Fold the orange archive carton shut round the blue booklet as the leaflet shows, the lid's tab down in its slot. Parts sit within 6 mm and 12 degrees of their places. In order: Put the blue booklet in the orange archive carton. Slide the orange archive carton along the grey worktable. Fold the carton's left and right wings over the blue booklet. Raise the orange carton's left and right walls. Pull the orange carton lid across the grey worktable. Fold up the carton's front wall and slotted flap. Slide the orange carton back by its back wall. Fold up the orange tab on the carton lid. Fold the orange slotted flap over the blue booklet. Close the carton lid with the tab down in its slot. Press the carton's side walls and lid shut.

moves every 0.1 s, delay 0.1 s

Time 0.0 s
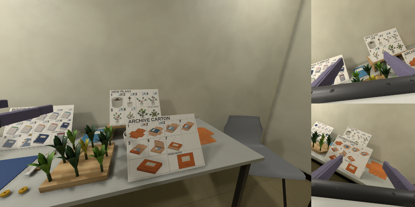C514 R591544299449507586584481551128e608609220 L399521329500507600599511500128e377588252 E502514

hold
R500497500 L500497500
R500491500e500491500 L500491500e500491500
R500483500e499483500 L500483500e501483500
R500477500e501477500 L500476500e499477500
R500475500e504476501 L500475500e497474501
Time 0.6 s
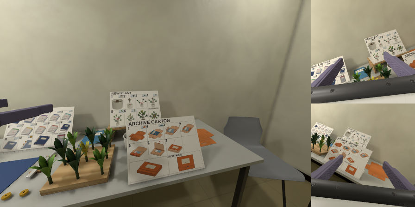C514 R591544299449507586584481551128e608610220 L399520329500507600599511500128e377588252 E502514

R500477500e503478501 L500477500e498476500
R500479500e501480500 L500479500e500479500
R500481500e499481500 L500481500e501481500
R500484500e496483499 L500484500e503485499
R500490500e494489498 L500491500e505492499
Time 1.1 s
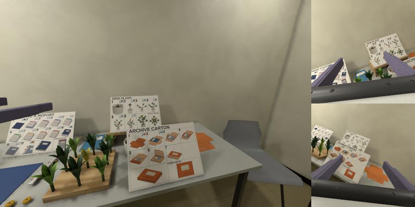C514 R591543299449507586584481551128e609609220 L399520329500507600599511500128e376586252 E502514

R500497500
hold
hold
hold
hold
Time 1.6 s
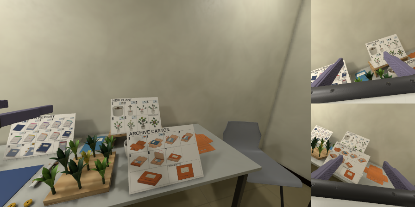C514 R591544299449507586584481551128e608610220 L399521329500507600599511500128e377588252 E502514

Re498501506
Re496502514
Re494503518
R500498503500500501460e496501520 L503500501500501501460
R498487518498501503460e508491519 L518503506498504506460
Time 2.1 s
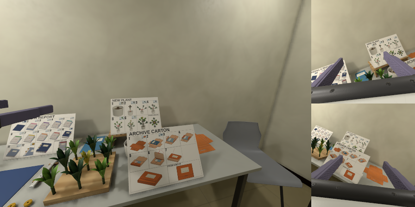C514 R592544300449506586584481551128e606611227 L400521329500507600599512499128e377588252 E502514

R496475534496503506460e522478517 L535506512496508512460
R495469540495504507500e529470516 L543509515496510514500
R494467539496506508460 L545512514496511514460
R492465536495507508460 L546515512495511514460
R490466533494507509460 L547516510495512514460
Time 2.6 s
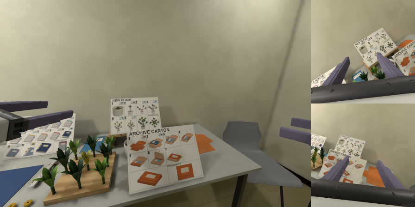C514 R588528319455509589589497545088e621593236 L422527336514517598592535481066e373577254 E502514

R488469531492506511460 L548518508495512514460
R485474530491506512460e523449508 L548521507495512514460e508489523
R483480527490506512460e515453512 L546523505495511513474e514496528
R482486525489506513460e508458516 L542523503495510512500
R482493523488506513460e501467522 L537521503496510511500
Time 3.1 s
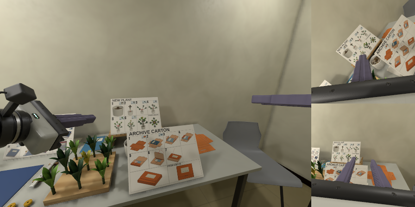C514 R581517334462517591592521534044e631571240 L444537339525530592577552462000e376571263 E502514

R482498521488506512467e492478532 L533519505496509509500
R480503520487505512500e487485536 L530517507496508508500
R479507519486505511500e487485532 L528516507496508509500
R479511516486506510500 L526515507496508508500
R479513514487507510500 L525513508497507507500
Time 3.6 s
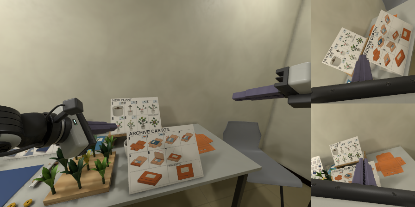C514 R571517345466532588587547516000e627558256 L461547342532542585559561447000e385571275 E502514

R479516514486507509500 L523513508497507507500
R481518513486507509500 L522513507497507507500
R481519511486508508500 L521513507497506507500
R483521510486509507500 L520512508497506506500
R483523510486509507500 L519512508497506506500
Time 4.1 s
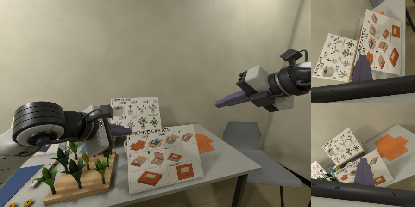C514 R560527352472550582578561489000e617554270 L473554347536551578544565437000e393570283 E502514

R484524508486509507500 L519512507497506506500
R486525507487510506500 L518511507498506506500
R487526506487512505500 L517511507498506505500
R488527504487512504500 L517511507498506505500
R490526503488513504500e487496510 L516510508498505505500
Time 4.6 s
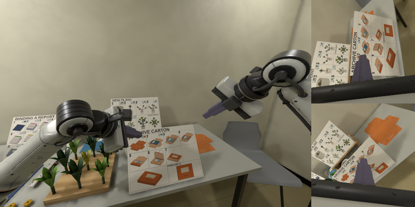C514 R551542356482569570564562456000e606552281 L484561351539560570528565429000e402568289 E502514

R493526503489514503500e491491507 L516510508498505505500
R494526502489514502500e493490506 L516510507497505505500
R496527501489514502500 L515510507497505505500
R498526500490515502500e493490504 L514509507498505505500e507497505
R499525499491516501500e495487503 L514510507498506505500e512498506
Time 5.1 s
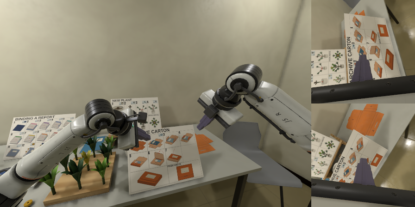C514 R549556357494581559548554431000e601549284 L492567355539566564516564425000e408567293 E502514

R501523498492516500500e494487503 L513508507498505505500
R503523498493516500500e491491505 L513509507498505505500
R505522498494517499500e492491504 L512509507498505505500
R506520498495517498500e493490503 L511508507498505504500
R508518498495517498500e491490504 L512508507499505504500
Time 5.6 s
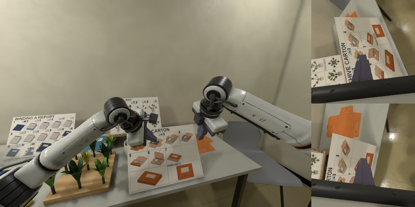C514 R551569356514588545520542412000e597542286 L499571359538573557501561421000e416564296 E502514

R509517497496517498500e491491504 L511508507499504504500
R510515497497516497500e494492502 L510507506498504504500
R507509498499510498500e497495501 L506504503
Re499496500 L502501501500501501500
hold
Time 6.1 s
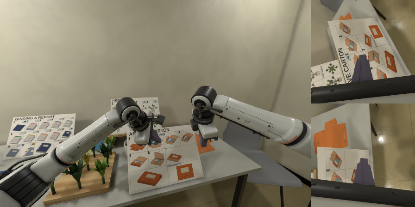C514 R554575355526589537501538408000e594538287 L503575362537576553493559420000e421562298 E502514

R500499500500500500500
E500502
E498519
E496547
E494576
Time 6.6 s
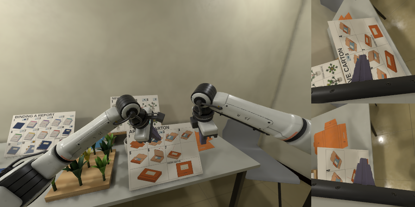C516 R554574355526589537501538408000e594537288 L503573362537576553493560420000e420561298 E502516

E493590
E493583
E495557
hold
hold
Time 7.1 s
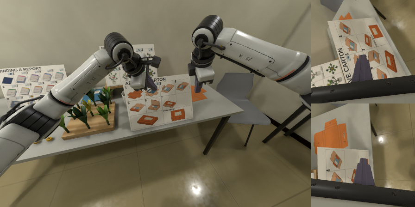C539 R550565359525589538505538408000e592528292 L498564364535576554496559420000e418552297 E500539

hold
hold
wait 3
B500500503
B500500510
B500500518
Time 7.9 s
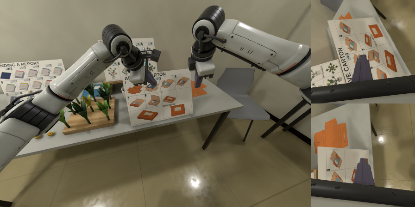C540 R549564359524589538505538408000e592527293 L498564364535576555496559420000e418552297 E500540

R499500500 L500500500 B500500525
L499500500 B500500533
R499500500 B500500540
B500500546
R499500500 B500500552
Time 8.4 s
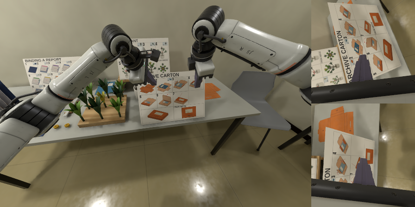C540 R549565359524589538505538408000e593527291 L498564364535576555496560420000e419552298 E500540

B500500558
R499500500 L499500500 B500500564
B500500569
B500500573
B500500576
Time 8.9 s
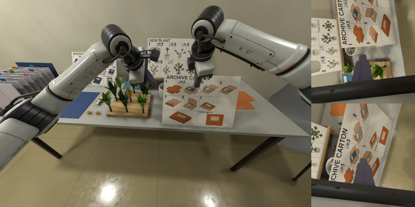C540 R549565359525589538505538408000e594527290 L498564364535576555496559420000e420552299 E500540

B500500578
R499500501 B500500580
B500500582
L499500500 B500500583
B500500583
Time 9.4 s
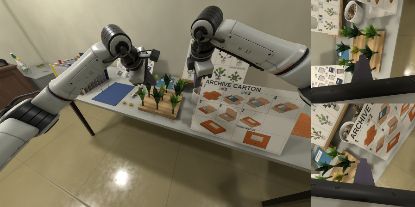C540 R549565359525589538505538408000e591527293 L498564364535576555496559420000e417552297 E500540

B500500583
B500500581
B500500579
B500500576
B500500572
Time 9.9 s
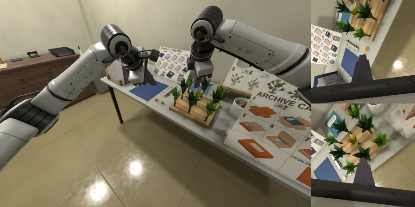C540 R549565359525589538505538408000e591527293 L498564364535576555496559420000e417552297 E500540

L501500500 B500500568
R501500499 B500500564
B500500559
B500500552
B500500546
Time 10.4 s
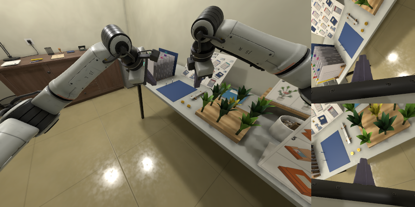C540 R549565359525589538505538408000e593527291 L498564364535576555496559420000e419552299 E500540

R501500500 L501500500 B500500539
B500500533
B500500525
L501500500 B500500518
R501500500 B500500510
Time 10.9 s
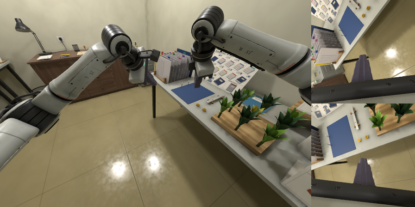C540 R549565359525589538505538408000e592527293 L498564364535576555496560420000e418552297 E500540

L501500500 B502500504
R501500500 B511500500
B525500500
B539500500
R500502502 B550500501
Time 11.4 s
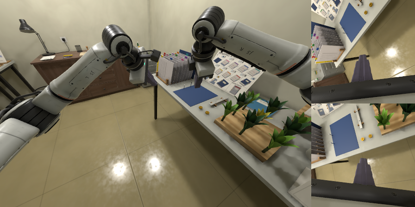C540 R549564359525589538505538408000e592527293 L498564364535576555496560420000e418552297 E500540

B557500501
B560500501
B559500501
B553500501
B544500500
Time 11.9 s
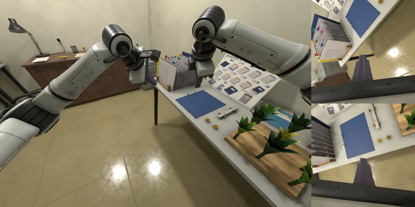C540 R549565359525589538505538408000e592527290 L498564364535576554496559420000e418552294 E500540

B532500500
B517500500
B506500498
B504500492
B509500483
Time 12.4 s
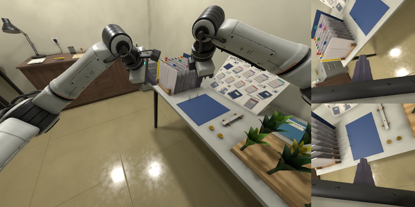C540 R549564359525589538505538408000e592527293 L498564364535576554496559420000e418552297 E500540

B515500473
R501501501 L501501501 B521499463
L502500500 B527499454
B532499446
R501501501 B535498440
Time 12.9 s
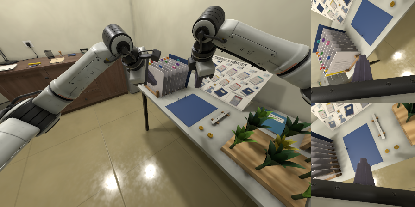C540 R550564359525589538505538408000e591527293 L499564364535576555496560420000e416552294 E500540

B538497434
B541497428
R501501500 L501500500 B544497424
B545497422
R501500500 L501500500 B545497420
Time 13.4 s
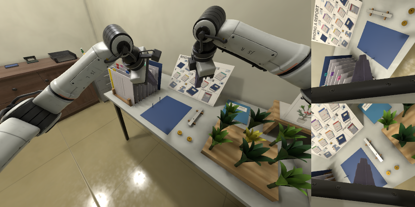C540 R550565359525589538505538408000e590527293 L499564364535576554496559420000e416552292 E500540

R501499499500501500500 B545497420
B545497421
B544497423
B542497426
R500500500 B540497431
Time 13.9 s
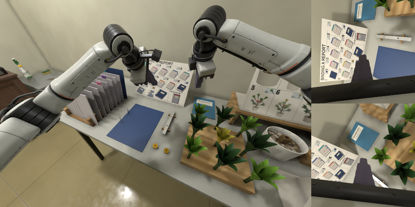C540 R550564359525589538504538408000e593527293 L499564364535576554496559420000e419552297 E500540

B537498436
B532498443
R499500500 B528498451
L499499499 B523499459
B518500468
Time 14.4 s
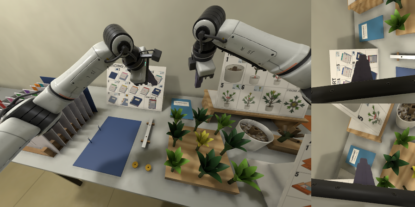C540 R550565359525589538504538408000e591527293 L499564364535576554496559420000e417552295 E500540

B513500477
R499499499 B508500487
R499499500500499500500 L499500500
hold
hold
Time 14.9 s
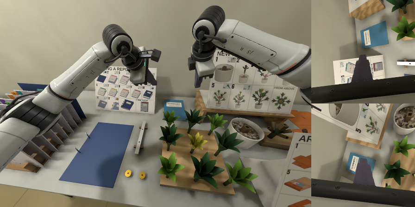C540 R549564359524589538505538408000e592527293 L498564364535576555496559420000e418552297 E500540

R500500500
hold
hold
R504508513499501499500e496495501 L506508513
R508516527e492497503 L513516526500501500500
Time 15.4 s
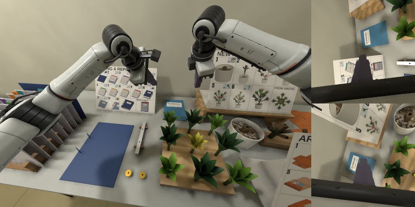C540 R550566361525589538504538407000e591527293 L499565366535576555496560420000e419552298 E500540

R509521532499501499500e489502505 L515522531
R509524530498501499500 L514522530501501500500
R508526527499501498500 L512524527
R507529525499501498500 L511528524501501499500
R506532521499501499500 L510531521
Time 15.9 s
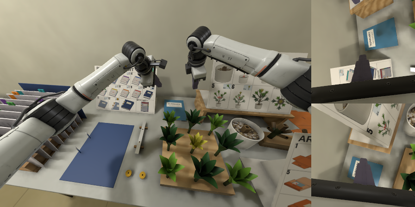C540 R554577375528590534503535406000e585529296 L506577380536576554494559420000e428553299 E500540

R506534517499502499500 L508534519502501500500
R505537513 L507536515
R502538510500501499500 L505537511501501500500
R502538507500500499500 L504538507
R501538504 L501538505
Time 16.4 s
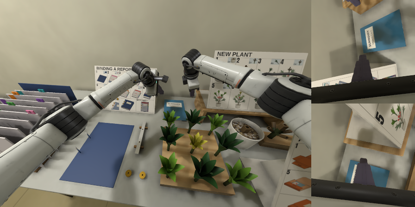C540 R556599383530590531502532405000e577539299 L510598389537575554493561421000e435561298 E500540

R501538501 L500539503
R500538500 L501539502
R500538499 L501539501
R500536499 L500536501
R499522500 L499523500
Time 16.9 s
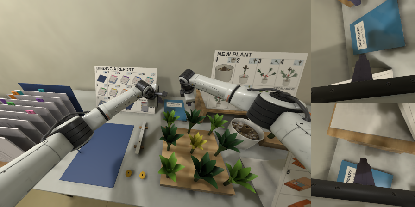C540 R557619383530590531502533405000e576549298 L510619390537575554493561421000e438569295 E500540

R499507500
hold
hold
R500508502501500502500 L500508502500495506500e514501500
R499514503501500504500 L501515503501491511500
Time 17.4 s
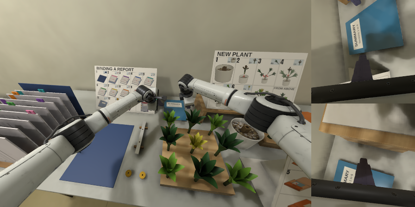C540 R557621383530590532502533406000e575550298 L510621390536576555493561421000e438570295 E500540

R499514502 L503514501501493509500
R497509501 L502509500
R495507500 L502507499
R496505500 L504506499
R496503501 L505504500
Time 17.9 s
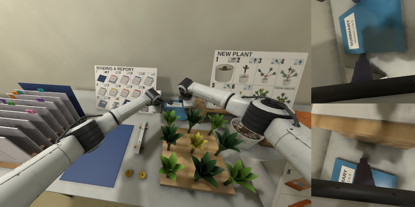C540 R555627384527591532501534406000e574553298 L512627390524578558493561421000e447570294 E500540

R495503501 L504503500
R496503501500500501500
L504503499
hold
hold
R492502501 L508502499
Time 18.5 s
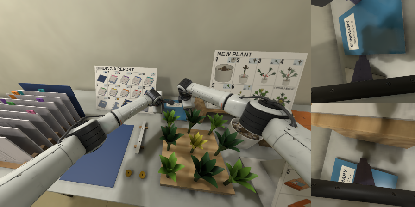C540 R555627384527591532500534406000e573554299 L512627391523578559493561421000e448569294 E500540

R489501501 L511501498
R488499501 L511500497
R487497502 L511497497
R487491502 L511491497
R487484501 L511483497
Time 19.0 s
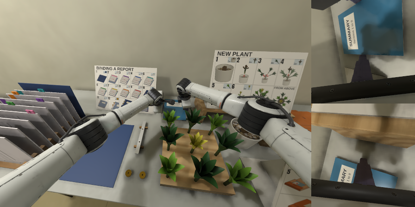C540 R554627384529590532500533406000e572553299 L512627391521578558493561421000e449569294 E500540

R488475501 L509473497
R488471501 L509468498
R489478501 L509478498
L500493500
hold
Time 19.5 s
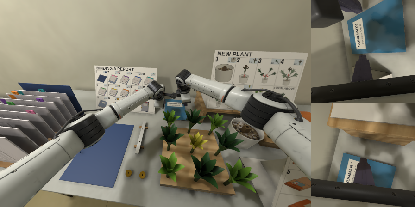C540 R551616385527591533500534406000e573548299 L514616390523578558493561421000e447565296 E500540

hold
R500500500494479492500 L499500500
R500500500488458485500
R500500500486451482500
R501500500485450482500
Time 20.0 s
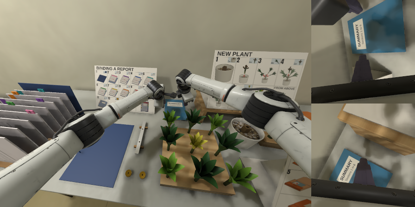C540 R551616385527591533541520411000e573547299 L514615390524578558493561421000e447565296 E500540

R500499500485450482500 L498501501
R500499500485450482500 L496501502500500501500
R500500500485450482500 L496501502500499502500
R500501500485450482500 L497500501
R500500500486450482500 L496501501
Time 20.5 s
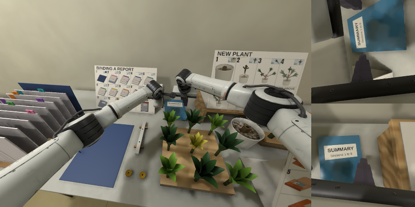C540 R551616385527591532596478482000e572544300 L513616391522578558493561421000e447564296 E500540

R499500500485450482500 L495502502501499501500
R500500500485450482500 L496501501
R500500500485450482500 L496501501500500501500
R501500500485450482500 L495501502500500502500
R501501500486452484500 L496502501
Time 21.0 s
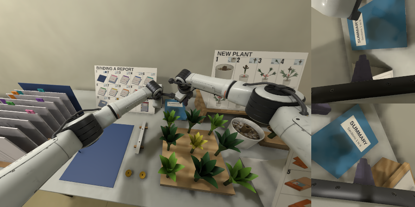C540 R551616385527590533556457571000e572542300 L510616392520578559492561421000e446565296 E500540

R506505500491465491500 L498505500
R513510500495479499500 L499508500500499500500
R516513500496486503500 L501509500
R515512500497488504500 L500509500
R508507500499492503500 L499506501
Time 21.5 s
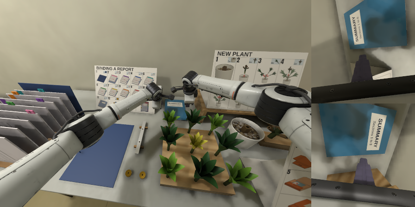C540 R556620385518593533509465593000e581544298 L509620392519578559492561421000e446566296 E500540

R502503500
R500500500500500500500
hold
R500501500 L500501500
R500507500500500501500 L501507499500499502500
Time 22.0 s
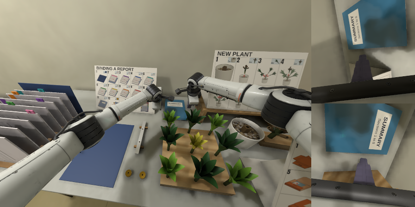C540 R558621384515593533505466594000e583544297 L509621392519578559492561421000e447566296 E500540

R500514499500500502500 L501514499501497504500
R499514500500500502500 L502514499501497504500
R497511500500500502500 L502511500500497504500
R492506501500500504500 L501506501500498503500
R490503501501500506500 L502503501501498502500e508494500
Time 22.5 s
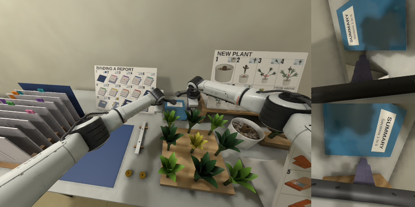C540 R556627384511594533507466594000e582548297 L510627392512579560492561421000e454566295 E500540

R489502501501500508500 L503501500e507493502
R489501501501499508500 L505501500500500501500e508494500
R490500501 L508500499e509495500
R488500501500499502500 L511500498e510495500
R488499501 L512499498
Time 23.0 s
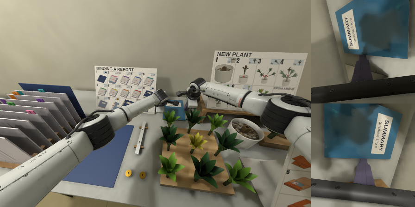C540 R553628385503594534510466593000e584549296 L511628392507579561492562422000e457563295 E500540

R488498501 L512498498
R488494501 L513494497
R488490501 L513490497
R488484502 L513484498
R488481502 L513481498
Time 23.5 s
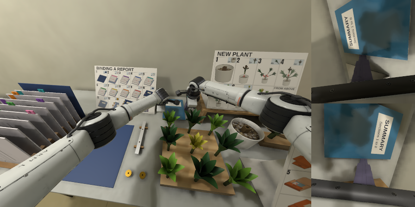C540 R553626385504594534510466594000e584547297 L511625392506579561492561422000e457561295 E500540

R489478503 L513478499
R489478504 L514478500
R489484503 L513484499
hold
hold
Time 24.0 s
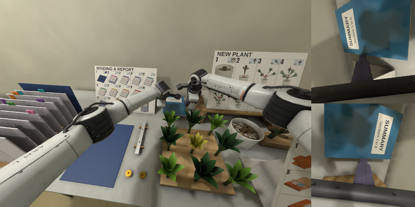C540 R553618386504594534510466594000e584544297 L511617394506579561492561422000e457558296 E500540

hold
R489479501 L514478496500502497500
R490459501502498503500 L515459496501502497500
R490449501 L515450496502502497500
R491451501502497503500 L515452495501502497500
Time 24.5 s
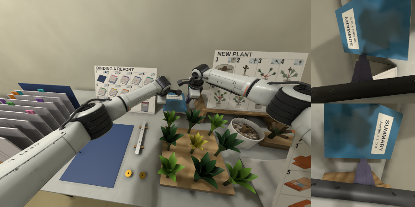C540 R553610386504594534510465593000e585540296 L511609394506578562493562422000e455554297 E500540

R490452502502497503500 L515451496501502497500
R490451501502497503500 L515451496501502497500
R490451501502497503500 L515451495501502497500
R490451501502497502500 L515451495
R487452499502497502500 L512452493501503497500
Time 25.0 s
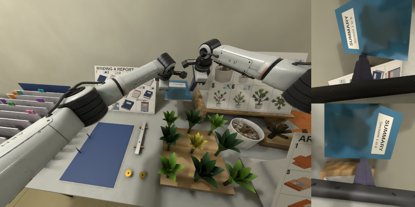C540 R554583387503593537508463593000e586527295 L512582393504577564495564423000e455540299 E500540

R483453495502497503500 L507453489502502497500
R475457491504494503500 L499457482504500497500e481491504
R468463488506492502500 L492463476505498497500
R462471485507490502500 L486473471506496496500
R458478483508488502500 L483480468507494496500
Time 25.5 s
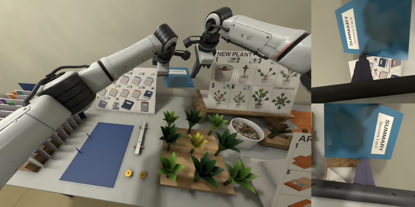C540 R548562383501590543502457590000e588518293 L505560386500572569500569428000e443535301 E500540

R456484481508487502500e508491494 L481486466508493496500
R454486480508487502500 L480489465508494496500
R452487479508487501500 L479491465508494496500e466493496
R452487478508487501500 L479492465508494496500e465479493
R451486477508487501500 L479491465508494495500e469473491
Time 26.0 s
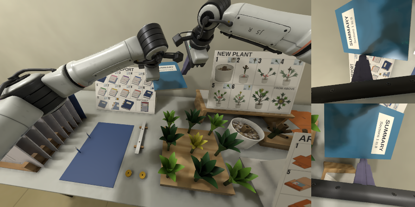C540 R533555374496584554486446583000e591514290 L490554371490562578513578439000e427535300 E500540

R453487477507488500500 L481492468507495495500e473474490
R465492484504491501500 L492495480504498496500e484483493
L505498492e495492497
R486500496 Le500499500
L512497499
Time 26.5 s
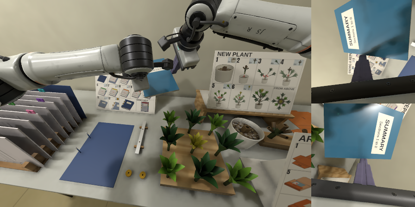C540 R520550367493579561475439575000e589512290 L478552359482555582522583449000e416524296 E500540

R486499495500496503500
hold
hold
hold
hold
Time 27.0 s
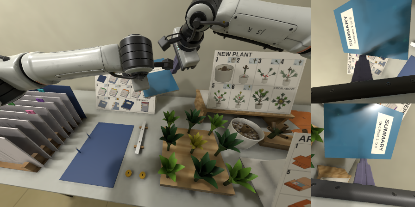C540 R520550367492579561475439575000e590512290 L478553359482556581522583448000e416525296 E500540

B499500499
B497500494
B495500488
B493500481
B491500475
R488499495 L513497500 B488500470
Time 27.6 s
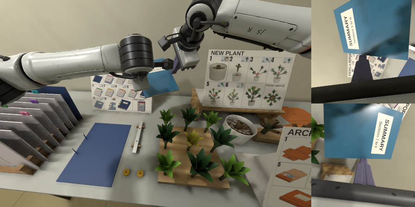C540 R520550367492579561475439575000e589512291 L478553359482556581522583448000e415524296 E500540

B486501464
B483501458
B481501453
B480501448
R488499495 L513496499 B478501443
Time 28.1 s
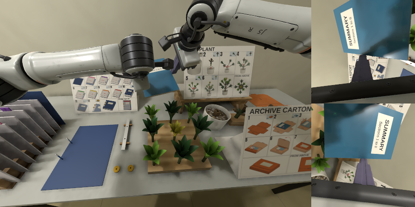C540 R520550367492578562475439575000e590512290 L478553359482556581522583448000e416525296 E500540

B476501439
B475501435
B473502431
R487500496 B472502428
B470502425
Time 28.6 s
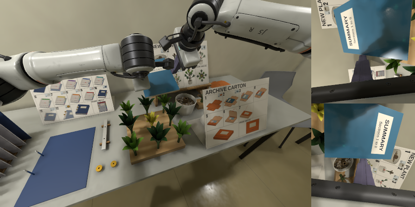C540 R520550367492578561475439575000e588512293 L478553359482556581522583448000e414524296 E500540

B469502422
L512497499502505498500 B469502419
B468503417
L512497500 B467503416
B467503415
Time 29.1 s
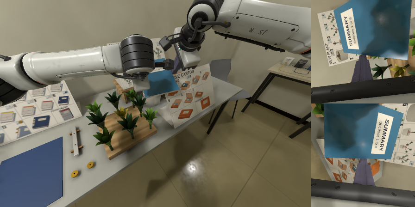C540 R520550367492578562475439575000e590512289 L478553359482555581522583448000e416524296 E500540

B467502415
B467502415
B467503415
B467503416
B468503418
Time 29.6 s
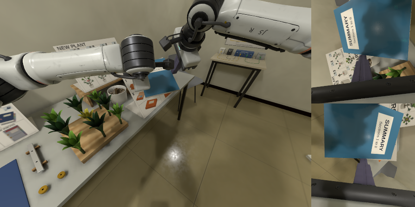C540 R520550367492578562475439575000e590512289 L478553359482555581522583449000e417524296 E500540

B469502419
B470502421
B470502424
B471502427
L511497499 B473502430
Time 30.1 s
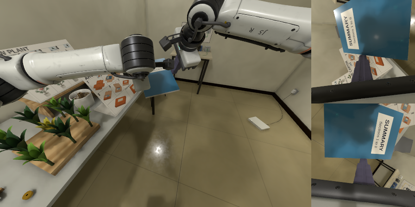C540 R520550367492578562475439575000e588512294 L478553359482555581522583449000e414524296 E500540

B474502434
B476501438
B478501442
B480501447
R486500496 B481501452
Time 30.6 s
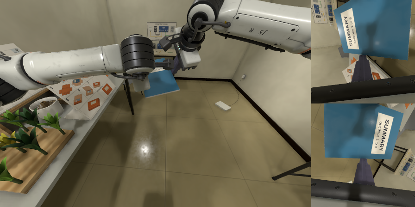C540 R520550367492578562475439575000e590512289 L478553359482555581522583449000e416524296 E500540

L510497500 B483500457
B485500463
R486500496 B488500469
B490501475
B492501480
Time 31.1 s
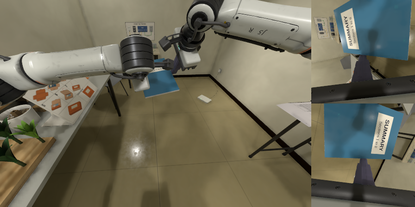C540 R520550367492578562475439575000e589512291 L478553359482555581522583449000e415524296 E500540

L511497499 B495500486
R485500496 L511497499 B497499492
R486500496 B500500498
L511497500
B503500500
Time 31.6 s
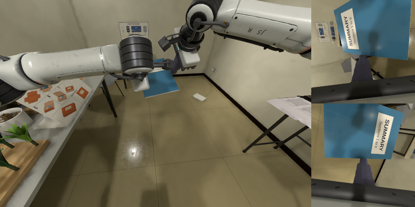C540 R520550367492578562475439575000e590512290 L478553359482555581522583449000e416525296 E500540

B504500500
B506500500
B507500500
B508500500
B509500500
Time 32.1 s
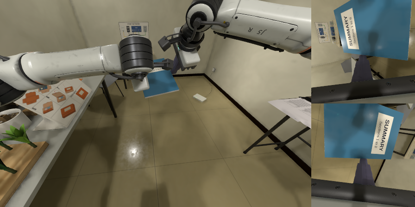C540 R520550367492578562475439575000e590512289 L478553359482555581522583449000e416525296 E500540

B509500499
B510500499
B510500500
B510500500
B510500500
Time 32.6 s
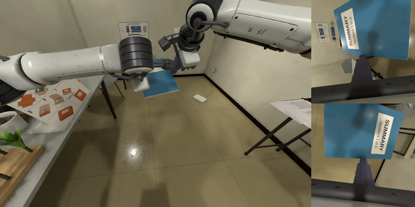C540 R520550367492578561475439575000e590512290 L478553359482555581522583449000e416524296 E500540

B510500500
B509500500
B508500500
B507500500
B506500500
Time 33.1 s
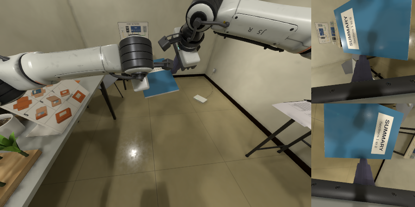C540 R520550367492578561475439575000e590512290 L478553359482555581522583449000e416525296 E500540

B504500500
B502500500
hold
B501500500
B502500500
B504500500
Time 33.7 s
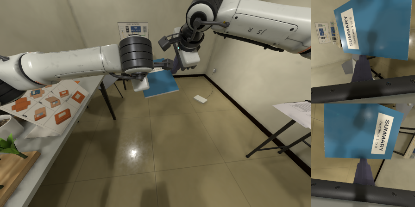C540 R520550367492578562475439575000e590512290 L478553359482555581522583449000e416525297 E500540

B505500500
B506500500
B507500500
B508500500
B509500500
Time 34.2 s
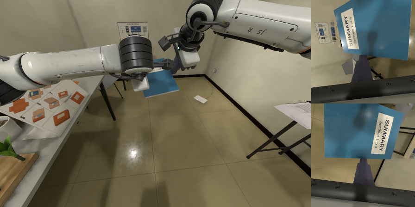C540 R520550367492578562475439575000e590512290 L478553359482555581522583449000e416525297 E500540

B510500500
B510500499
B510500499
B510500500
B510500500
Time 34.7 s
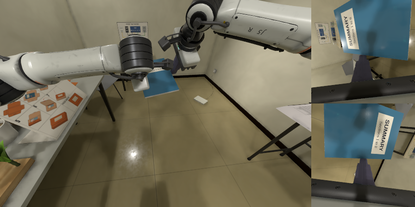C540 R520550367492578561475439575000e590512290 L478553359482555581522583449000e416525297 E500540

B510500500
B509500500
B508500500
B506500500
B505500500
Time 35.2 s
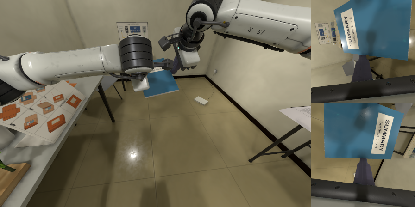C540 R520550367492578561475439575000e590512290 L478553359482555581522583449000e416524297 E500540

B504500500
hold
hold
B501500500
B503500500
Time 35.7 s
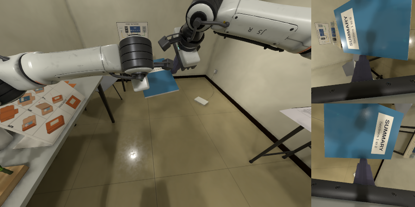C540 R520550367492578561475439575000e590512290 L478553359482555581522583449000e416525296 E500540

B504500500
B505500500
B506500500
B507500500
B508500500
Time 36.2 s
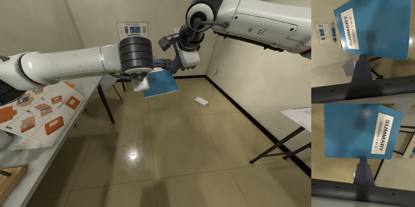C540 R520550367492578562475439575000e590512290 L478553359482555581522583449000e416525296 E500540

B509500500
B510500500
B511500500
B511500499
B510500499
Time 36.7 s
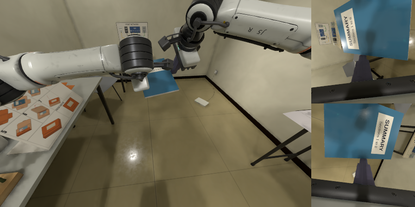C540 R520550367492578561475439575000e590512290 L478553359482555581522583449000e416525297 E500540

B509500500
B509500500
B509500500
B508500500
B507500500
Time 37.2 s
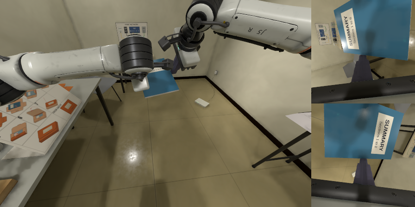C540 R520550367492578561475439575000e590512290 L478553359482555581522583449000e416524297 E500540

B506500500
B504500500
B503500500
hold
hold
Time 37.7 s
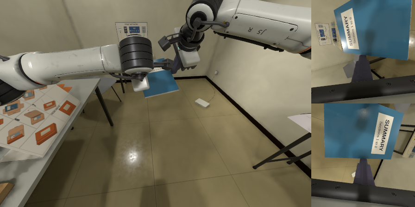C540 R520550367492578561475439575000e590512290 L478553359482555581522583449000e416525296 E500540

B501500500
B503500500
B505500500
B506500500
B507500500
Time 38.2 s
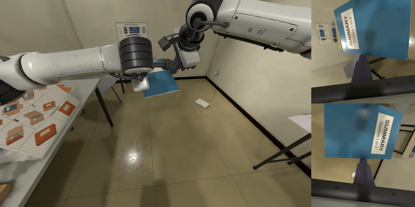C540 R520550367492578561475439575000e590512290 L478553359482555581522583449000e416525296 E500540

B509500500
B510500500
B510500500
B510500500
B510500499
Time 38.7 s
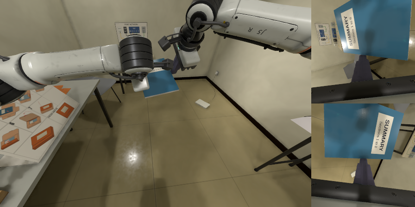C540 R520550367492578561475439575000e590512289 L478553359482555581522583449000e416524296 E500540

B510500499
B510500500
B509500500
B508500500
B508500500
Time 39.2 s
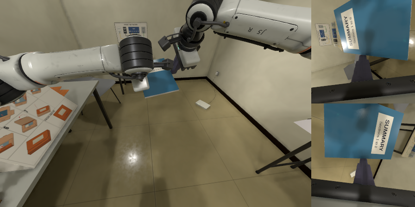C540 R520550367492578561475439575000e590512290 L478553359482555581522583449000e416524296 E500540

B507500500
B505500500
B504500500
hold
hold
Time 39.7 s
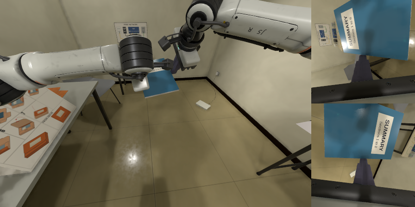C540 R520550367492578561475439575000e590512290 L478553359482555581522583449000e416525296 E500540

B501500500
B502500500
B504500500
B505500500
B506500500
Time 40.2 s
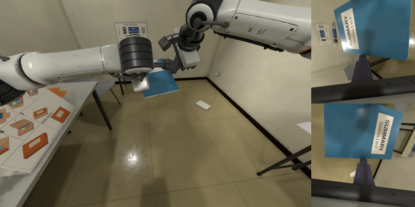C540 R520550367492578561475439575000e590512290 L478553359482555581522583449000e416525296 E500540

B507500500
B509500500
B510500500
B510500500
B510500500
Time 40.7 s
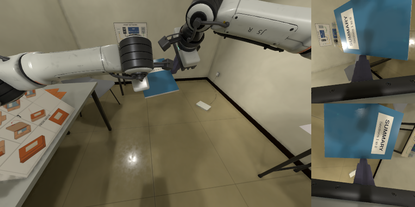C540 R520550367492578561475439575000e590512290 L478553359482555581522583449000e416525296 E500540

B510500500
B510500500
B510500499
B509500499
B509500500
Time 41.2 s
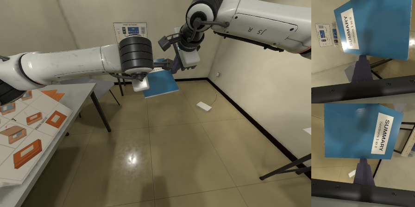C540 R520550367492578561475439575000e590512290 L478553359482555581522583449000e416525297 E500540

B508500500
B507500500
B505500500
B504500500
B503500500
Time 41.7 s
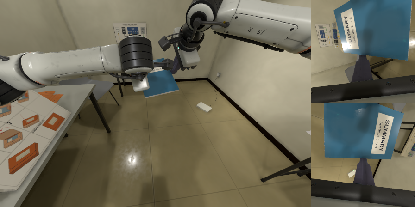C540 R520550367492579561475439575000e590512290 L478553359482555581522583449000e416524296 E500540

hold
hold
B501500500
B503500500
B505500500
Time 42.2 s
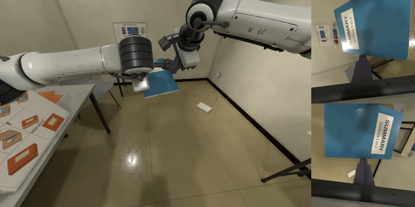C540 R520550367492578562475439575000e590512290 L478553359482555581522583449000e416525297 E500540

B506500500
B507500500
B509500500
B510500500
B510500500
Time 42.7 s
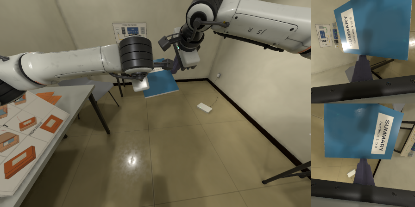C540 R520550367492578562475439575000e590512290 L478553359482555581522583449000e416525297 E500540

B510500500
B510500500
B510500499
B510500499
B509500500
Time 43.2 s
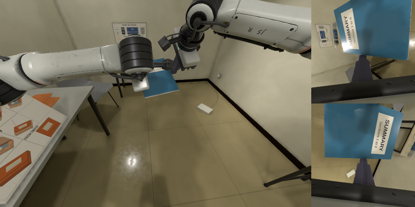C540 R520550367492578561475439575000e590512290 L478553359482555581522583449000e416524296 E500540

B509500500
B508500500
B507500500
B506500500
B505500500
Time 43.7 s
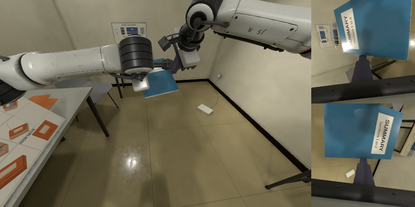C540 R520550367492578561475439575000e590512290 L478553359482555581522583449000e416524297 E500540

B503500500
hold
B501500500
B502500500
B503500500
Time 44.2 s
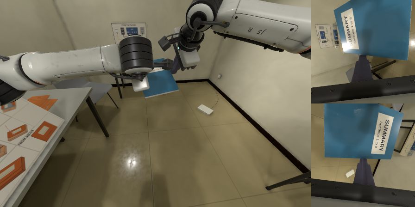C540 R520550367492578562475439575000e590512290 L478553359482555581522583449000e416525297 E500540

B504500500
B505500500
B507500500
B508500500
B509500500
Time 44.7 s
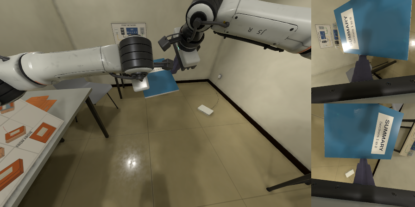C540 R520550367492578561475439575000e590512290 L478553359482555581522583449000e416525297 E500540

B509500500
B510500500
B510500500
B510500500
B510500499
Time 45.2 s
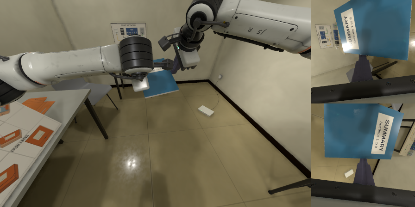C540 R520550367492578561475439575000e590512290 L478553359482555581522583449000e416525296 E500540

B510500499
B510500500
B509500500
B507500500
B506500500
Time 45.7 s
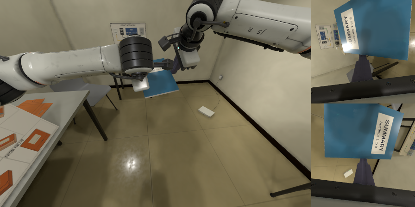C540 R520550367492579561475439575000e590512290 L478553359482555581522583449000e416524296 E500540

B505500500
B504500500
hold
hold
B501500500
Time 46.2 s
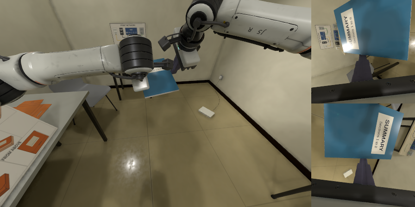C540 R520550367492579561475439575000e590512290 L478553359482555581522583449000e416524296 E500540

B503500500
B504500500
B505500500
B506500500
B508500500
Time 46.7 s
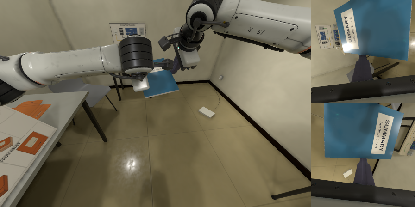C540 R520550367492578561475439575000e590512290 L478553359482555581522583449000e416525297 E500540

B509500500
B510500500
B510500500
B510500500
B510500499
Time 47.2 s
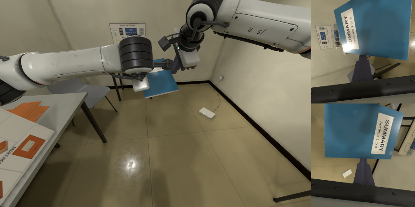C540 R520550367492578561475439575000e590512290 L478553359482555581522583449000e416525297 E500540

B510500499
B510500500
B509500500
B508500500
B507500500
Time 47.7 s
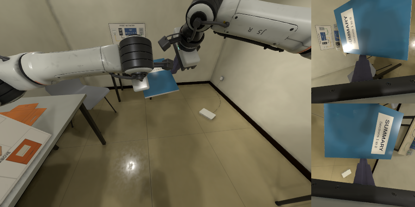C540 R520550367492579561475439575000e590512290 L478553359482555581522583449000e416524296 E500540

B506500500
B505500500
hold
B502500500
hold
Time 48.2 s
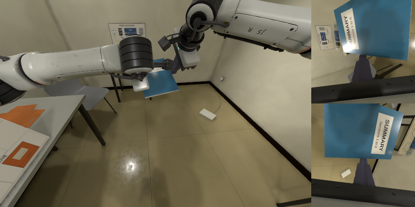C540 R520550367492579561475439575000e590512290 L478553359482555581522583449000e416524296 E500540

hold
hold
hold
B501500500
B502500500
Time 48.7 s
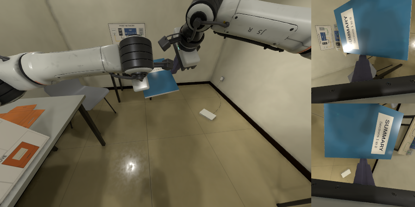C540 R520550367492578561475439575000e590512290 L478553359482555581522583449000e416525296 E500540

B503500500
B503500500
B503500500
B503500500
B503500500
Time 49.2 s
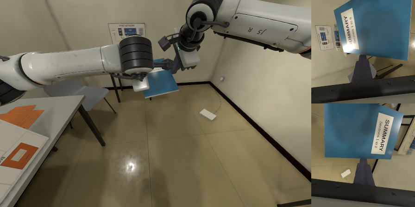C540 R520550367492578561475439575000e590512290 L478553359482555581522583449000e416525296 E500540

B504500500
B504500500
B504500500
B505500500
B505500500
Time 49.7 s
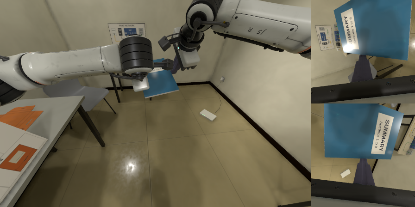C540 R520550367492578561475439575000e590512290 L478553359482555581522583449000e416524296 E500540

B506500500
B506500500
B506500500
B506500500
B507500500
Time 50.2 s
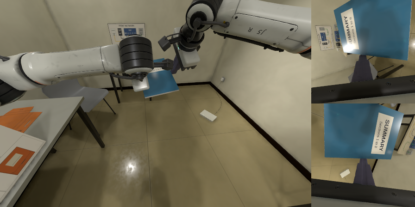C540 R520550367492578561475439575000e590512290 L478553359482555581522583449000e416524296 E500540

B507500500
B507500500
B508500499
B508500499
B509500500
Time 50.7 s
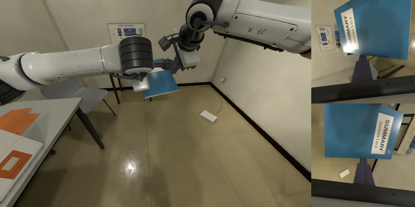C540 R520550367492578561475439575000e590512290 L478553359482555581522583449000e416525297 E500540

B509500500
B509500500
B509500500
B509500500
B510500500
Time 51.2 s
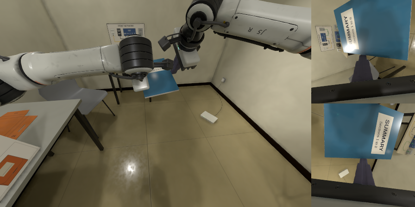C540 R520550367492578561475439575000e590512290 L478553359482555581522583449000e416525297 E500540

B510500500
B511500500
B511500500
B511500500
B511500500
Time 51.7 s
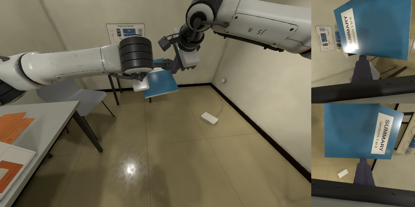C540 R520550367492578561475439575000e590512290 L478553359482555581522583449000e416525296 E500540

B511500500
B512500499
B512500499
B512500500
B513500500
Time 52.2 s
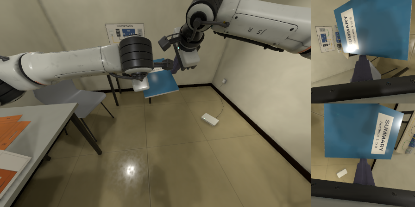C540 R520550367492578561475439575000e590512290 L478553359482555581522583449000e416525296 E500540

B513500500
B513500500
B513500500
B514500500
B514500500
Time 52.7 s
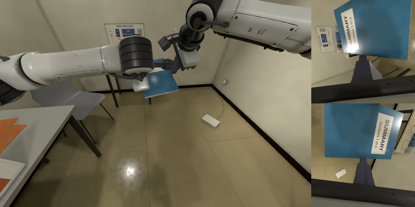C540 R520550367492578561475439575000e590512290 L478553359482555581522583449000e416525296 E500540

B514500500
B514500500
B514500499
B515500499
B515500500
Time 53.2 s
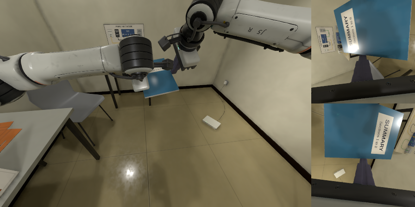C540 R520550367492578561475439575000e590512290 L478553359482555581522583449000e416525296 E500540

B515500500
B515500500
B516500500
B516500500
B516500500
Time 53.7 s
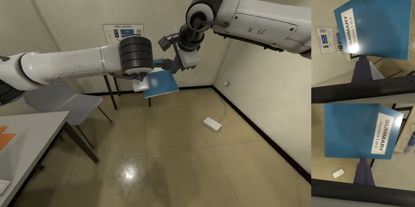C540 R520550367492578561475439575000e590512290 L478553359482555581522583449000e416525296 E500540

B516500500
B516500499
B516500499
B516500500
B516500500
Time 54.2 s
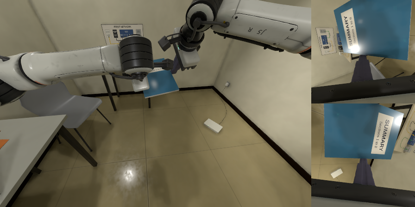C540 R520550367492578561475439575000e590512290 L478553359482555581522583449000e416524296 E500540

B517500500
B517500500
B517500500
B517500500
B517500500
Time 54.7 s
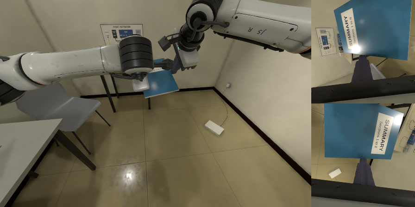C540 R520550367492579561475439575000e590512290 L478553359482555581522583449000e416524296 E500540

B517500499
B517500499
B518500500
B518500500
B518500500
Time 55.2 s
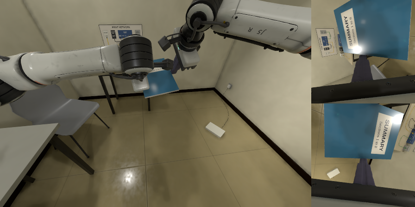C540 R520550367492578561475439575000e590512291 L478553359482555581522583449000e416525297 E500540

B517500500
B517500500
B518500500
B518500499
B518500499
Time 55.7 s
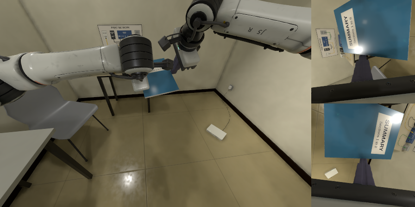C540 R520550367492578561475439575000e590512291 L478553359482555581522583449000e416525297 E500540

B518500500
B518500500
B518500500
B518500500
B518500500
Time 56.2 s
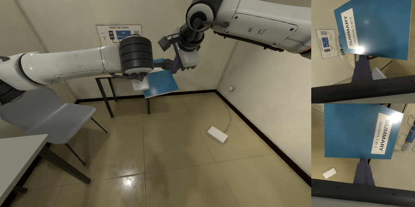C540 R520550367492578561475439575000e590512290 L478553359482555581522583449000e416524296 E500540

B518500500
B518500499
B518500499
B518500500
B518500500
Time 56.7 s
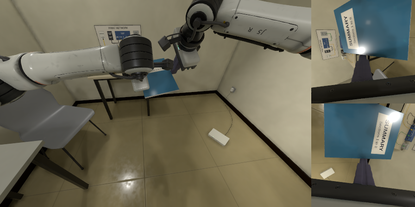C540 R520550367492578561475439575000e590512291 L478553359482555581522583449000e416525297 E500540

B518500500
B518500500
B518500500
B518500500
B518500499
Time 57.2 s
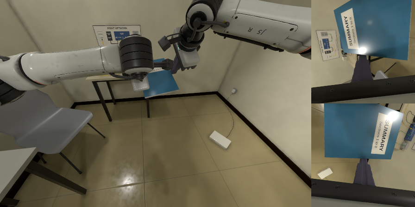C540 R520550367492578561475439575000e590512290 L478553359482555581522583449000e416525296 E500540

B518500499
B517500500
B517500500
B518500500
B518500500
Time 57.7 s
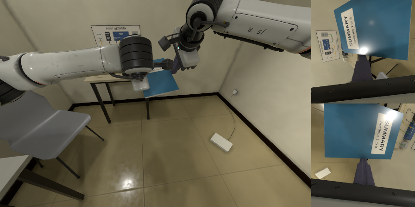C540 R520550367492578561475439575000e590512290 L478553359482555581522583449000e416525296 E500540

B517500500
B517500500
B517500500
B517500499
B517500499
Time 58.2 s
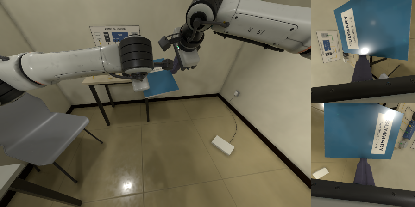C540 R520550367492579561475439575000e590512290 L478553359482555581522583449000e416524297 E500540

B517500500
B517500500
B516500500
B516500500
B516500500
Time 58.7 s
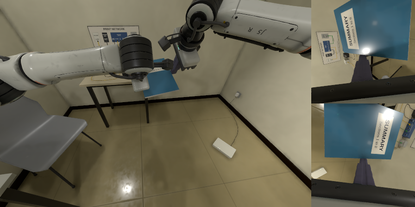C540 R520550367492579561475439575000e590512290 L478553359482555581522583449000e416524297 E500540

B516500500
B516500499
B516499499
B516500500
B515500500
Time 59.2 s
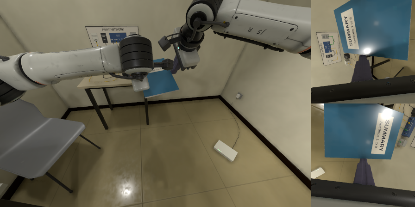C540 R520550367492578561475439575000e590512290 L478553359482555581522583449000e416525296 E500540

B515500500
B515500500
B515500500
B514500500
B514500500
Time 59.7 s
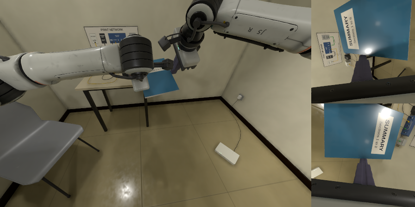C540 R520550367492579561475439575000e590512290 L478553359482555581522583449000e416524296 E500540

B514500500
B514500499
B514500499
B513500500
B513500500
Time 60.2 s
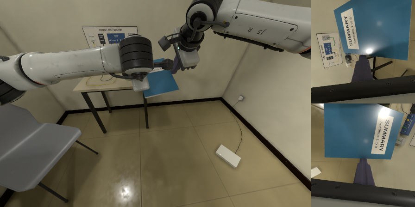C540 R520550367492578561475439575000e590512290 L478553359482555581522583449000e416524296 E500540

B513500500
B513500500
B512500500
B512500500
B512500500
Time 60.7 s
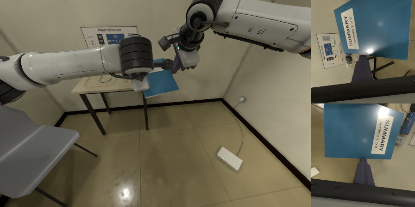C540 R520550367492579561475439575000e590512290 L478553359482555581522583449000e416524296 E500540

B512500500
B512500500
B511500500
B511500499
B510500499
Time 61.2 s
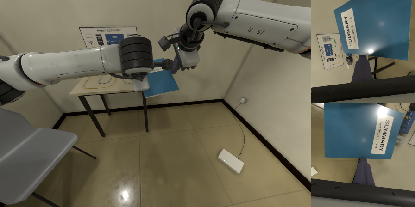C540 R520550367492579561475439575000e590512290 L478553359482555581522583449000e416524297 E500540

B510500500
B510500500
B510500500
B510500500
B509500500
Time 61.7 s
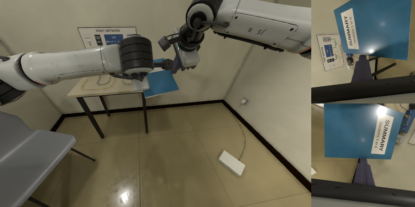C540 R520550367492578561475439575000e590512290 L478553359482555581522583449000e416524296 E500540

B509500500
B508500500
B508500500
B508500500
B508500500
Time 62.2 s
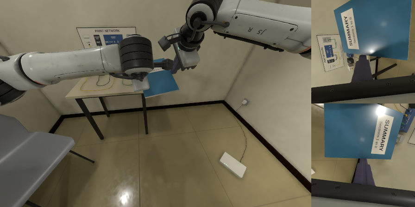C540 R520550367492578561475439575000e590512290 L478553359482555581522583449000e416524296 E500540

B507500500
B507500500
B506500500
B506500500
B506500500
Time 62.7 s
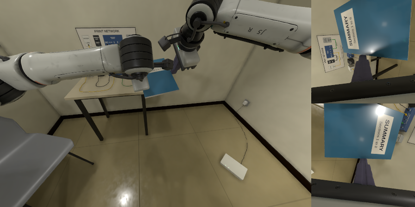C540 R520550367492578561475439575000e590512290 L478553359482555581522583449000e416525296 E500540

B506500500
B505500499
B505500499
B505500500
B504500500
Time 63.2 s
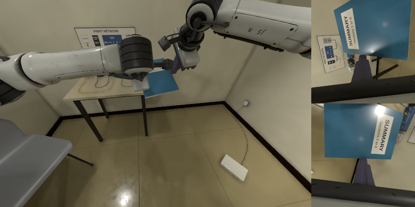C540 R520550367492578561475439575000e590512290 L478553359482555581522583449000e416525296 E500540

B504500500
B504500500
B503500500
B503500500
hold
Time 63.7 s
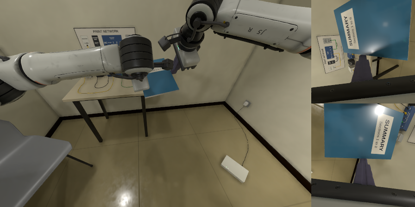C540 R520550367492579561475439575000e590512290 L478553359482555581522583449000e416524296 E500540

B502500500
B502500500
hold
B501500500
hold
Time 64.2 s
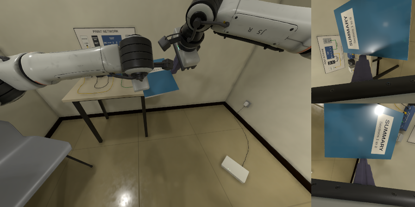C540 R520550367492579561475439575000e590512290 L478553359482555581522583449000e416524296 E500540

hold
hold
B501500502
B502500504
B503500507
B503500509
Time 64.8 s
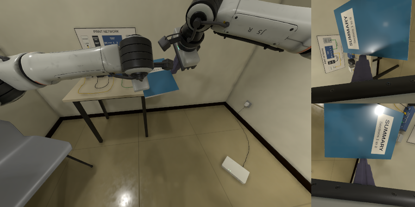C540 R520550367492578561475439575000e589512290 L478553359482555581522583449000e416525296 E500540

B504500511
B505500513
B505500514
B505500515
B505500516
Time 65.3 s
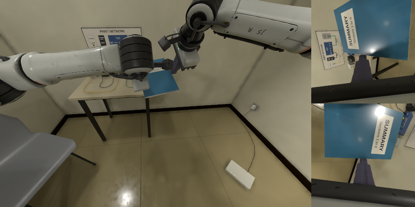C540 R520550367492579561475439575000e590512290 L478553359482555581522583449000e416524296 E500540

B506500517
B506500517
B506500517
B506500516
B506500515
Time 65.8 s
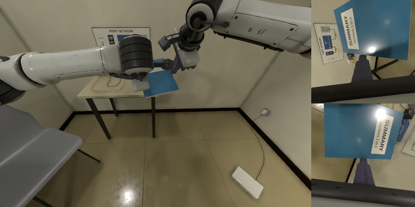C540 R520550367492578561475439575000e589512291 L478553359482555581522583449000e415525296 E500540

B505500514
B504500512
B503500510
B503500508
B502500506
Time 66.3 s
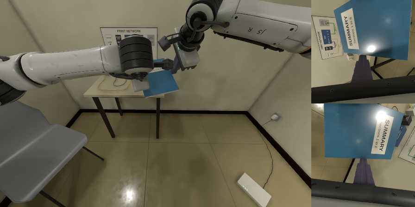C540 R520550367492579561475439575000e590512290 L478553359482555581522583449000e416525296 E500540

B501500504
hold
B501500502
B502500504
B502500506
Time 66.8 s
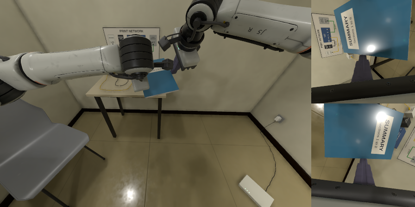C540 R520550367492578561475439575000e589512290 L478553359482555581522583449000e416525296 E500540

B503500508
B504500510
B504500512
B505500514
B505500516
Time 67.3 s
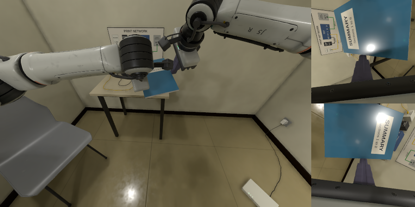C540 R520550367492579561475439575000e590512290 L478553359482555581522583449000e416524296 E500540

B506500516
B506501517
B506501517
B506500517
B506500516
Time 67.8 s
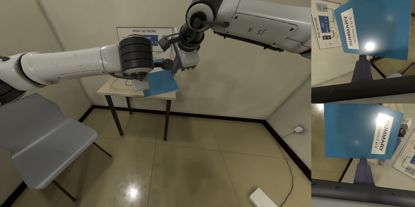C540 R520550367492579561475439575000e589512291 L478553359482555581522583449000e415525296 E500540

B505500515
B505500514
B504500513
B504500511
B503500509
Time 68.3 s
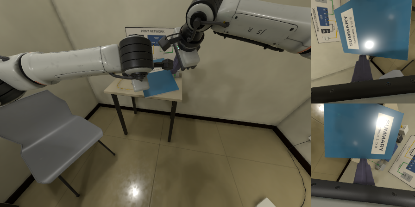C540 R520550367492579561475439575000e590512290 L478553359482555581522583449000e416525296 E500540

B503500507
B502500504
hold
B500500501
B501500503
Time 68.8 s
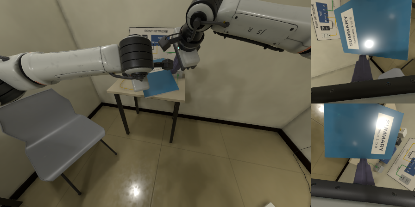C540 R520550367492579561475439575000e590512290 L478553359482555581522583449000e416525296 E500540

B502500506
B503500508
B503500510
B504500512
B505500514
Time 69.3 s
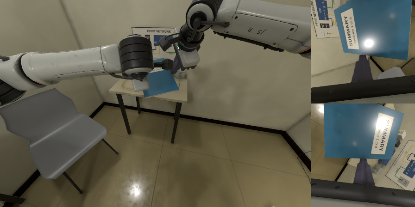C540 R520550367492578561475439575000e590512290 L478553359482555581522583449000e416524296 E500540

B505500515
B505500516
B506500516
B506500517
B506500517
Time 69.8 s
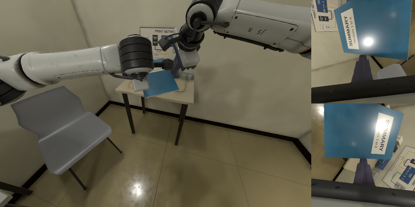C540 R520550367492578561475439575000e589512291 L478553359482555581522583449000e415525296 E500540

B506500516
B506500515
B505500515
B504500514
B504500511
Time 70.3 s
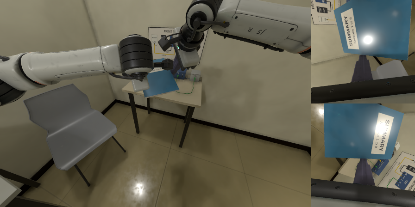C540 R520550367492579561475439575000e589512290 L478553359482555581522583449000e415525296 E500540

B504500509
B503500507
B501500505
hold
B501500501
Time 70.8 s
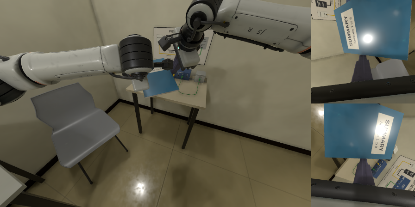C540 R520550367492579561475439575000e590512290 L478553359482555581522583449000e416525296 E500540

B501500503
B502500505
B503500507
B503500509
B504500512
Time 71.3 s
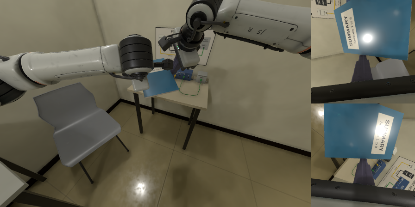C540 R520550367492578561475439575000e589512290 L478553359482555581522583449000e415525296 E500540

B505500514
B505500515
B505500515
B506500516
B506501517
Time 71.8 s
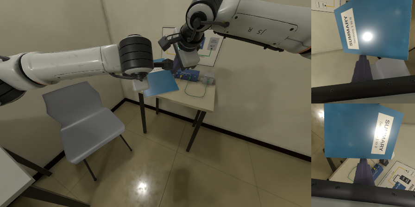C540 R520550367492579561475439575000e590512290 L478553359482555581522583449000e416525296 E500540

B506501517
B506500516
B506500516
B505500515
B504500513
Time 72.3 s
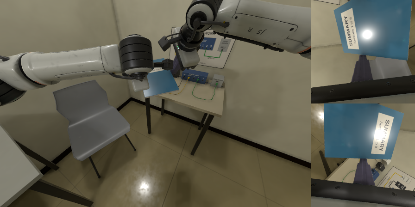C540 R520550367492579561475439575000e589512290 L478553359482555581522583449000e415525296 E500540

B504500512
B504500510
B503500508
B502500505
B501500503
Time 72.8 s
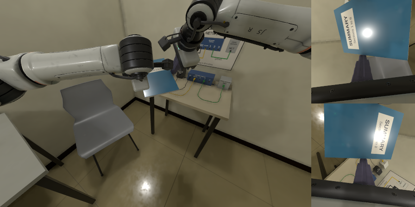C540 R520550367492579561475439575000e590512289 L478553359482555581522583449000e416524296 E500540

hold
B500500502
B501500504
B503500507
B504500509
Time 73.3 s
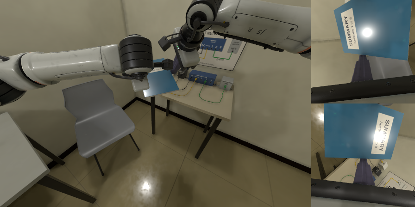C540 R520550367492578561475439575000e589512290 L478553359482555581522583449000e416525296 E500540

B504500511
B504500513
B505500515
B506500516
B506500516
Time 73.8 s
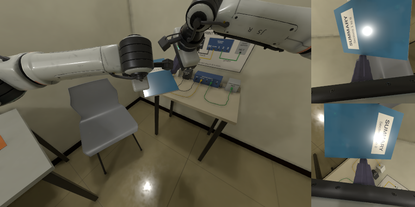C540 R520550367492578561475439575000e589512291 L478553359482555581522583449000e415525296 E500540

B506500516
B506500517
B506500517
B505500516
B505500515
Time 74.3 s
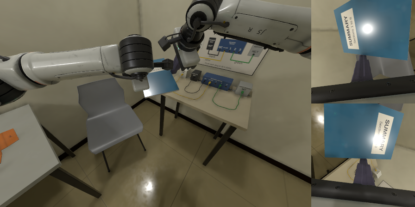C540 R520550367492579561475439575000e590512290 L478553359482555581522583449000e416524296 E500540

B505500514
B504500512
B503500510
B503500508
B502500506
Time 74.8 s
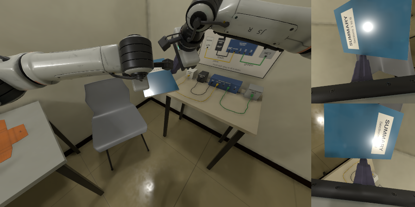C540 R520550367492579561475439575000e590512290 L478553359482555581522583449000e416525296 E500540

hold
B501500501
B501500502
B502500504
B502500506
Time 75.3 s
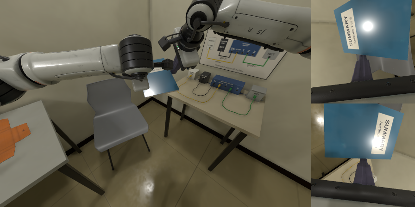C540 R520550367492579561475439575000e589512290 L478553359482555581522583449000e416525296 E500540

B503500509
B504500511
B505500513
B505500514
B505500515
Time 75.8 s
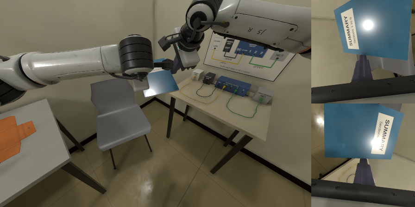C540 R520550367492579561475439575000e589512290 L478553359482555581522583449000e415524296 E500540

B505500516
B506501517
B506501517
B506500516
B506500516
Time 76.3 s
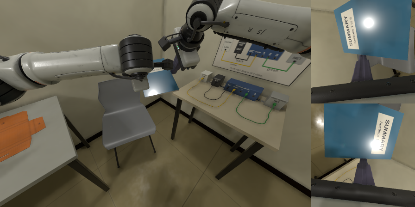C540 R520550367492579561475439575000e590512290 L478553359482555581522583449000e416524296 E500540

B505500515
B505500514
B504500513
B504500511
B503500508
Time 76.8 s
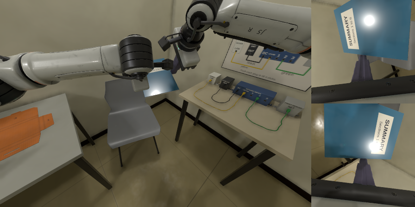C540 R520550367492579561475439575000e590512290 L478553359482555581522583449000e416525296 E500540

B502500506
B501500504
hold
B501500501
B501500503
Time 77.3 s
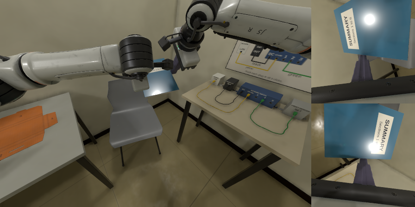C540 R520550367492579561475439575000e590512290 L478553359482555581522583449000e416525296 E500540

B502500506
B503500509
B504500511
B504500512
B505500513
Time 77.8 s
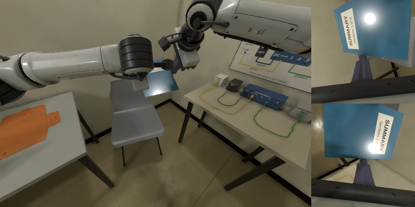C540 R520550367492579561475439575000e589512290 L478553359482555581522583449000e415524296 E500540

B505500515
B506500516
B506500517
B506500517
B506500517
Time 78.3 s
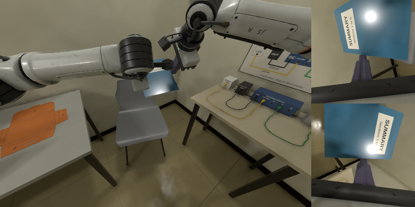C540 R520550367492579561475439575000e589512290 L478553359482555581522583449000e415524296 E500540

B506500516
B505500515
B505500514
B505500513
B504500511
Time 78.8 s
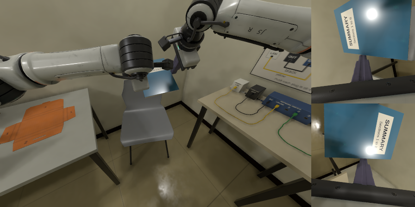C540 R520550367492579561475439575000e590512290 L478553359482555581522583449000e416525296 E500540

B503500509
B502500507
B501500505
hold
B501500501
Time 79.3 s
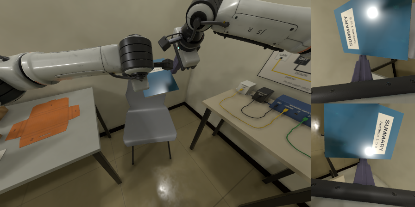C540 R520550367492579561475439575000e590512290 L478553359482555581522583449000e416525296 E500540

B501500503
B502500505
B503500508
B504500510
B504500512
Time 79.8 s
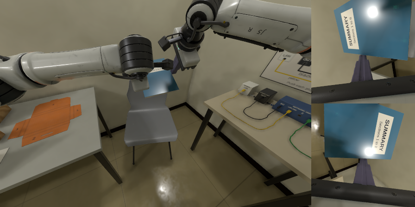C540 R520550367492578561475439575000e589512290 L478553359482555581522583449000e415525296 E500540

B505500513
B505500515
B506500516
B506501517
B506501517
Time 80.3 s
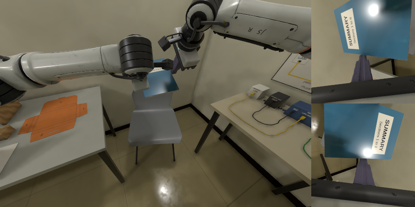C540 R520550367492579561475439575000e590512290 L478553359482555581522583449000e416525296 E500540

B506500517
B506500516
B505500515
B505500514
B504500513
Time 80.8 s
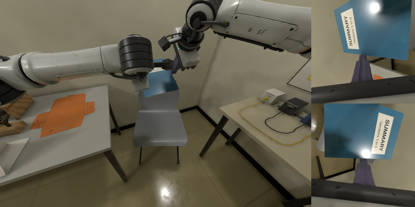C540 R520550367492579561475439575000e589512290 L478553359482555581522583449000e415525296 E500540

B504500512
B503500510
B503500507
B502500504
hold
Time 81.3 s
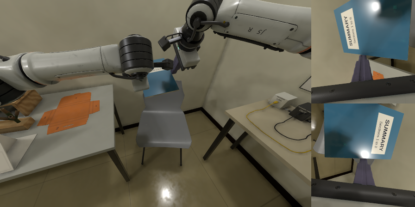C540 R520550367492579561475439575000e590512290 L478553359482555581522583449000e416525296 E500540

B500500501
B500500502
B501500504
B502500505
B503500507
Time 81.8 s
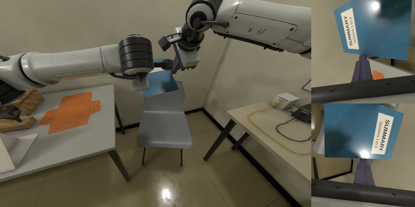C540 R520550367492578561475439575000e590512290 L478553359482555581522583449000e416525296 E500540

B503500508
B503500510
B504500511
B505500513
B505500514
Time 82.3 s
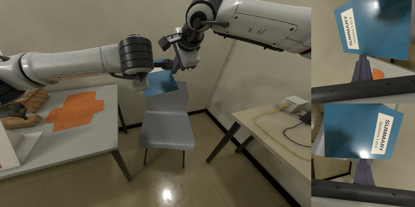C540 R520550367492578561475439575000e589512291 L478553359482555581522583449000e415525296 E500540

B505500516
B506500517
B507500519
B507500520
R486500496 L511497500 B507500521
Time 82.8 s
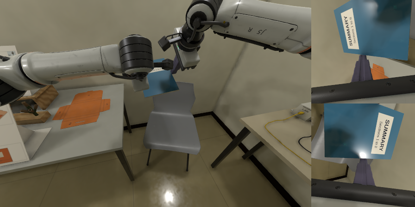C540 R520550367492578561475439575000e590512290 L478553359482555581522583449000e416525296 E500540

L511497499 B508500522
B508500523
B508500523
B509501524
B509501526
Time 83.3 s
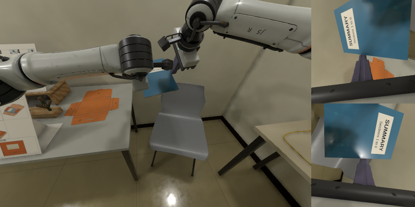C540 R520550367492579561475439575000e589512291 L478553359482555581522583449000e415525296 E500540

B509500527
B510500527
B510500527
B510500528
R486499496 B510500528
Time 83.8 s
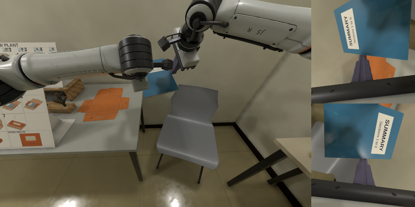C540 R520550367492579561475439575000e589512290 L478553359482555581522583449000e416525296 E500540

B510500528
B510501529
B510501529
L511497499501504497500 B510500529
B510500529
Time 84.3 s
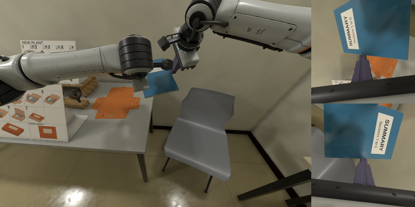C540 R520550367492579561475439575000e589512291 L478553359482555581522583449000e415525296 E500540

B510500529
L512497500 B510500528
B510500527
B510501527
B509501527
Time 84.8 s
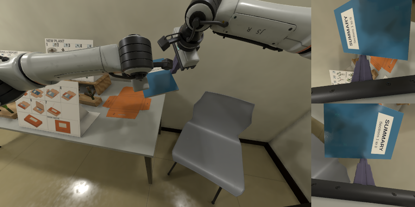C540 R520550367492579561475439575000e589512290 L478553359482555581523583449000e416525296 E500540

B509500526
B509500525
B509500525
B508500524
B508500523
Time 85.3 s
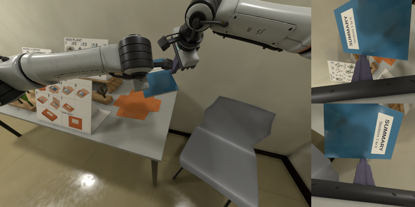C540 R520550367492579561475439575000e589512290 L478553359482555581523583449000e416525296 E500540

B508500521
B507500520
B507500519
R487499495 B506500518
B506500517
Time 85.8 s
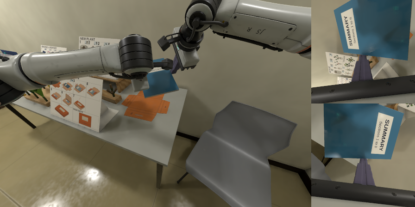C540 R520550367492579561475439575000e589512290 L478553359482555581523583449000e416525296 E500540

B505500516
B505500514
B504500512
B504500511
B503500510
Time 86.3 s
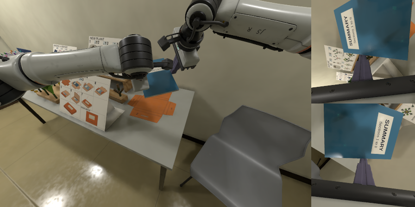C540 R520550367492579561475439575000e589512290 L478553359482555581523583449000e416525296 E500540

B503500508
B502500506
R488500496 B502500504
B501500503
hold
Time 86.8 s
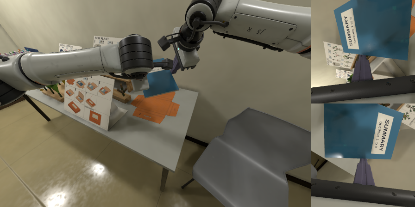C540 R520550367492579561475439575000e590512290 L478553359482555581523583449000e416525296 E500540

hold
R487499495
L512497500
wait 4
B502500500
B504500500
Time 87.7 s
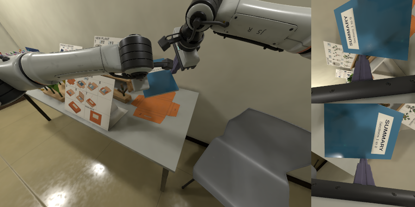C540 R520550367492578561475439575000e590512290 L478553359482555581523583449000e416525297 E500540

B505500500
B506500500
B507500499
B508500499
B509500500
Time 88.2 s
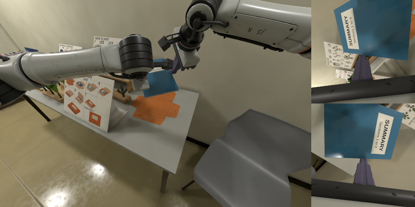C540 R520550367492578561475439575000e590512290 L478553359482555581523583449000e416525297 E500540

B509500500
B510500500
B510500499
B510500499
B510500500
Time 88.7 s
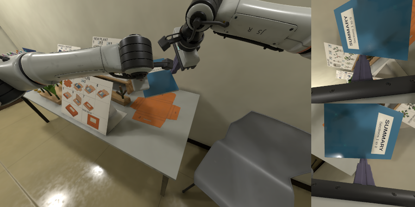C540 R520550367492578561475439575000e590512290 L478553359482555581523583449000e416525296 E500540

B510500500
B509500500
B508500500
B507500500
B506500499
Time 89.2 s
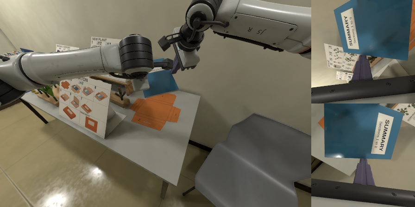C540 R520550367492579561475439575000e590512290 L478553359482555581523583449000e416525296 E500540

B505500499
B504500500
hold
B501500500
B502500500
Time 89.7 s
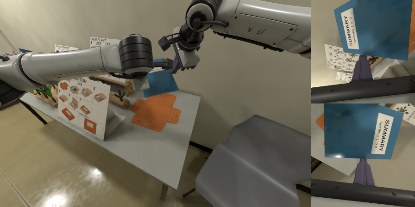C540 R520550367492579561475439575000e590512290 L478553359482555581523583449000e416525296 E500540

B505500500
B507500500
B509500499
B509500499
B507500500
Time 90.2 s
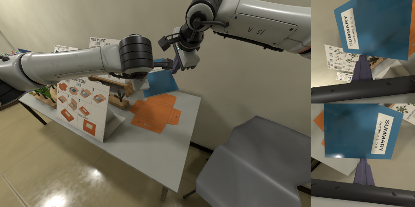C540 R520550367492578561475439575000e590512290 L478553359482555581523583449000e416525297 E500540

B505500500
hold
hold
hold
hold
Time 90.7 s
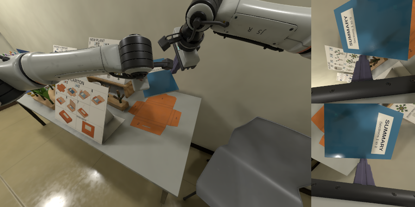C540 R520550367492579561475439575000e590512290 L478553359482555581523583449000e416525296 E500540

hold
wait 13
R486517501497494502500 L511514502498503497500
R484535507494493502500 L510532506495501497500
R484543510492493502500 L510540508494500497500
R484542509492493502500 L510539508495500496500
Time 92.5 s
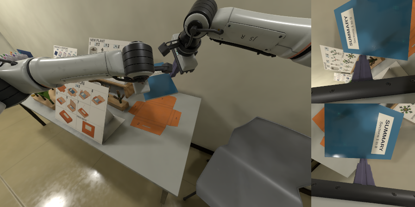C540 R519558370491581558472442577000e588515292 L477560360480559578524580446000e417528297 E500540

R483541508493492502500 L510538506495500496500
R483541508493492502500 L510538507494500497500
R484541508493493502500 L510537508494500497500
R484541507493493502500 L510537507495500496500
R483542506493493502500 L510537507495499496500
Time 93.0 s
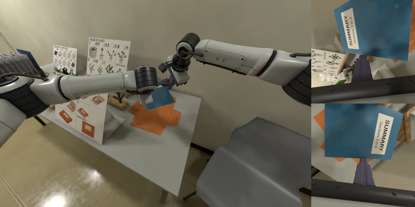C540 R517582377488589545465454582000e580528297 L477584364476570568531572437000e421539299 E500540

R483542506493493503500 L510537507495499497500
R484542505494494503500 L511537507495500497500
R485542504495495503500 L510538506496501497500
R485542502495496503500 L510538506498502497500
R486542501496497503500 L510539507499503497500
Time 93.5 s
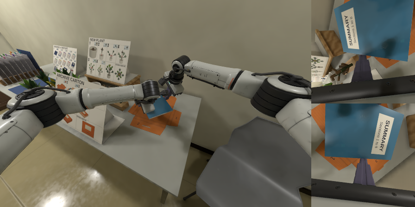C540 R516603382486593535460462583000e572538300 L476603367472576559535565432000e425547299 E500540

R487542500497498503500 L511539507498504497500
R487540499497498503500 L511537506
R487530497 L511528504500503497500
R486518496 L511517502
R487510496 L511508501
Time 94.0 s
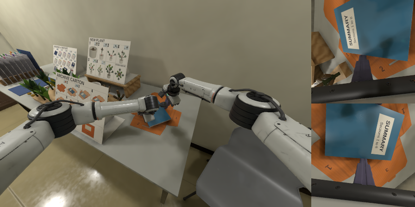C540 R516624384485594530459467585000e564549300 L476624369472579555535562430000e429556298 E500540

R487506496 L511504501
R491503497 L508502499
R495502499 L504501497
R498501500 L500501496
R501502501 L498502497
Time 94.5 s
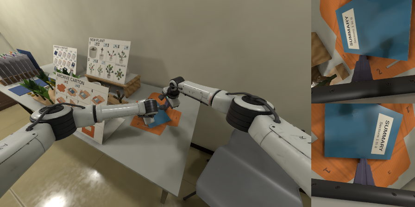C540 R516628385484594530459466585000e562551300 L476627369474579556535562430000e428558298 E500540

R503503501 L497503498
R505504500 L499504497
R513504491 L508503487500502496500
R522503479 L518503474499505493500
R524504471499498499500 L523503466497504490500
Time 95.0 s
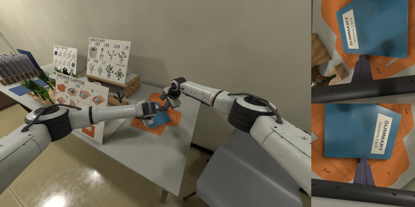C540 R518628383482594530459465584000e572551299 L478627365480579558536561429000e423559297 E500540

R520504471498496499500 L521504467494502489500
R513504481 L513503478
L504503491497500497500
hold
L500503499
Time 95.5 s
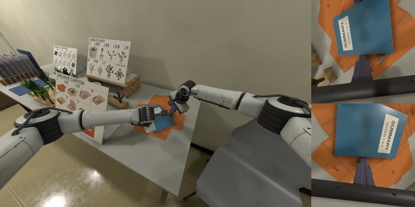C540 R525628374482594529455466583000e583550297 L485627354492583555540553425000e419560296 E500540

hold
R501505499 L500505499
R502506498 L501506498
R505507492499499499500 L505506491498500497500
R509507486498497499500 L509506483495500493500
R510507482497497498500 L511506478494500491500
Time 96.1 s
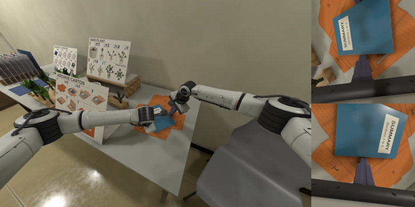C540 R526628372481594529454466582000e586550296 L486627353494584554542551425000e418561295 E500540

R509507481497497498500 L510507477494500490500
R508507481497497499500 L509507476494500491500
R508507481497497499500 L509506477494500491500
R507507480497498498500 L508507476494500492500
R505507481497498498500 L507507477494499492500
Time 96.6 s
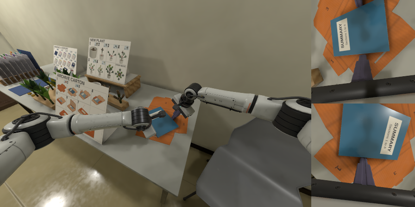C540 R529628364481595526450468580000e592549293 L490627343507588548549539422000e413563293 E500540

R503507487497498499500 L504507485
R502507493 L502507492498500498500
hold
hold
R501507486496499496500 L501507485494499498500
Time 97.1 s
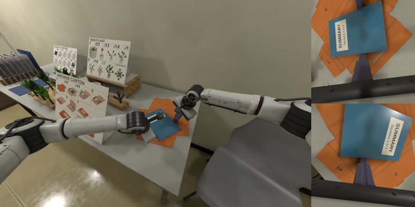C540 R530628360482595524448469579000e595549292 L492627338513588545553532421000e410564291 E500540

R500508476493498492500 L501508472490498496500
R498509471493498490500 L500509466489497495500
R498509471493497490500e489494506 L500509466489497495500
R499508471493497490500e490494505 L500509466489497495500
R499508471493497491500e488496506 L501509466489497495500
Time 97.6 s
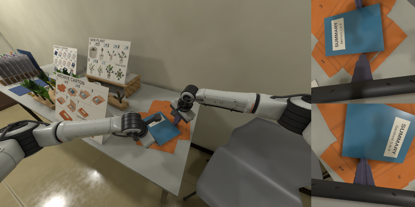C540 R529628351493598517442482580000e592546294 L492627327518592535558519421000e406566289 E500540

R499509475494498492500 L503509467490498495500
R499508478494498493500 L506509468492498496500
R499508477495498494500 L506509467493498497500
R499508474496498495500 L503509466494498498500
R498509472497497497500 L501509467495498499500
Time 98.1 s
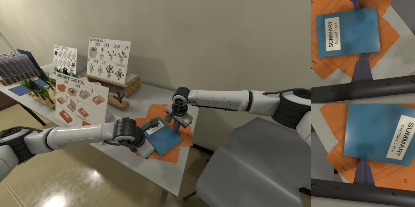C540 R528628338507599509437497578000e587543296 L494628310525594524563503423000e402570285 E500540

R498509471497496499500 L501509468496497500500
R499509471498497500500 L501509468497497500500
R499509473498497500500 L501509469497498500500
R500509480 L500509478
R500509489498499499500 L500508489497500501500
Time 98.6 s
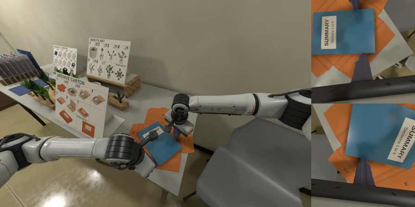C540 R527628326507599509433498575000e591543295 L495628297526593525567501426000e402573283 E500540

hold
hold
R505490498 L498493495e500493504
R509475501498504500500 L498480496
R508476506502523502500 L498478511
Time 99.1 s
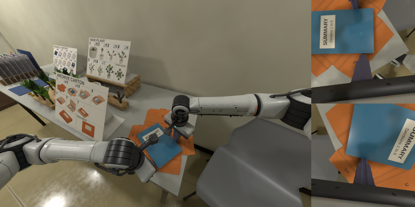C540 R528627324508599507433500574000e591542294 L494627294525594523567500426000e403572283 E500540

R503491502503543503500 L496488522500501500500
R500500500503553504500 L495494529500502499500
R500501500504555504500 L496495530500502499500
R501500500505555503500e500501500 L496495529501502500500
R500500500505555503500 L496496528501502500500
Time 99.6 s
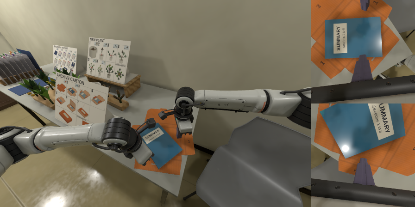C540 R530621326507599507502493600000e593541293 L492620305526594522565499424000e400566285 E500540

R500501500504555504500 L496497528501502499500
R500501500504555505500 L496498529
R500501500504555504500 L496499529500502500500
R500500500505555504500e500501500 L496500529500502500500
R500500500505555504500 L496501528501502499500
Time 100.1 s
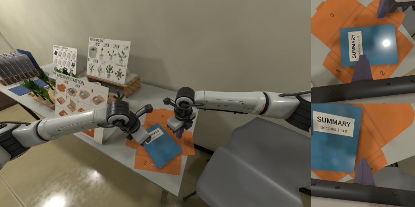C540 R530621326508599507587490549000e593543293 L490618321527594522562500422000e400563286 E500540

R500500500504555504500 L496502528
R500500500504554504500 L496503529501501499500
R499501498504552503500 L496504529501502499500
R495501482504539501500 L496504528
R490501465504524499500 L496505528501502500500
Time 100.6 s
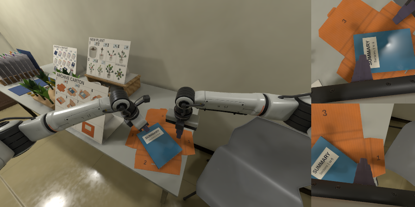C540 R530621325508599507587497451000e594545293 L488619336530593521560499420000e402563287 E500540

R489502457505517497500 L496505528501502500500
R488502456504516497500 L496505526
R488502456504515497500 L497503516501501499500
R489502460503514498500e480504507
R493501475501509499500
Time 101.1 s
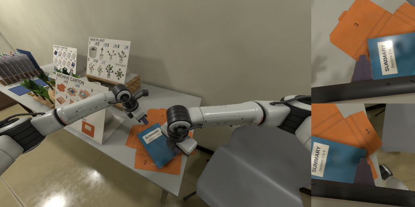C540 R523622301516598512562500422000e586548296 L486621350531593521557500418000e406562289 E500540

R498500492500504499500
hold
hold
R499508499 L501508497
R497515500 L502515494
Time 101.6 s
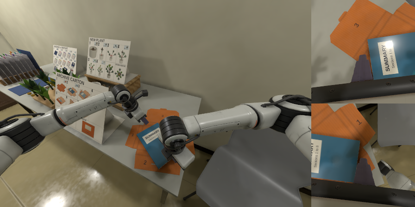C540 R522622298517598512557500418000e584549296 L486622350531592522557500418000e405563289 E500540

R497515502 L503515494
R497510504 L503509496
R496506504 L504506495
R495503506 L505503493
R494502508 L505502492
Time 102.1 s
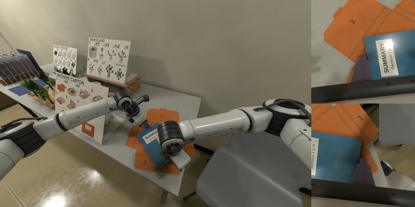C540 R520628299518598512557499418000e582551297 L488627347531592522557500418000e406566288 E500540

R494503510 L506504491499500500500
R494505510 L507505491
R494507509 L507507489
R494507500 L506508481
R493507491502499503500 L505508471497501499500
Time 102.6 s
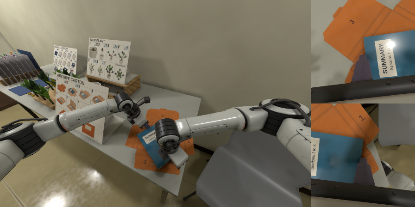C540 R520628300519598510557497418000e581552297 L488627347529592525559503419000e405566289 E500540

R493507483502498503500 L505508463496501499500
R494507481502498502500 L506508460495501498500
R495507481501498502500 L506507460e489502492
R495507480501498502500 L506508460494501498500
R495507479501498502500 L507508460
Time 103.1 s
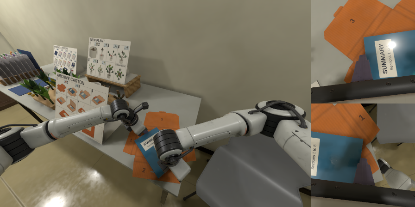C540 R519628290519598511559498419000e580553297 L486627336528592527561504421000e399566285 E500540

R495506482 L506507461495502498500
R494502491 L507503470495502498500
R495498501501498502500 L508498479494501499500
R500492514502493502500 L505492485495495498500
R505487523503487503500 L502488486496489497500
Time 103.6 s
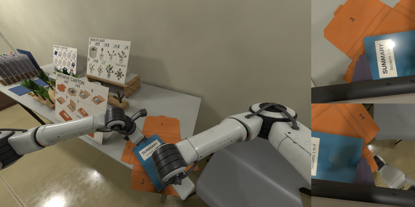C540 R519628281519598510563496422000e579554297 L484626326527592527564504423000e396566281 E500540

R507488528503483503500 L500492486496486497500
R506492530503482504500e525482494 L501496487497484497500
R505494531503482504500 L501499486497484497500
R503495530503481504500 L503498485497484497500
R502495530504481504500 L504498486497484497500
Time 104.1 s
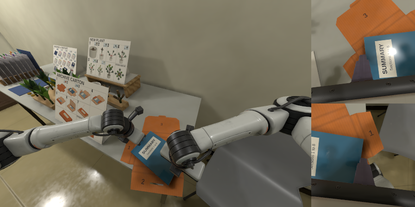C540 R526624290515598514582496442000e589548295 L480623324518592534583503445000e395567281 E500540

R500495531504481504500 L506498486498485497500
R499496531503481504500 L507500485498485496500
R497497530503481504500 L508501486498484496500
R496500530503481504500 L510502487498484496500
R494502528503482504500 L511504487498486496500
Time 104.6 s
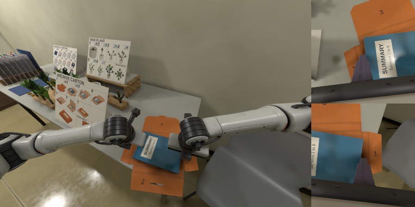C540 R531624305509598518597495476000e600543290 L476623319505592538598504480000e400572282 E500540

R492500518503488505500 L512503490498492496500
hold
R488497503
hold
R488498502 L512500497
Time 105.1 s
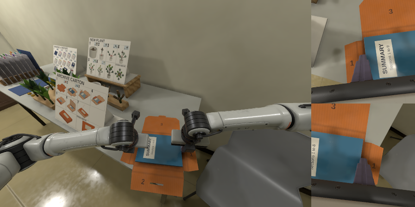C540 R533625310506598519599496489000e601543289 L476625317499592538600504492000e403573283 E500540

R487503498 L512505494
R487507495 L511509492
R487505497e497503501 L511507493
R488500500e498498501
R493499499 L507500496
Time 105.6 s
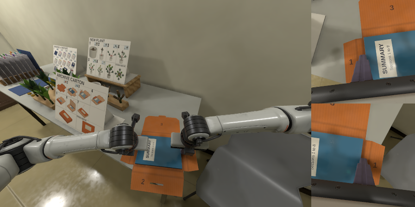C540 R532628309506598520599496489000e601544289 L476627316500592538600504492000e402575282 E500540

R497499499500499505500 L503500497
R502499499 L498499499
R506497499 L494497500
R509489499 L491489501e487489498
R511482499501500500540 L489483501500501499540
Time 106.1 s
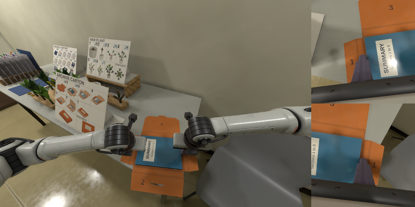C540 R534627308503598521599500489000e605543286 L474627315503593537599500490000e398574280 E500540

R527486499505501499540 L474488504500501500540
R544496497509501498540 L457497507500500501540
R551505496511501497540 L450505508500500501540
R547509496510501497534 L454510507500500501536
R528507498506501498500 L472508505
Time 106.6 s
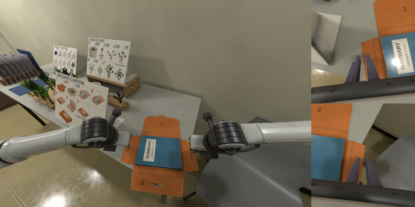C540 R551623307505595532599499488030e619542273 L458623318504593538599501489028e384566271 E500540

R510502500 L490503502
Re500497501
R500500500500500500500
hold
hold
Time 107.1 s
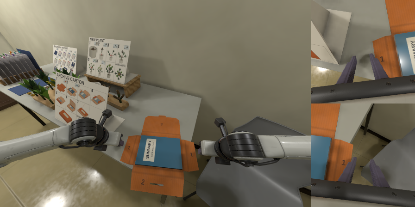C540 R558625307506593537599498488042e625542265 L450625319503593537599501489042e379564265 E500540

hold
R498506500 L502505499
R496511499 L503509498
R496510500 L504509498
R496505500 L503505499
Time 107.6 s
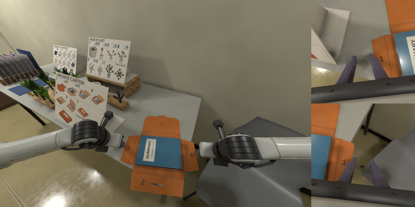C540 R557627307506593537599498488042e624543267 L451627319503593537599501489042e379565266 E500540

R496502501 L504502500
R497500501 L505501500
R498496501 L504498500
R497493500 L505494500
R496490500 L505490500
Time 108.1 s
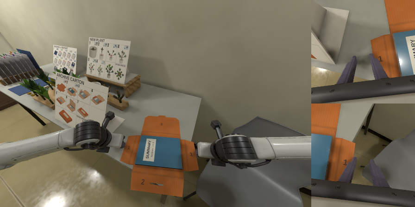C540 R556627307507593537599498487042e622543268 L452626319502593537599502490042e381566267 E500540

R495488500 L506488499
R494487501 L507487499
R492488501 L509487498
R491489501 L510489499
R489490501e495493508 L511491499
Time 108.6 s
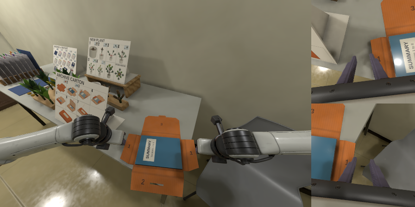C540 R554621307507593537599497487041e622542270 L454620319502593538599502490042e382565269 E500540

R486494502 L515495498
R484497502 L517499498
R489500502 L512501498
hold
R499500500 L501500500500500500500
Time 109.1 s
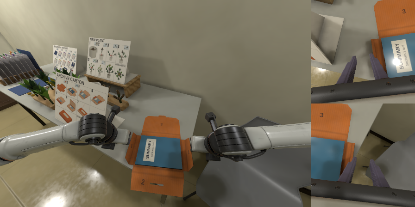C540 R548619308506593537599498488042e617540275 L460619318503593538599501489042e386566273 E500540

hold
hold
R492499501501497506500 L508500500499502494500
R484498503501495512500 L516499500498505488500
R481499504501494514500 L520500499498506486500e488497488
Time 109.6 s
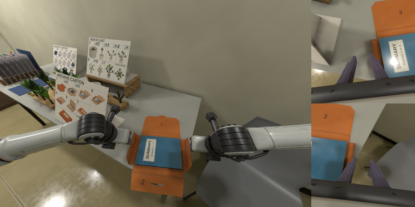C540 R545618308497593538599507491042e620541272 L463619318512593536599493486042e384566271 E500540

R480501504501494514500 L521501499498506486500
R479505504501496510500 L521504499499504490500
R480509503 L519508499
R485515502 L515515498
R490518501e491508511 L510519498
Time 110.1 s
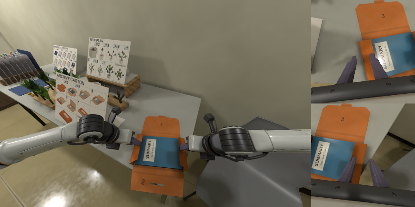C540 R535623310482591538598520497042e619545272 L474623317526591533596479481042e385569270 E500540

R495513500 L505513499
R497505500 L503505500
R493500500 L507500500
R487498501 L513498499
R484495502 L517495498
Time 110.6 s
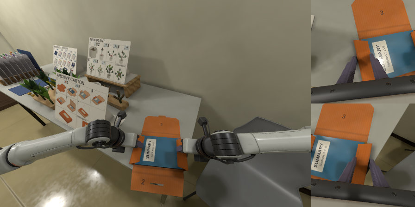C540 R531625310482591538598520497043e616547276 L477626317526591533596479481043e388572272 E500540

R482492502 L518492497
R483493502 L518493497
R485495502 L515495499
R490497501 L510497499
R496498500 L504498499
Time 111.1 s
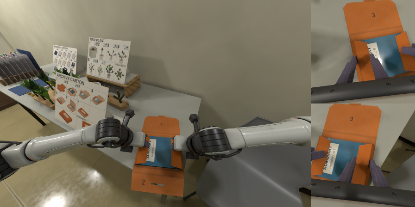C540 R525623311484591538598519496044e610547282 L484623316525591533596480481043e394573277 E500540

R507496499e512494491 L493496500
R518490498e521489482 L482491502
R521480498 L478480503
R517474500500499500500 L483473500500501500500
R507480510501493498500 L494481491500507501500
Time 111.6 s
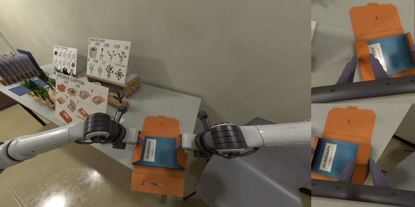C540 R531617310482591538598521497042e616543277 L477617316527590533596479480042e389570274 E500540

R498492520502487496500 L504493482501514502500
R493498525502484496500 L508499478501518503500
R492499526503483496460 L508499477501518503460
R492499525503483496460e492493508 L509499476501518503460e500499501
R492499525503483496460 L509499476501518503460e502496504
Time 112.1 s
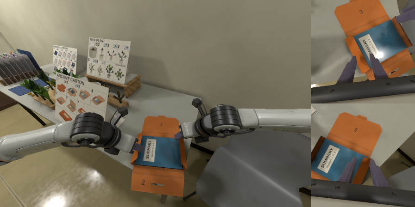C540 R529613322478590537596514523042e616539277 L480613306531591527588484454042e386566274 E500540

R493498525503483496500 L509500477501518503500e501495505
R493498525503483496500 L509500477501518503466
R493498525504484496475 L508499476501518503500
R492499525504484496500 L508499476501518502500
R492499525503483496500 L508499476501518502500
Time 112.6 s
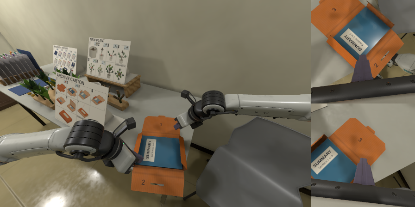C540 R525612337474590534583503555000e609536283 L485612292534592518565490425000e388565276 E500540

R493499525503483495500 L508500477501518503500
R492500524503483495500 L508501477501518503500
R491502523503483496500 L509502477501519503500
R489505522503483496500 L509504477501518503500
R488508521504483496500e481503512 L509507478501518503500
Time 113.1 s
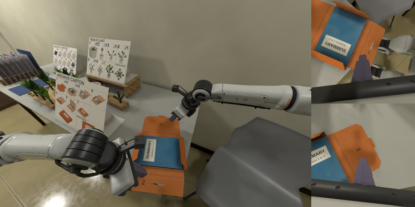C540 R521612348472591529564495577000e603536288 L489613281533594509539495408000e392565280 E500540

R486512518504484496500e480505512 L509510479501518502500
R486515514503484496500e480507512 L509512481501518502500
R486518511502487497500 L508514483501518503500
R487519510502491498500 L508516484501518503500
R489521507502495499500 L509519485501517502500
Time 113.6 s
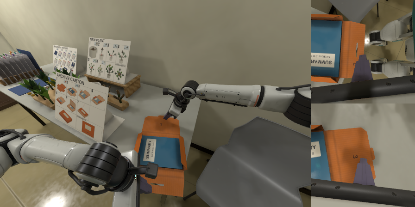C540 R513621357470592525538487592000e590541295 L494620269529596500503499400000e402569285 E500540

R492520506 L509519486501515502500
R497517503 L505512491501509501500
R499512501
R500506500
R500506500
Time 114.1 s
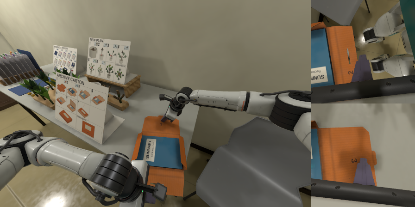C540 R510628359470592526537486592000e587545296 L496625265528596497488500401000e405571286 E500540

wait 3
L500501501
hold
L500500502
hold
L500500501
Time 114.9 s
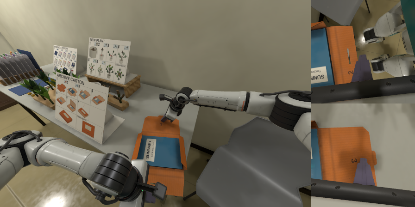C540 R510628359470592526537486592000e587545296 L496625266528596497489500401000e405571286 E500540

hold
L500502500
L502509501500499500500
L503516503
L503512506500499500500
L501503509
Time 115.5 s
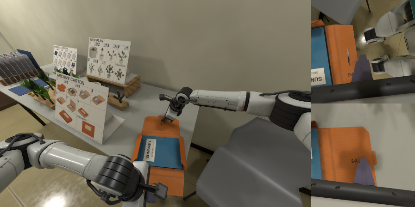C540 R510628359470592526537486592000e587545296 L497630267528596498490500401000e405574285 E500540

L501491508
L500482506
L501479508
L501480511
R501506499499500499500 L502481515
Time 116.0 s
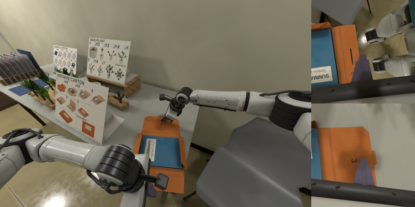C540 R510627359470591527537485592000e587545296 L498622270528596497490500401000e406569287 E500540

L502484518
L502491522
L502498524
L501501517
hold
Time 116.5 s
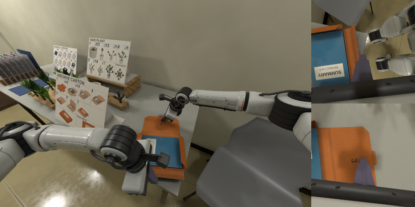C540 R510628360470592527537485592000e587545296 L498617278528596497490500401000e406565289 E500540

L500501502
L500501502
L500501504
L501502514
L502505522e500496501
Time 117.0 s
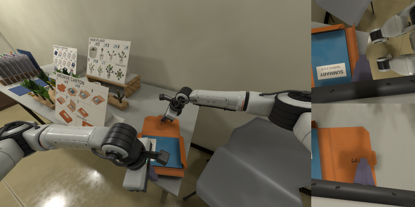C540 R510627360470592527537485592000e587545296 L498617280528596498490500401000e406565289 E500540

L502513515e499500499
L500520503
L499523494
L499522492
L500514497504499500500
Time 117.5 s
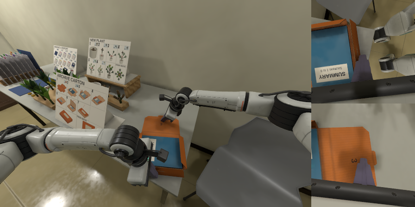C540 R510628360470592527537485592000e587545296 L499627283528596498490500401000e405569287 E500540

L501505503506498499500
L501498504
L500495504498500500500
L500493504496501501500
L501492506496501501500
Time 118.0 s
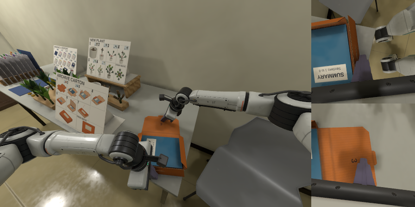C540 R510628360470592527537485592000e587545296 L499627283528596500491503400000e405569287 E500540

L501492508
L501493509
L501495511
R500506496 L501496512
L501493509
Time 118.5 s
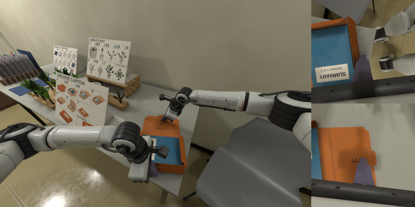C540 R511628360470591527537485592000e587545296 L499624286527596497490499400000e406566288 E500540

L501490503
L501487502
L501486503
L501490508
L501495511
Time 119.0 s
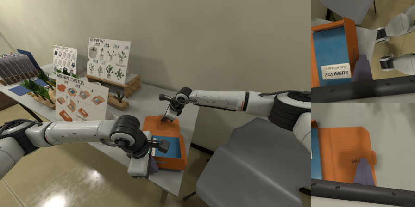C540 R511628360470591527537485592000e586545296 L499619288527596497490500400000e406564290 E500540

L501503508
L501510503
L501510506
L501507511
L501506512
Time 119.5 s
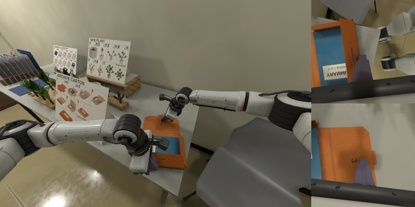C540 R511628360470591527537485592000e587545296 L499622290527596497490499400000e407565289 E500540

L501507511
L502505515
L502501518
L501483512504499499500
L500462506507498499500
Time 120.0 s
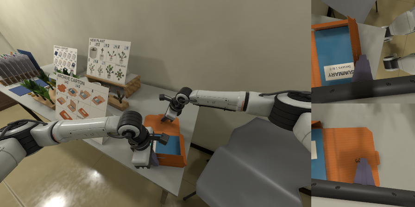C540 R510628360470591527537485592000e586545296 L500621295527596498491501400000e407564290 E500540

L499456514508498498500
L497466528508498498500
L496482544508497499500
L495496555508497500500
L496503560508498499500
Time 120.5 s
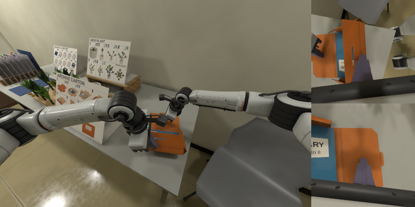C540 R510628360470592527537485592000e587545296 L499606308529595512495514401000e406557292 E500540

R501506500 L497504560508498498500
R499498503498499500500 L496507561509497498500
R499491510 L497511559510497498500
R498491517 L497520555510497499500
R494496518 L496531554510496499500
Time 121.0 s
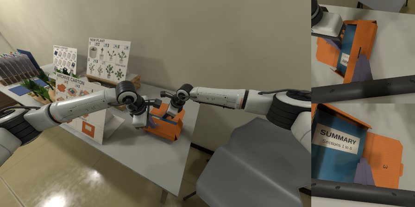C540 R513625366471592528538483591000e585545296 L497609335530592523497525403000e407556292 E500540

R491502517 L497540553509496498500
R488506512 L500540550
R491504506 L501534528503498499500
L501523507
R499499500 L498521499
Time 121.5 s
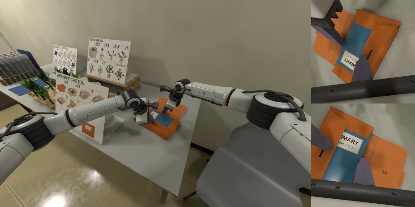C540 R511625376470592526536486592000e575548300 L496624355532589534501535406000e411564293 E500540

L498521498
hold
R500502501500499500500
hold
L498521498
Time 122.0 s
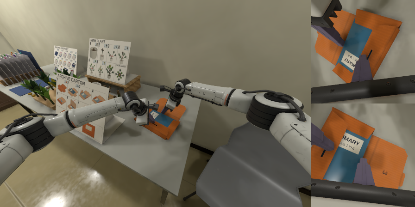C540 R512625376470592526535486592000e575548300 L496624355532588535501536407000e411564292 E500540

hold
hold
R500502503
R500503505
hold
hold
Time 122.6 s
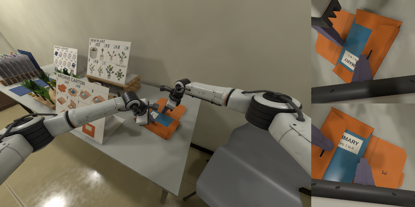C540 R512625377470592526535486592000e575548300 L496624355532588535501536407000e411564292 E500540

hold
R501503503498507501500 L499517499
R501503504497513501500 L500513500
R501503505497515501500 L501510500
R501502504497515502500 L500507500
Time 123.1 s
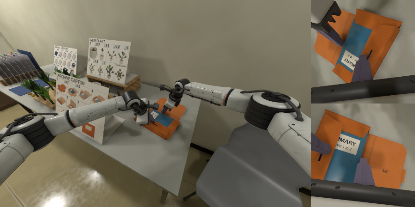C540 R512626377472592527549489586000e573548300 L496624355531589534501535406000e412563292 E500540

R501502504498516502500 L500506500
R501503504498515501500 L500505500
R498507502498509501500
R498511498499502500500 L501505499
R496508489500496500500 L502505489
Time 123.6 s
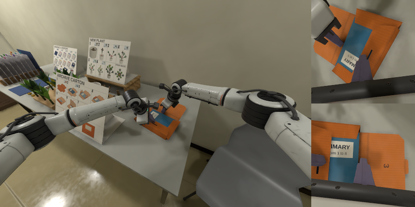C540 R512628378476592530566493575000e572548300 L496624355531589533501534406000e412563292 E500540

R494506479500492500500 L504505477
R493506473499490500500 L505505469
R493506473498489500500 L505506467
R493506472498489500500 L506506468
R493506472498490500500 L506506468
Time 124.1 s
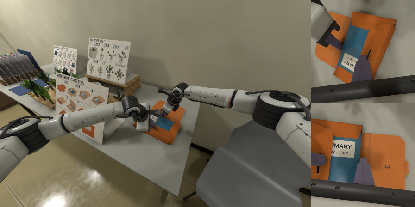C540 R509628367472592527553492585000e580546298 L498623342530589535502536407000e408565290 E500540

R493506472498490500500 L506506467
R493506471498489500500 L506506467e497502498
R493506470498489500500 L506506467
R493506470498489500500 L506506468
R493506470498489500500e507497498 L505506468
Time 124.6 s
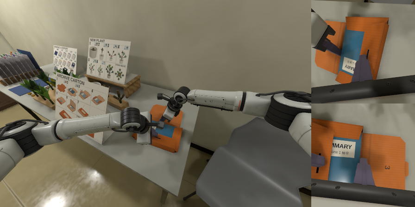C540 R507628356468592522539491592000e585546297 L500623328530589535502536407000e406565289 E500540

R493506469498490500500e506499498 L505506468
R495506468498492500500e508500497 L505506468
R496506468497493500500 L505506468
R498506467 L504506468
R500506468498498500500 L503506469
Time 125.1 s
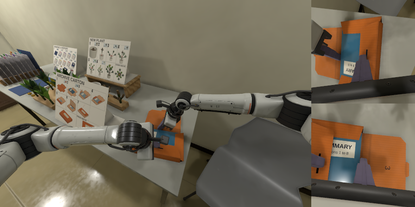C540 R504627342465592517525492596000e590544295 L502623314531589534502536407000e406568288 E500540

R501506477 L501506479
hold
hold
hold
R501508499 L500500498
R501509502 L500493500
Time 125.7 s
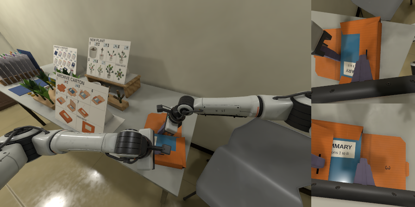C540 R505628336465592517525492597000e593543293 L503623308531589534501535407000e407569288 E500540

R501509503 L500479500
L500466499
L500457498
R502509502 L500455498
L499472499
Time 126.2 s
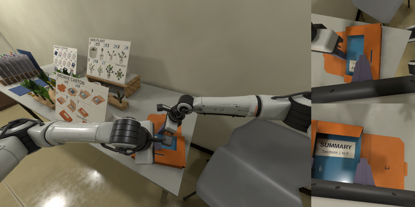C540 R505628337465592515524493597000e592544294 L503607307531589533501534406000e409560292 E500540

L499491500
hold
hold
hold
hold
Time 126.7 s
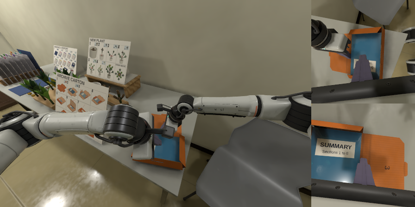C540 R505628337464592515524493597000e593544294 L503602307531589533501534406000e409559293 E500540

L500502501
hold
hold
hold
R505490510501503499500
R510474520502506498500 L500501505
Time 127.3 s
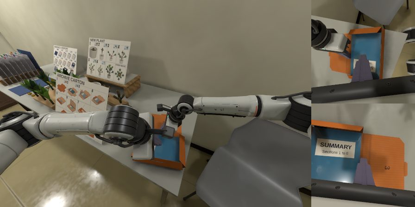C540 R505628337465592515525494597000e593543294 L503602307531589533501534406000e409559293 E500540

R511471533503507499500 L500502520500501500500
R513483540502507499500 L500503537500502500500
R514494546502507499500 L499504546500502500500
R514499548503507499500 L499503547500502500500
R514500548503507499500 L499503547501502500500
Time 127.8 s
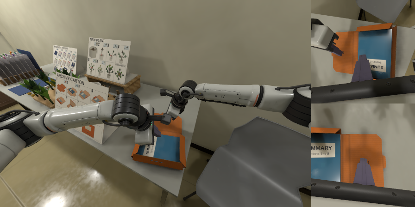C540 R511618354469592522536490593000e591540294 L503604320531590532499534406000e408558292 E500540

R513501548503506499500 L499504547501503499500
R512512544502504499500 L499509546
R509522536 L498514544501502500500
R505517521 L498523538501502500500
R502506508 L497530533501502500500
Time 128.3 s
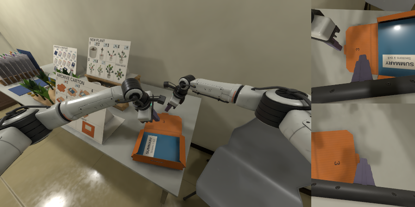C540 R518624379472592527544487589000e576547299 L502609347533590530495534406000e413559294 E500540

L496536529501502500500
R500501500 L496539524
R500504500 L497535514
R499506500 L499527503
R499505500 L501515499
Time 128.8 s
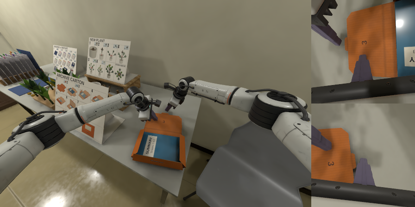C540 R518625380473592528544486589000e576547299 L500626359533590529493534406000e418564293 E500540

hold
hold
hold
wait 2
R501500500
R501500499
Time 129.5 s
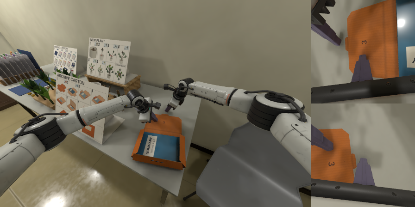C540 R518626380473592528544486589000e576548299 L500627360534589531493535407000e418566294 E500540

hold
hold
hold
R499505500
R498508498
R498508497
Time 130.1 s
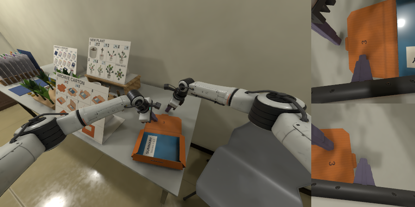C540 R518627379473592528544486589000e576549299 L500627360533589531493535407000e418566294 E500540

R499505497
R500503495
R499502493
R499500494499499500500
R499498496
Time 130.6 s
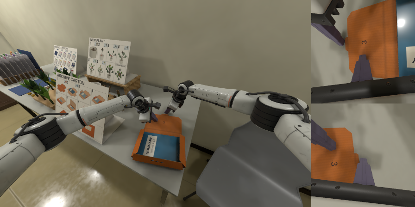C540 R518628377473592529544485589000e578549298 L500627360533589531493535407000e418566294 E500540

R498497496
R498498495
R498499493e503494500
R497500492
R497502489
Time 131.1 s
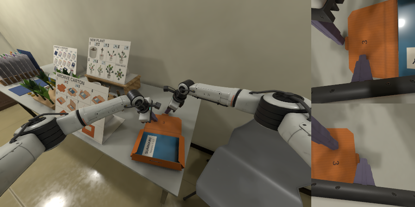C540 R517626376473592529543485589000e580546298 L500627360533589531493535407000e418566293 E500540

R497505487499500500500
R496506484503502498500
R496504483507504497500
R497505486506503497500
R499509492
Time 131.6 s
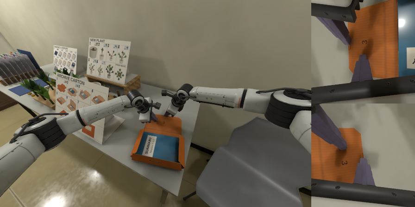C540 R516627368477590536546477586000e585543297 L500627360534589531493535407000e418566294 E500540

R499507497
hold
hold
hold
L499491487495502501500
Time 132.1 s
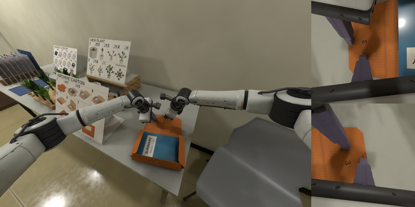C540 R516628368478590538546475585000e586543297 L500627360533589531493535407000e418566294 E500540

L497474475491503502500
R500506498 L497464467491503502500
L498466461491503502500
L498471457490503502500
L498475454490503502500
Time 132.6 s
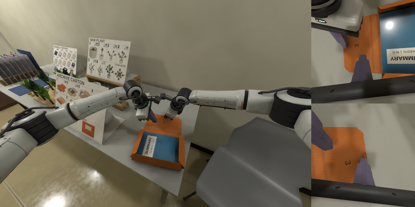C540 R516628367478590538546475585000e586543297 L499613344532593517487522403000e413558294 E500540

L498478452490503503500
L498480450490503503500
L496486449490503502500
L494491448491503502500
L494496448493503502500
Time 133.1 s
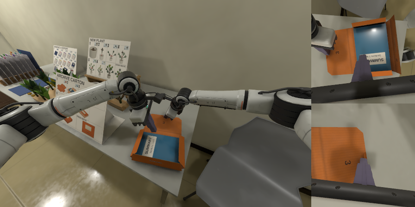C540 R516628367478590538546476585000e586543297 L497603318529596499482505402000e408555293 E500540

L494498448
L494500449
L493501453
L494506464
L496512477
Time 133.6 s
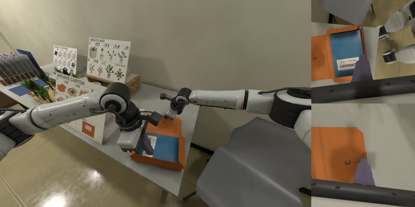C540 R516628367478590538546476585000e586543297 L494603292528596496480501402000e402557290 E500540

L498519490
L500523499
L502517509
L503509516
L504505519
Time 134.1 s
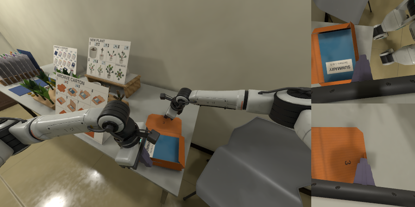C540 R516628367478590538546476585000e586543297 L494611291527596495480500402000e402561288 E500540

L504504519
L503505517
L503508515500500500500
L502511512497501501500
L502513512495501501500
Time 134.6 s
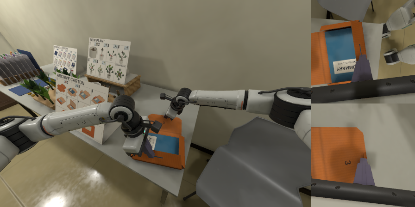C540 R516628367478590538546475585000e586543297 L495615299527596493479499402000e405562290 E500540

L502515510494501501500
L501515506494502501500
L500513502495502501500
L500510500496501501500
hold
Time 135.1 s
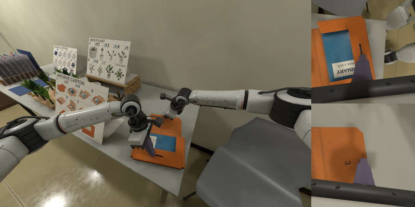C540 R515628367478590538546476585000e586543297 L496621303525595482476488404000e409565290 E500540

L500502499499500501500
hold
hold
L499496495
L499491490
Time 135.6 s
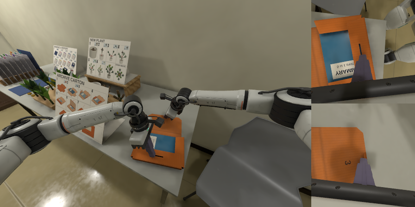C540 R516628367478590538546476585000e586543297 L496622303524595481476486404000e410565291 E500540

L501493485501500499500
L503499482503499499500
L504505489
L504509499
L504512504498501500500
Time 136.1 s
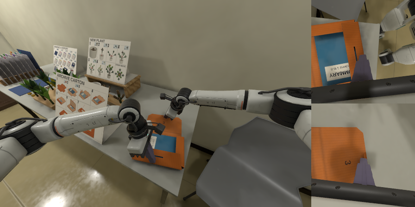C540 R516628367478590538546475585000e586543297 L496620296524596484477490403000e407565290 E500540

R501503498499500500500 L504512505496501500500
R505489498496504502500 L504510506495501500500
R512475500493509504500 L503510507495501501500
R524476509492511505500 L502511505
R533492516492511506500
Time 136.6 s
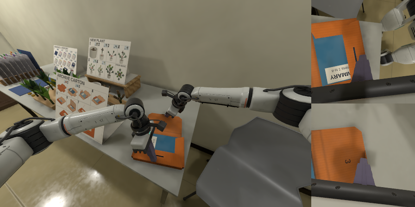C540 R519621367477591535554482582000e589540295 L498622299522595477475483405000e412566291 E500540

R530510519492511506500
R522520519493510505500
R511516512496506503500
hold
hold
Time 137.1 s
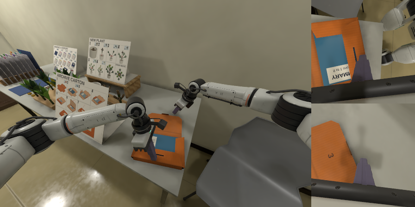C540 R531625375474593528567497574000e589545295 L498622299522595477475483405000e412565291 E500540

hold
R500505499 L501510497
R500509496 L500510494
R499508492 L500510492
R498503490 L499511491
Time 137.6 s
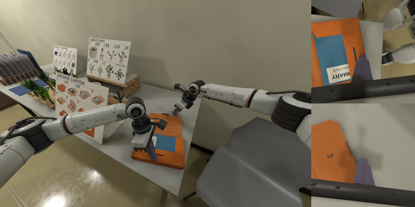C540 R531627374475593528568496574000e589546295 L498622299523595478476484404000e411566291 E500540

R498499493 L500511493
R499498497499500500500
R498496497
R498491496
R498484493
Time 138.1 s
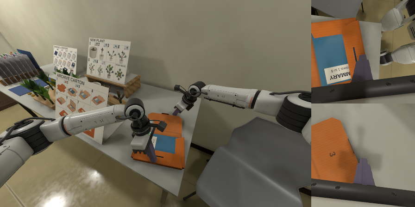C540 R531626372475592529568496573000e592544294 L497622297523595478476483404000e411566291 E500540

R497478490
R495471483e510479496 Le500505498
R493467476
R492471470
R491479469497498500540
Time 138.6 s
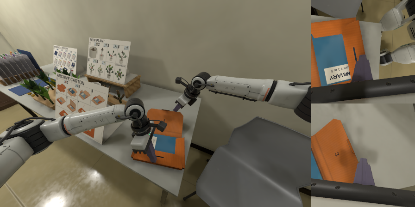C540 R529610365475592530568495573000e598534291 L497622297522595478475483405000e411566291 E500540

R491484476496492501540
R489485484495485503540
R482491488496481502540
R476497489498481501540
R470501487499482500540
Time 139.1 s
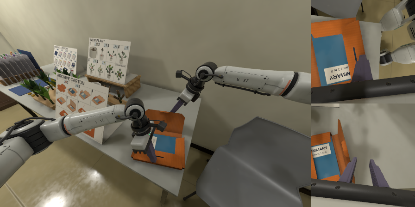C540 R523601355468593520551499586058e598532291 L497622297522595478475483405000e411566291 E500540

R470503486499484500540
R480503491500491500527
R494501497500497500500
hold
hold
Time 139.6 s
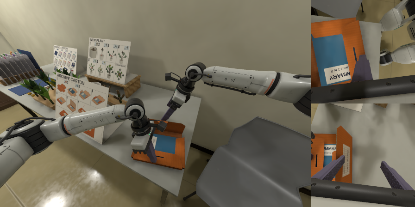C540 R513602350465593513534500594115e593533293 L497622297522595478475483405000e411566291 E500540

hold
R501513503
R502524506
R502530507
R502530508
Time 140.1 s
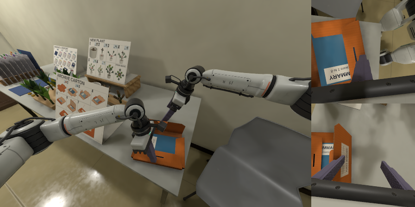C540 R514608352465593513534500594115e592537294 L497622297522595478475483405000e411566291 E500540

R502539510
R502546512
R502538509
R501523504
R500510500
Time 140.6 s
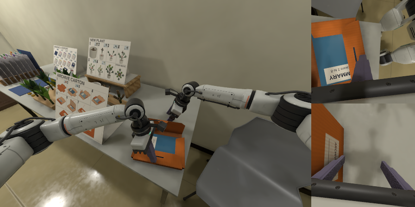C540 R515626357465593512534501594115e588547295 L497622297522595477475483405000e411566291 E500540

R499503497
R499499496
R499496496
R499495495e502493500
R498495493 L500511499500500500500
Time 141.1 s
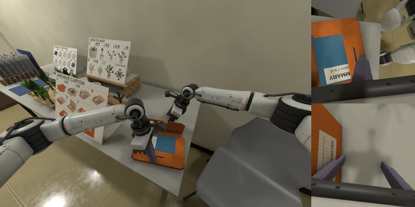C540 R515626356465593513534499594114e589546295 L497622297522595477475483405000e411566291 E500540

R498495492 L500511499504499499500
R498496491 L501511499509497498500
R497497489 L501511499511496497500
R497499489 L501510498510497497500
L501510498506498498500
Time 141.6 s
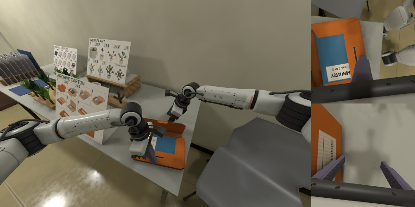C540 R514624354465593514535499594114e591544294 L497623297525596489478495403000e407566289 E500540

R498503494
hold
hold
hold
R496492491496496501496
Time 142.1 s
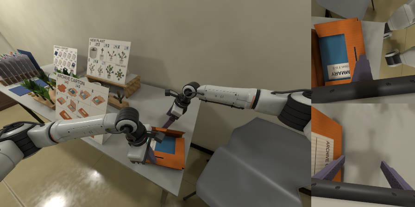C540 R514623353465593513534500594114e591544294 L497623297527596495480500402000e405566288 E500540

R494482485492493502486 L501509501
R493482484492492503500
R493492483492492503500
R493498484492493502500
R493500483491493502490
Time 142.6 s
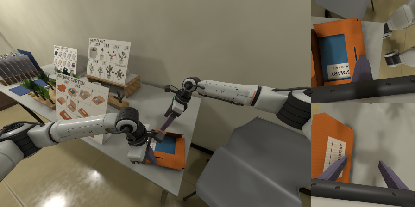C540 R511617346461592499524511597100e590543295 L497623296527596494480500402000e405566288 E500540

R494503483491493502500
R497507484491493501500
R498509484491493501500
R498509484491494501500
R498510485493496501500
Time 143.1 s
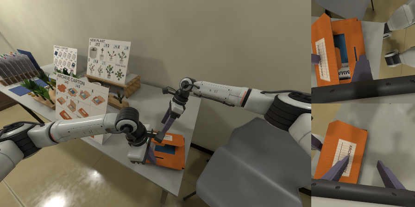C540 R508619336460589476509529595090e584548297 L497623296527596494480500402000e406566288 E500540

R498511485496498500500
R498509487
R498504489502501500500
R498501490505502499500
R497498490507503499500
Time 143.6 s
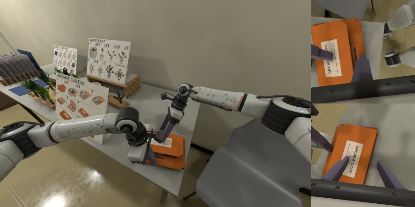C540 R507623328460588473507532594090e588549295 L497623296527596494480500402000e405566288 E500540

R497498491507503499500
R497498492507503500500
R497499493506502500500e509491497 L502508505
R498499495504502500500 L502507507
R499500498502501500500
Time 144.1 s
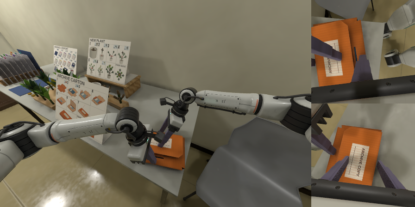C540 R505621323461591487512519597090e594544293 L498622297527596494480500402000e406566289 E500540

R500500499
L501508501
hold
hold
hold
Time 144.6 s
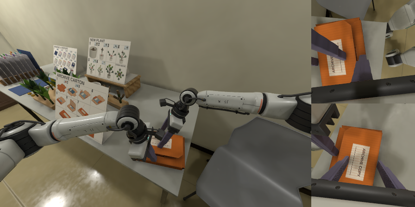C540 R505621323461591488513518597090e595544293 L498622298527596495480500402000e406566289 E500540

hold
hold
R500501500501500500500 L500508498
R500502501502501500500
R499503501505502499500
R499503501507503499500
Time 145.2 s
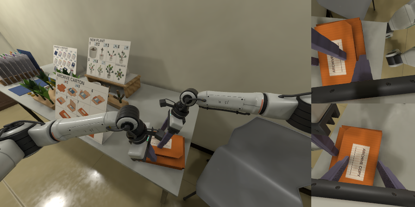C540 R505621323461592491514516598090e595543292 L498622298527596495480501402000e406566288 E500540

R499504501509504498500
R499505502510504498500
R499503501507503499500
hold
R499504501
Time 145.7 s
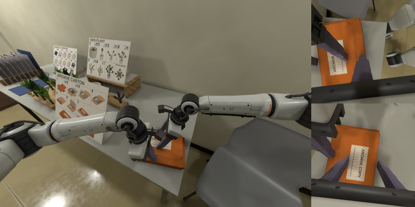C540 R505622323463593506520501598090e597541292 L498622298527596496480501402000e406566289 E500540

hold
R499503502 L500507498
R500496505 L500499496
R503490506500500500480 L497491497499500501540
R518490497500500496500 L486489510500500502540
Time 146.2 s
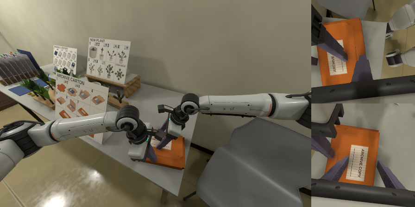C540 R505621324463593505520502598090e597540291 L497621297527596495480500402000e406565288 E500540

R534495485500500492500 L473493523501500505540
R541499480499500491500 L466497529501500506540
R541500480498500490500e518488487 L465499530501500506540
R541501479497500489500e516488487 L465501529501500506526e487488496
R542502479497500489500e516491487 L465502529501500507500
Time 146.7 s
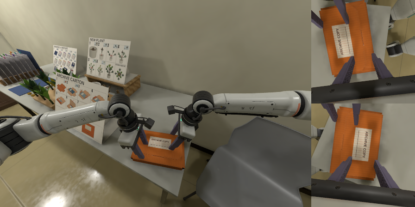C540 R523618316477597505520500598070e607533284 L482618310518598496480500402070e399558287 E500540

R542503479498500490500e517493485 L466503529502500507500
R539504480498500491500 L468504527502500506500
R524503487499500494500 L479503516501500504500
L493501506
R500501500499500499500
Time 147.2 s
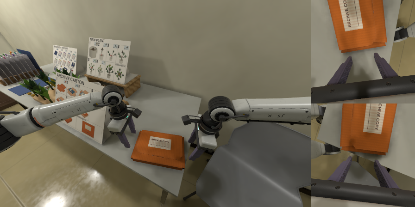C540 R541620307491600502520500598070e614532278 L468620322509600498480500402070e396556286 E500540

hold
R500500500
hold
hold
L500500499
R500499499
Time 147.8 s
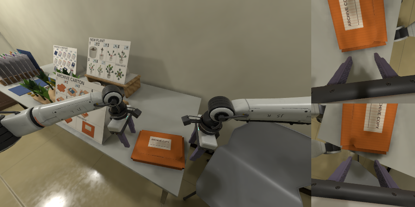C540 R541620307492600501520500598070e614532278 L467620322509600498480500402070e396556286 E500540

hold
R500500500 L500500500
hold
hold
R499514501500499498500 L502514498500499502500
R496527503500498496500 L504526496501498503500
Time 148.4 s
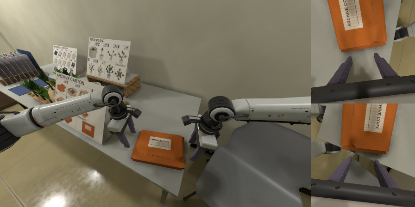C540 R541622307493600501520500598070e613533280 L468622322507600498480500402070e397557286 E500540

R490521504 L511521496
R484507504 L516508496500499501500
R483501503 L517501497
R485501503 L515500498
R491501502 L509500499
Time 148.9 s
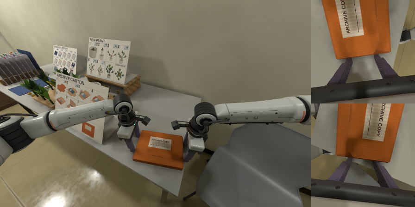C540 R534627309496600501519500598070e605536286 L474627320504600499482500402070e403560289 E500540

R496499500500500501500 L504500499
R507499498 L493500500
R517499497e517496487 L483500502
R516500497 L484499503
hold
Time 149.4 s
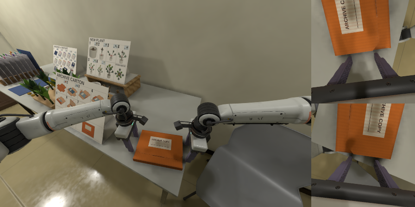C540 R539627308495600501519500598070e608535284 L470627320505600499482500402070e400559288 E500540

hold
hold
hold
hold
hold
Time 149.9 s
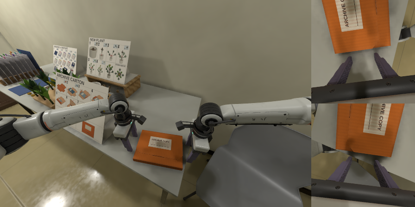C540 R539627308495600501519500598070e609535283 L470627321505600499482500402070e399559287 E500540

hold
hold
hold
hold
hold
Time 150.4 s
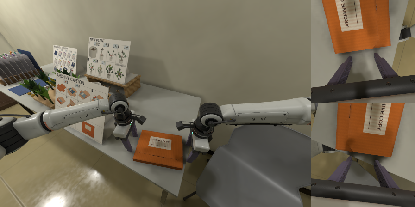C540 R539627308495600501519500598070e609535283 L470627321505600499482500402070e399559287 E500540

hold
hold
hold
hold
hold
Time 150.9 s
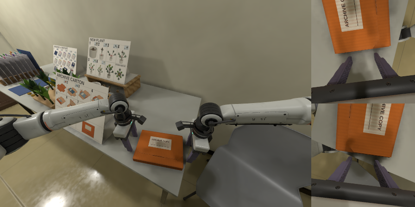C540 R539627308495600501519500598070e609535283 L470627321505600499482500402070e399559287 E500540

hold
R501497499500500501540 L499498499500500499540
R504484497501500506540 L497484496499500496540
R507470493502500512540 L495470492499500492540
R508464490503500514540 L494463487498500490540
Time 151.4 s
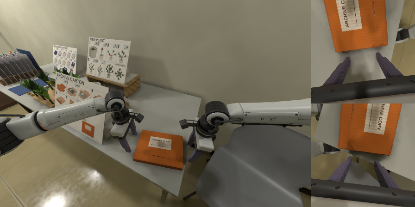C540 R541620306486599502519500598087e617533275 L468620319512599498482500402104e394557284 E500540

R508464487503500514540 L494464483498500489524
R509465485502500514519 L494465481498501489500
R509469484502500513500 L495469480498501490500
R506481490501500508500 L497481487498500494500
R501494497500500503500
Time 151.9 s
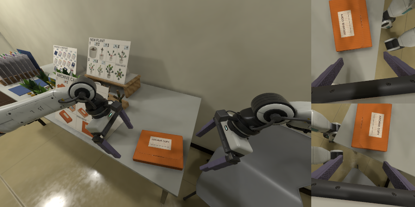C540 R545604299464593508519499598128e631534252 L465604310529596496482501402128e382553275 E500540

L500500500
R500501500
L500500500
hold
hold
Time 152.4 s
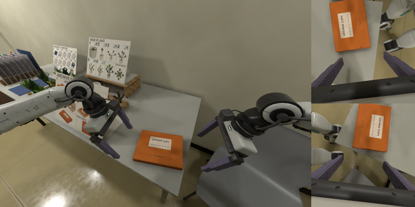C540 R545604299463593507519500598128e631534252 L466604310529596495482500402128e383552275 E500540

hold
hold
hold
hold
hold
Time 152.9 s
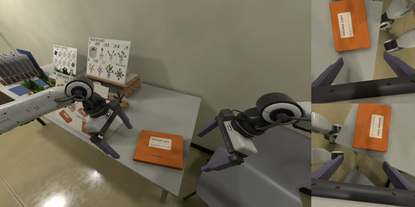C540 R545604299463593507519500598128e631534252 L466604310529596495482500402128e383553275 E500540

done
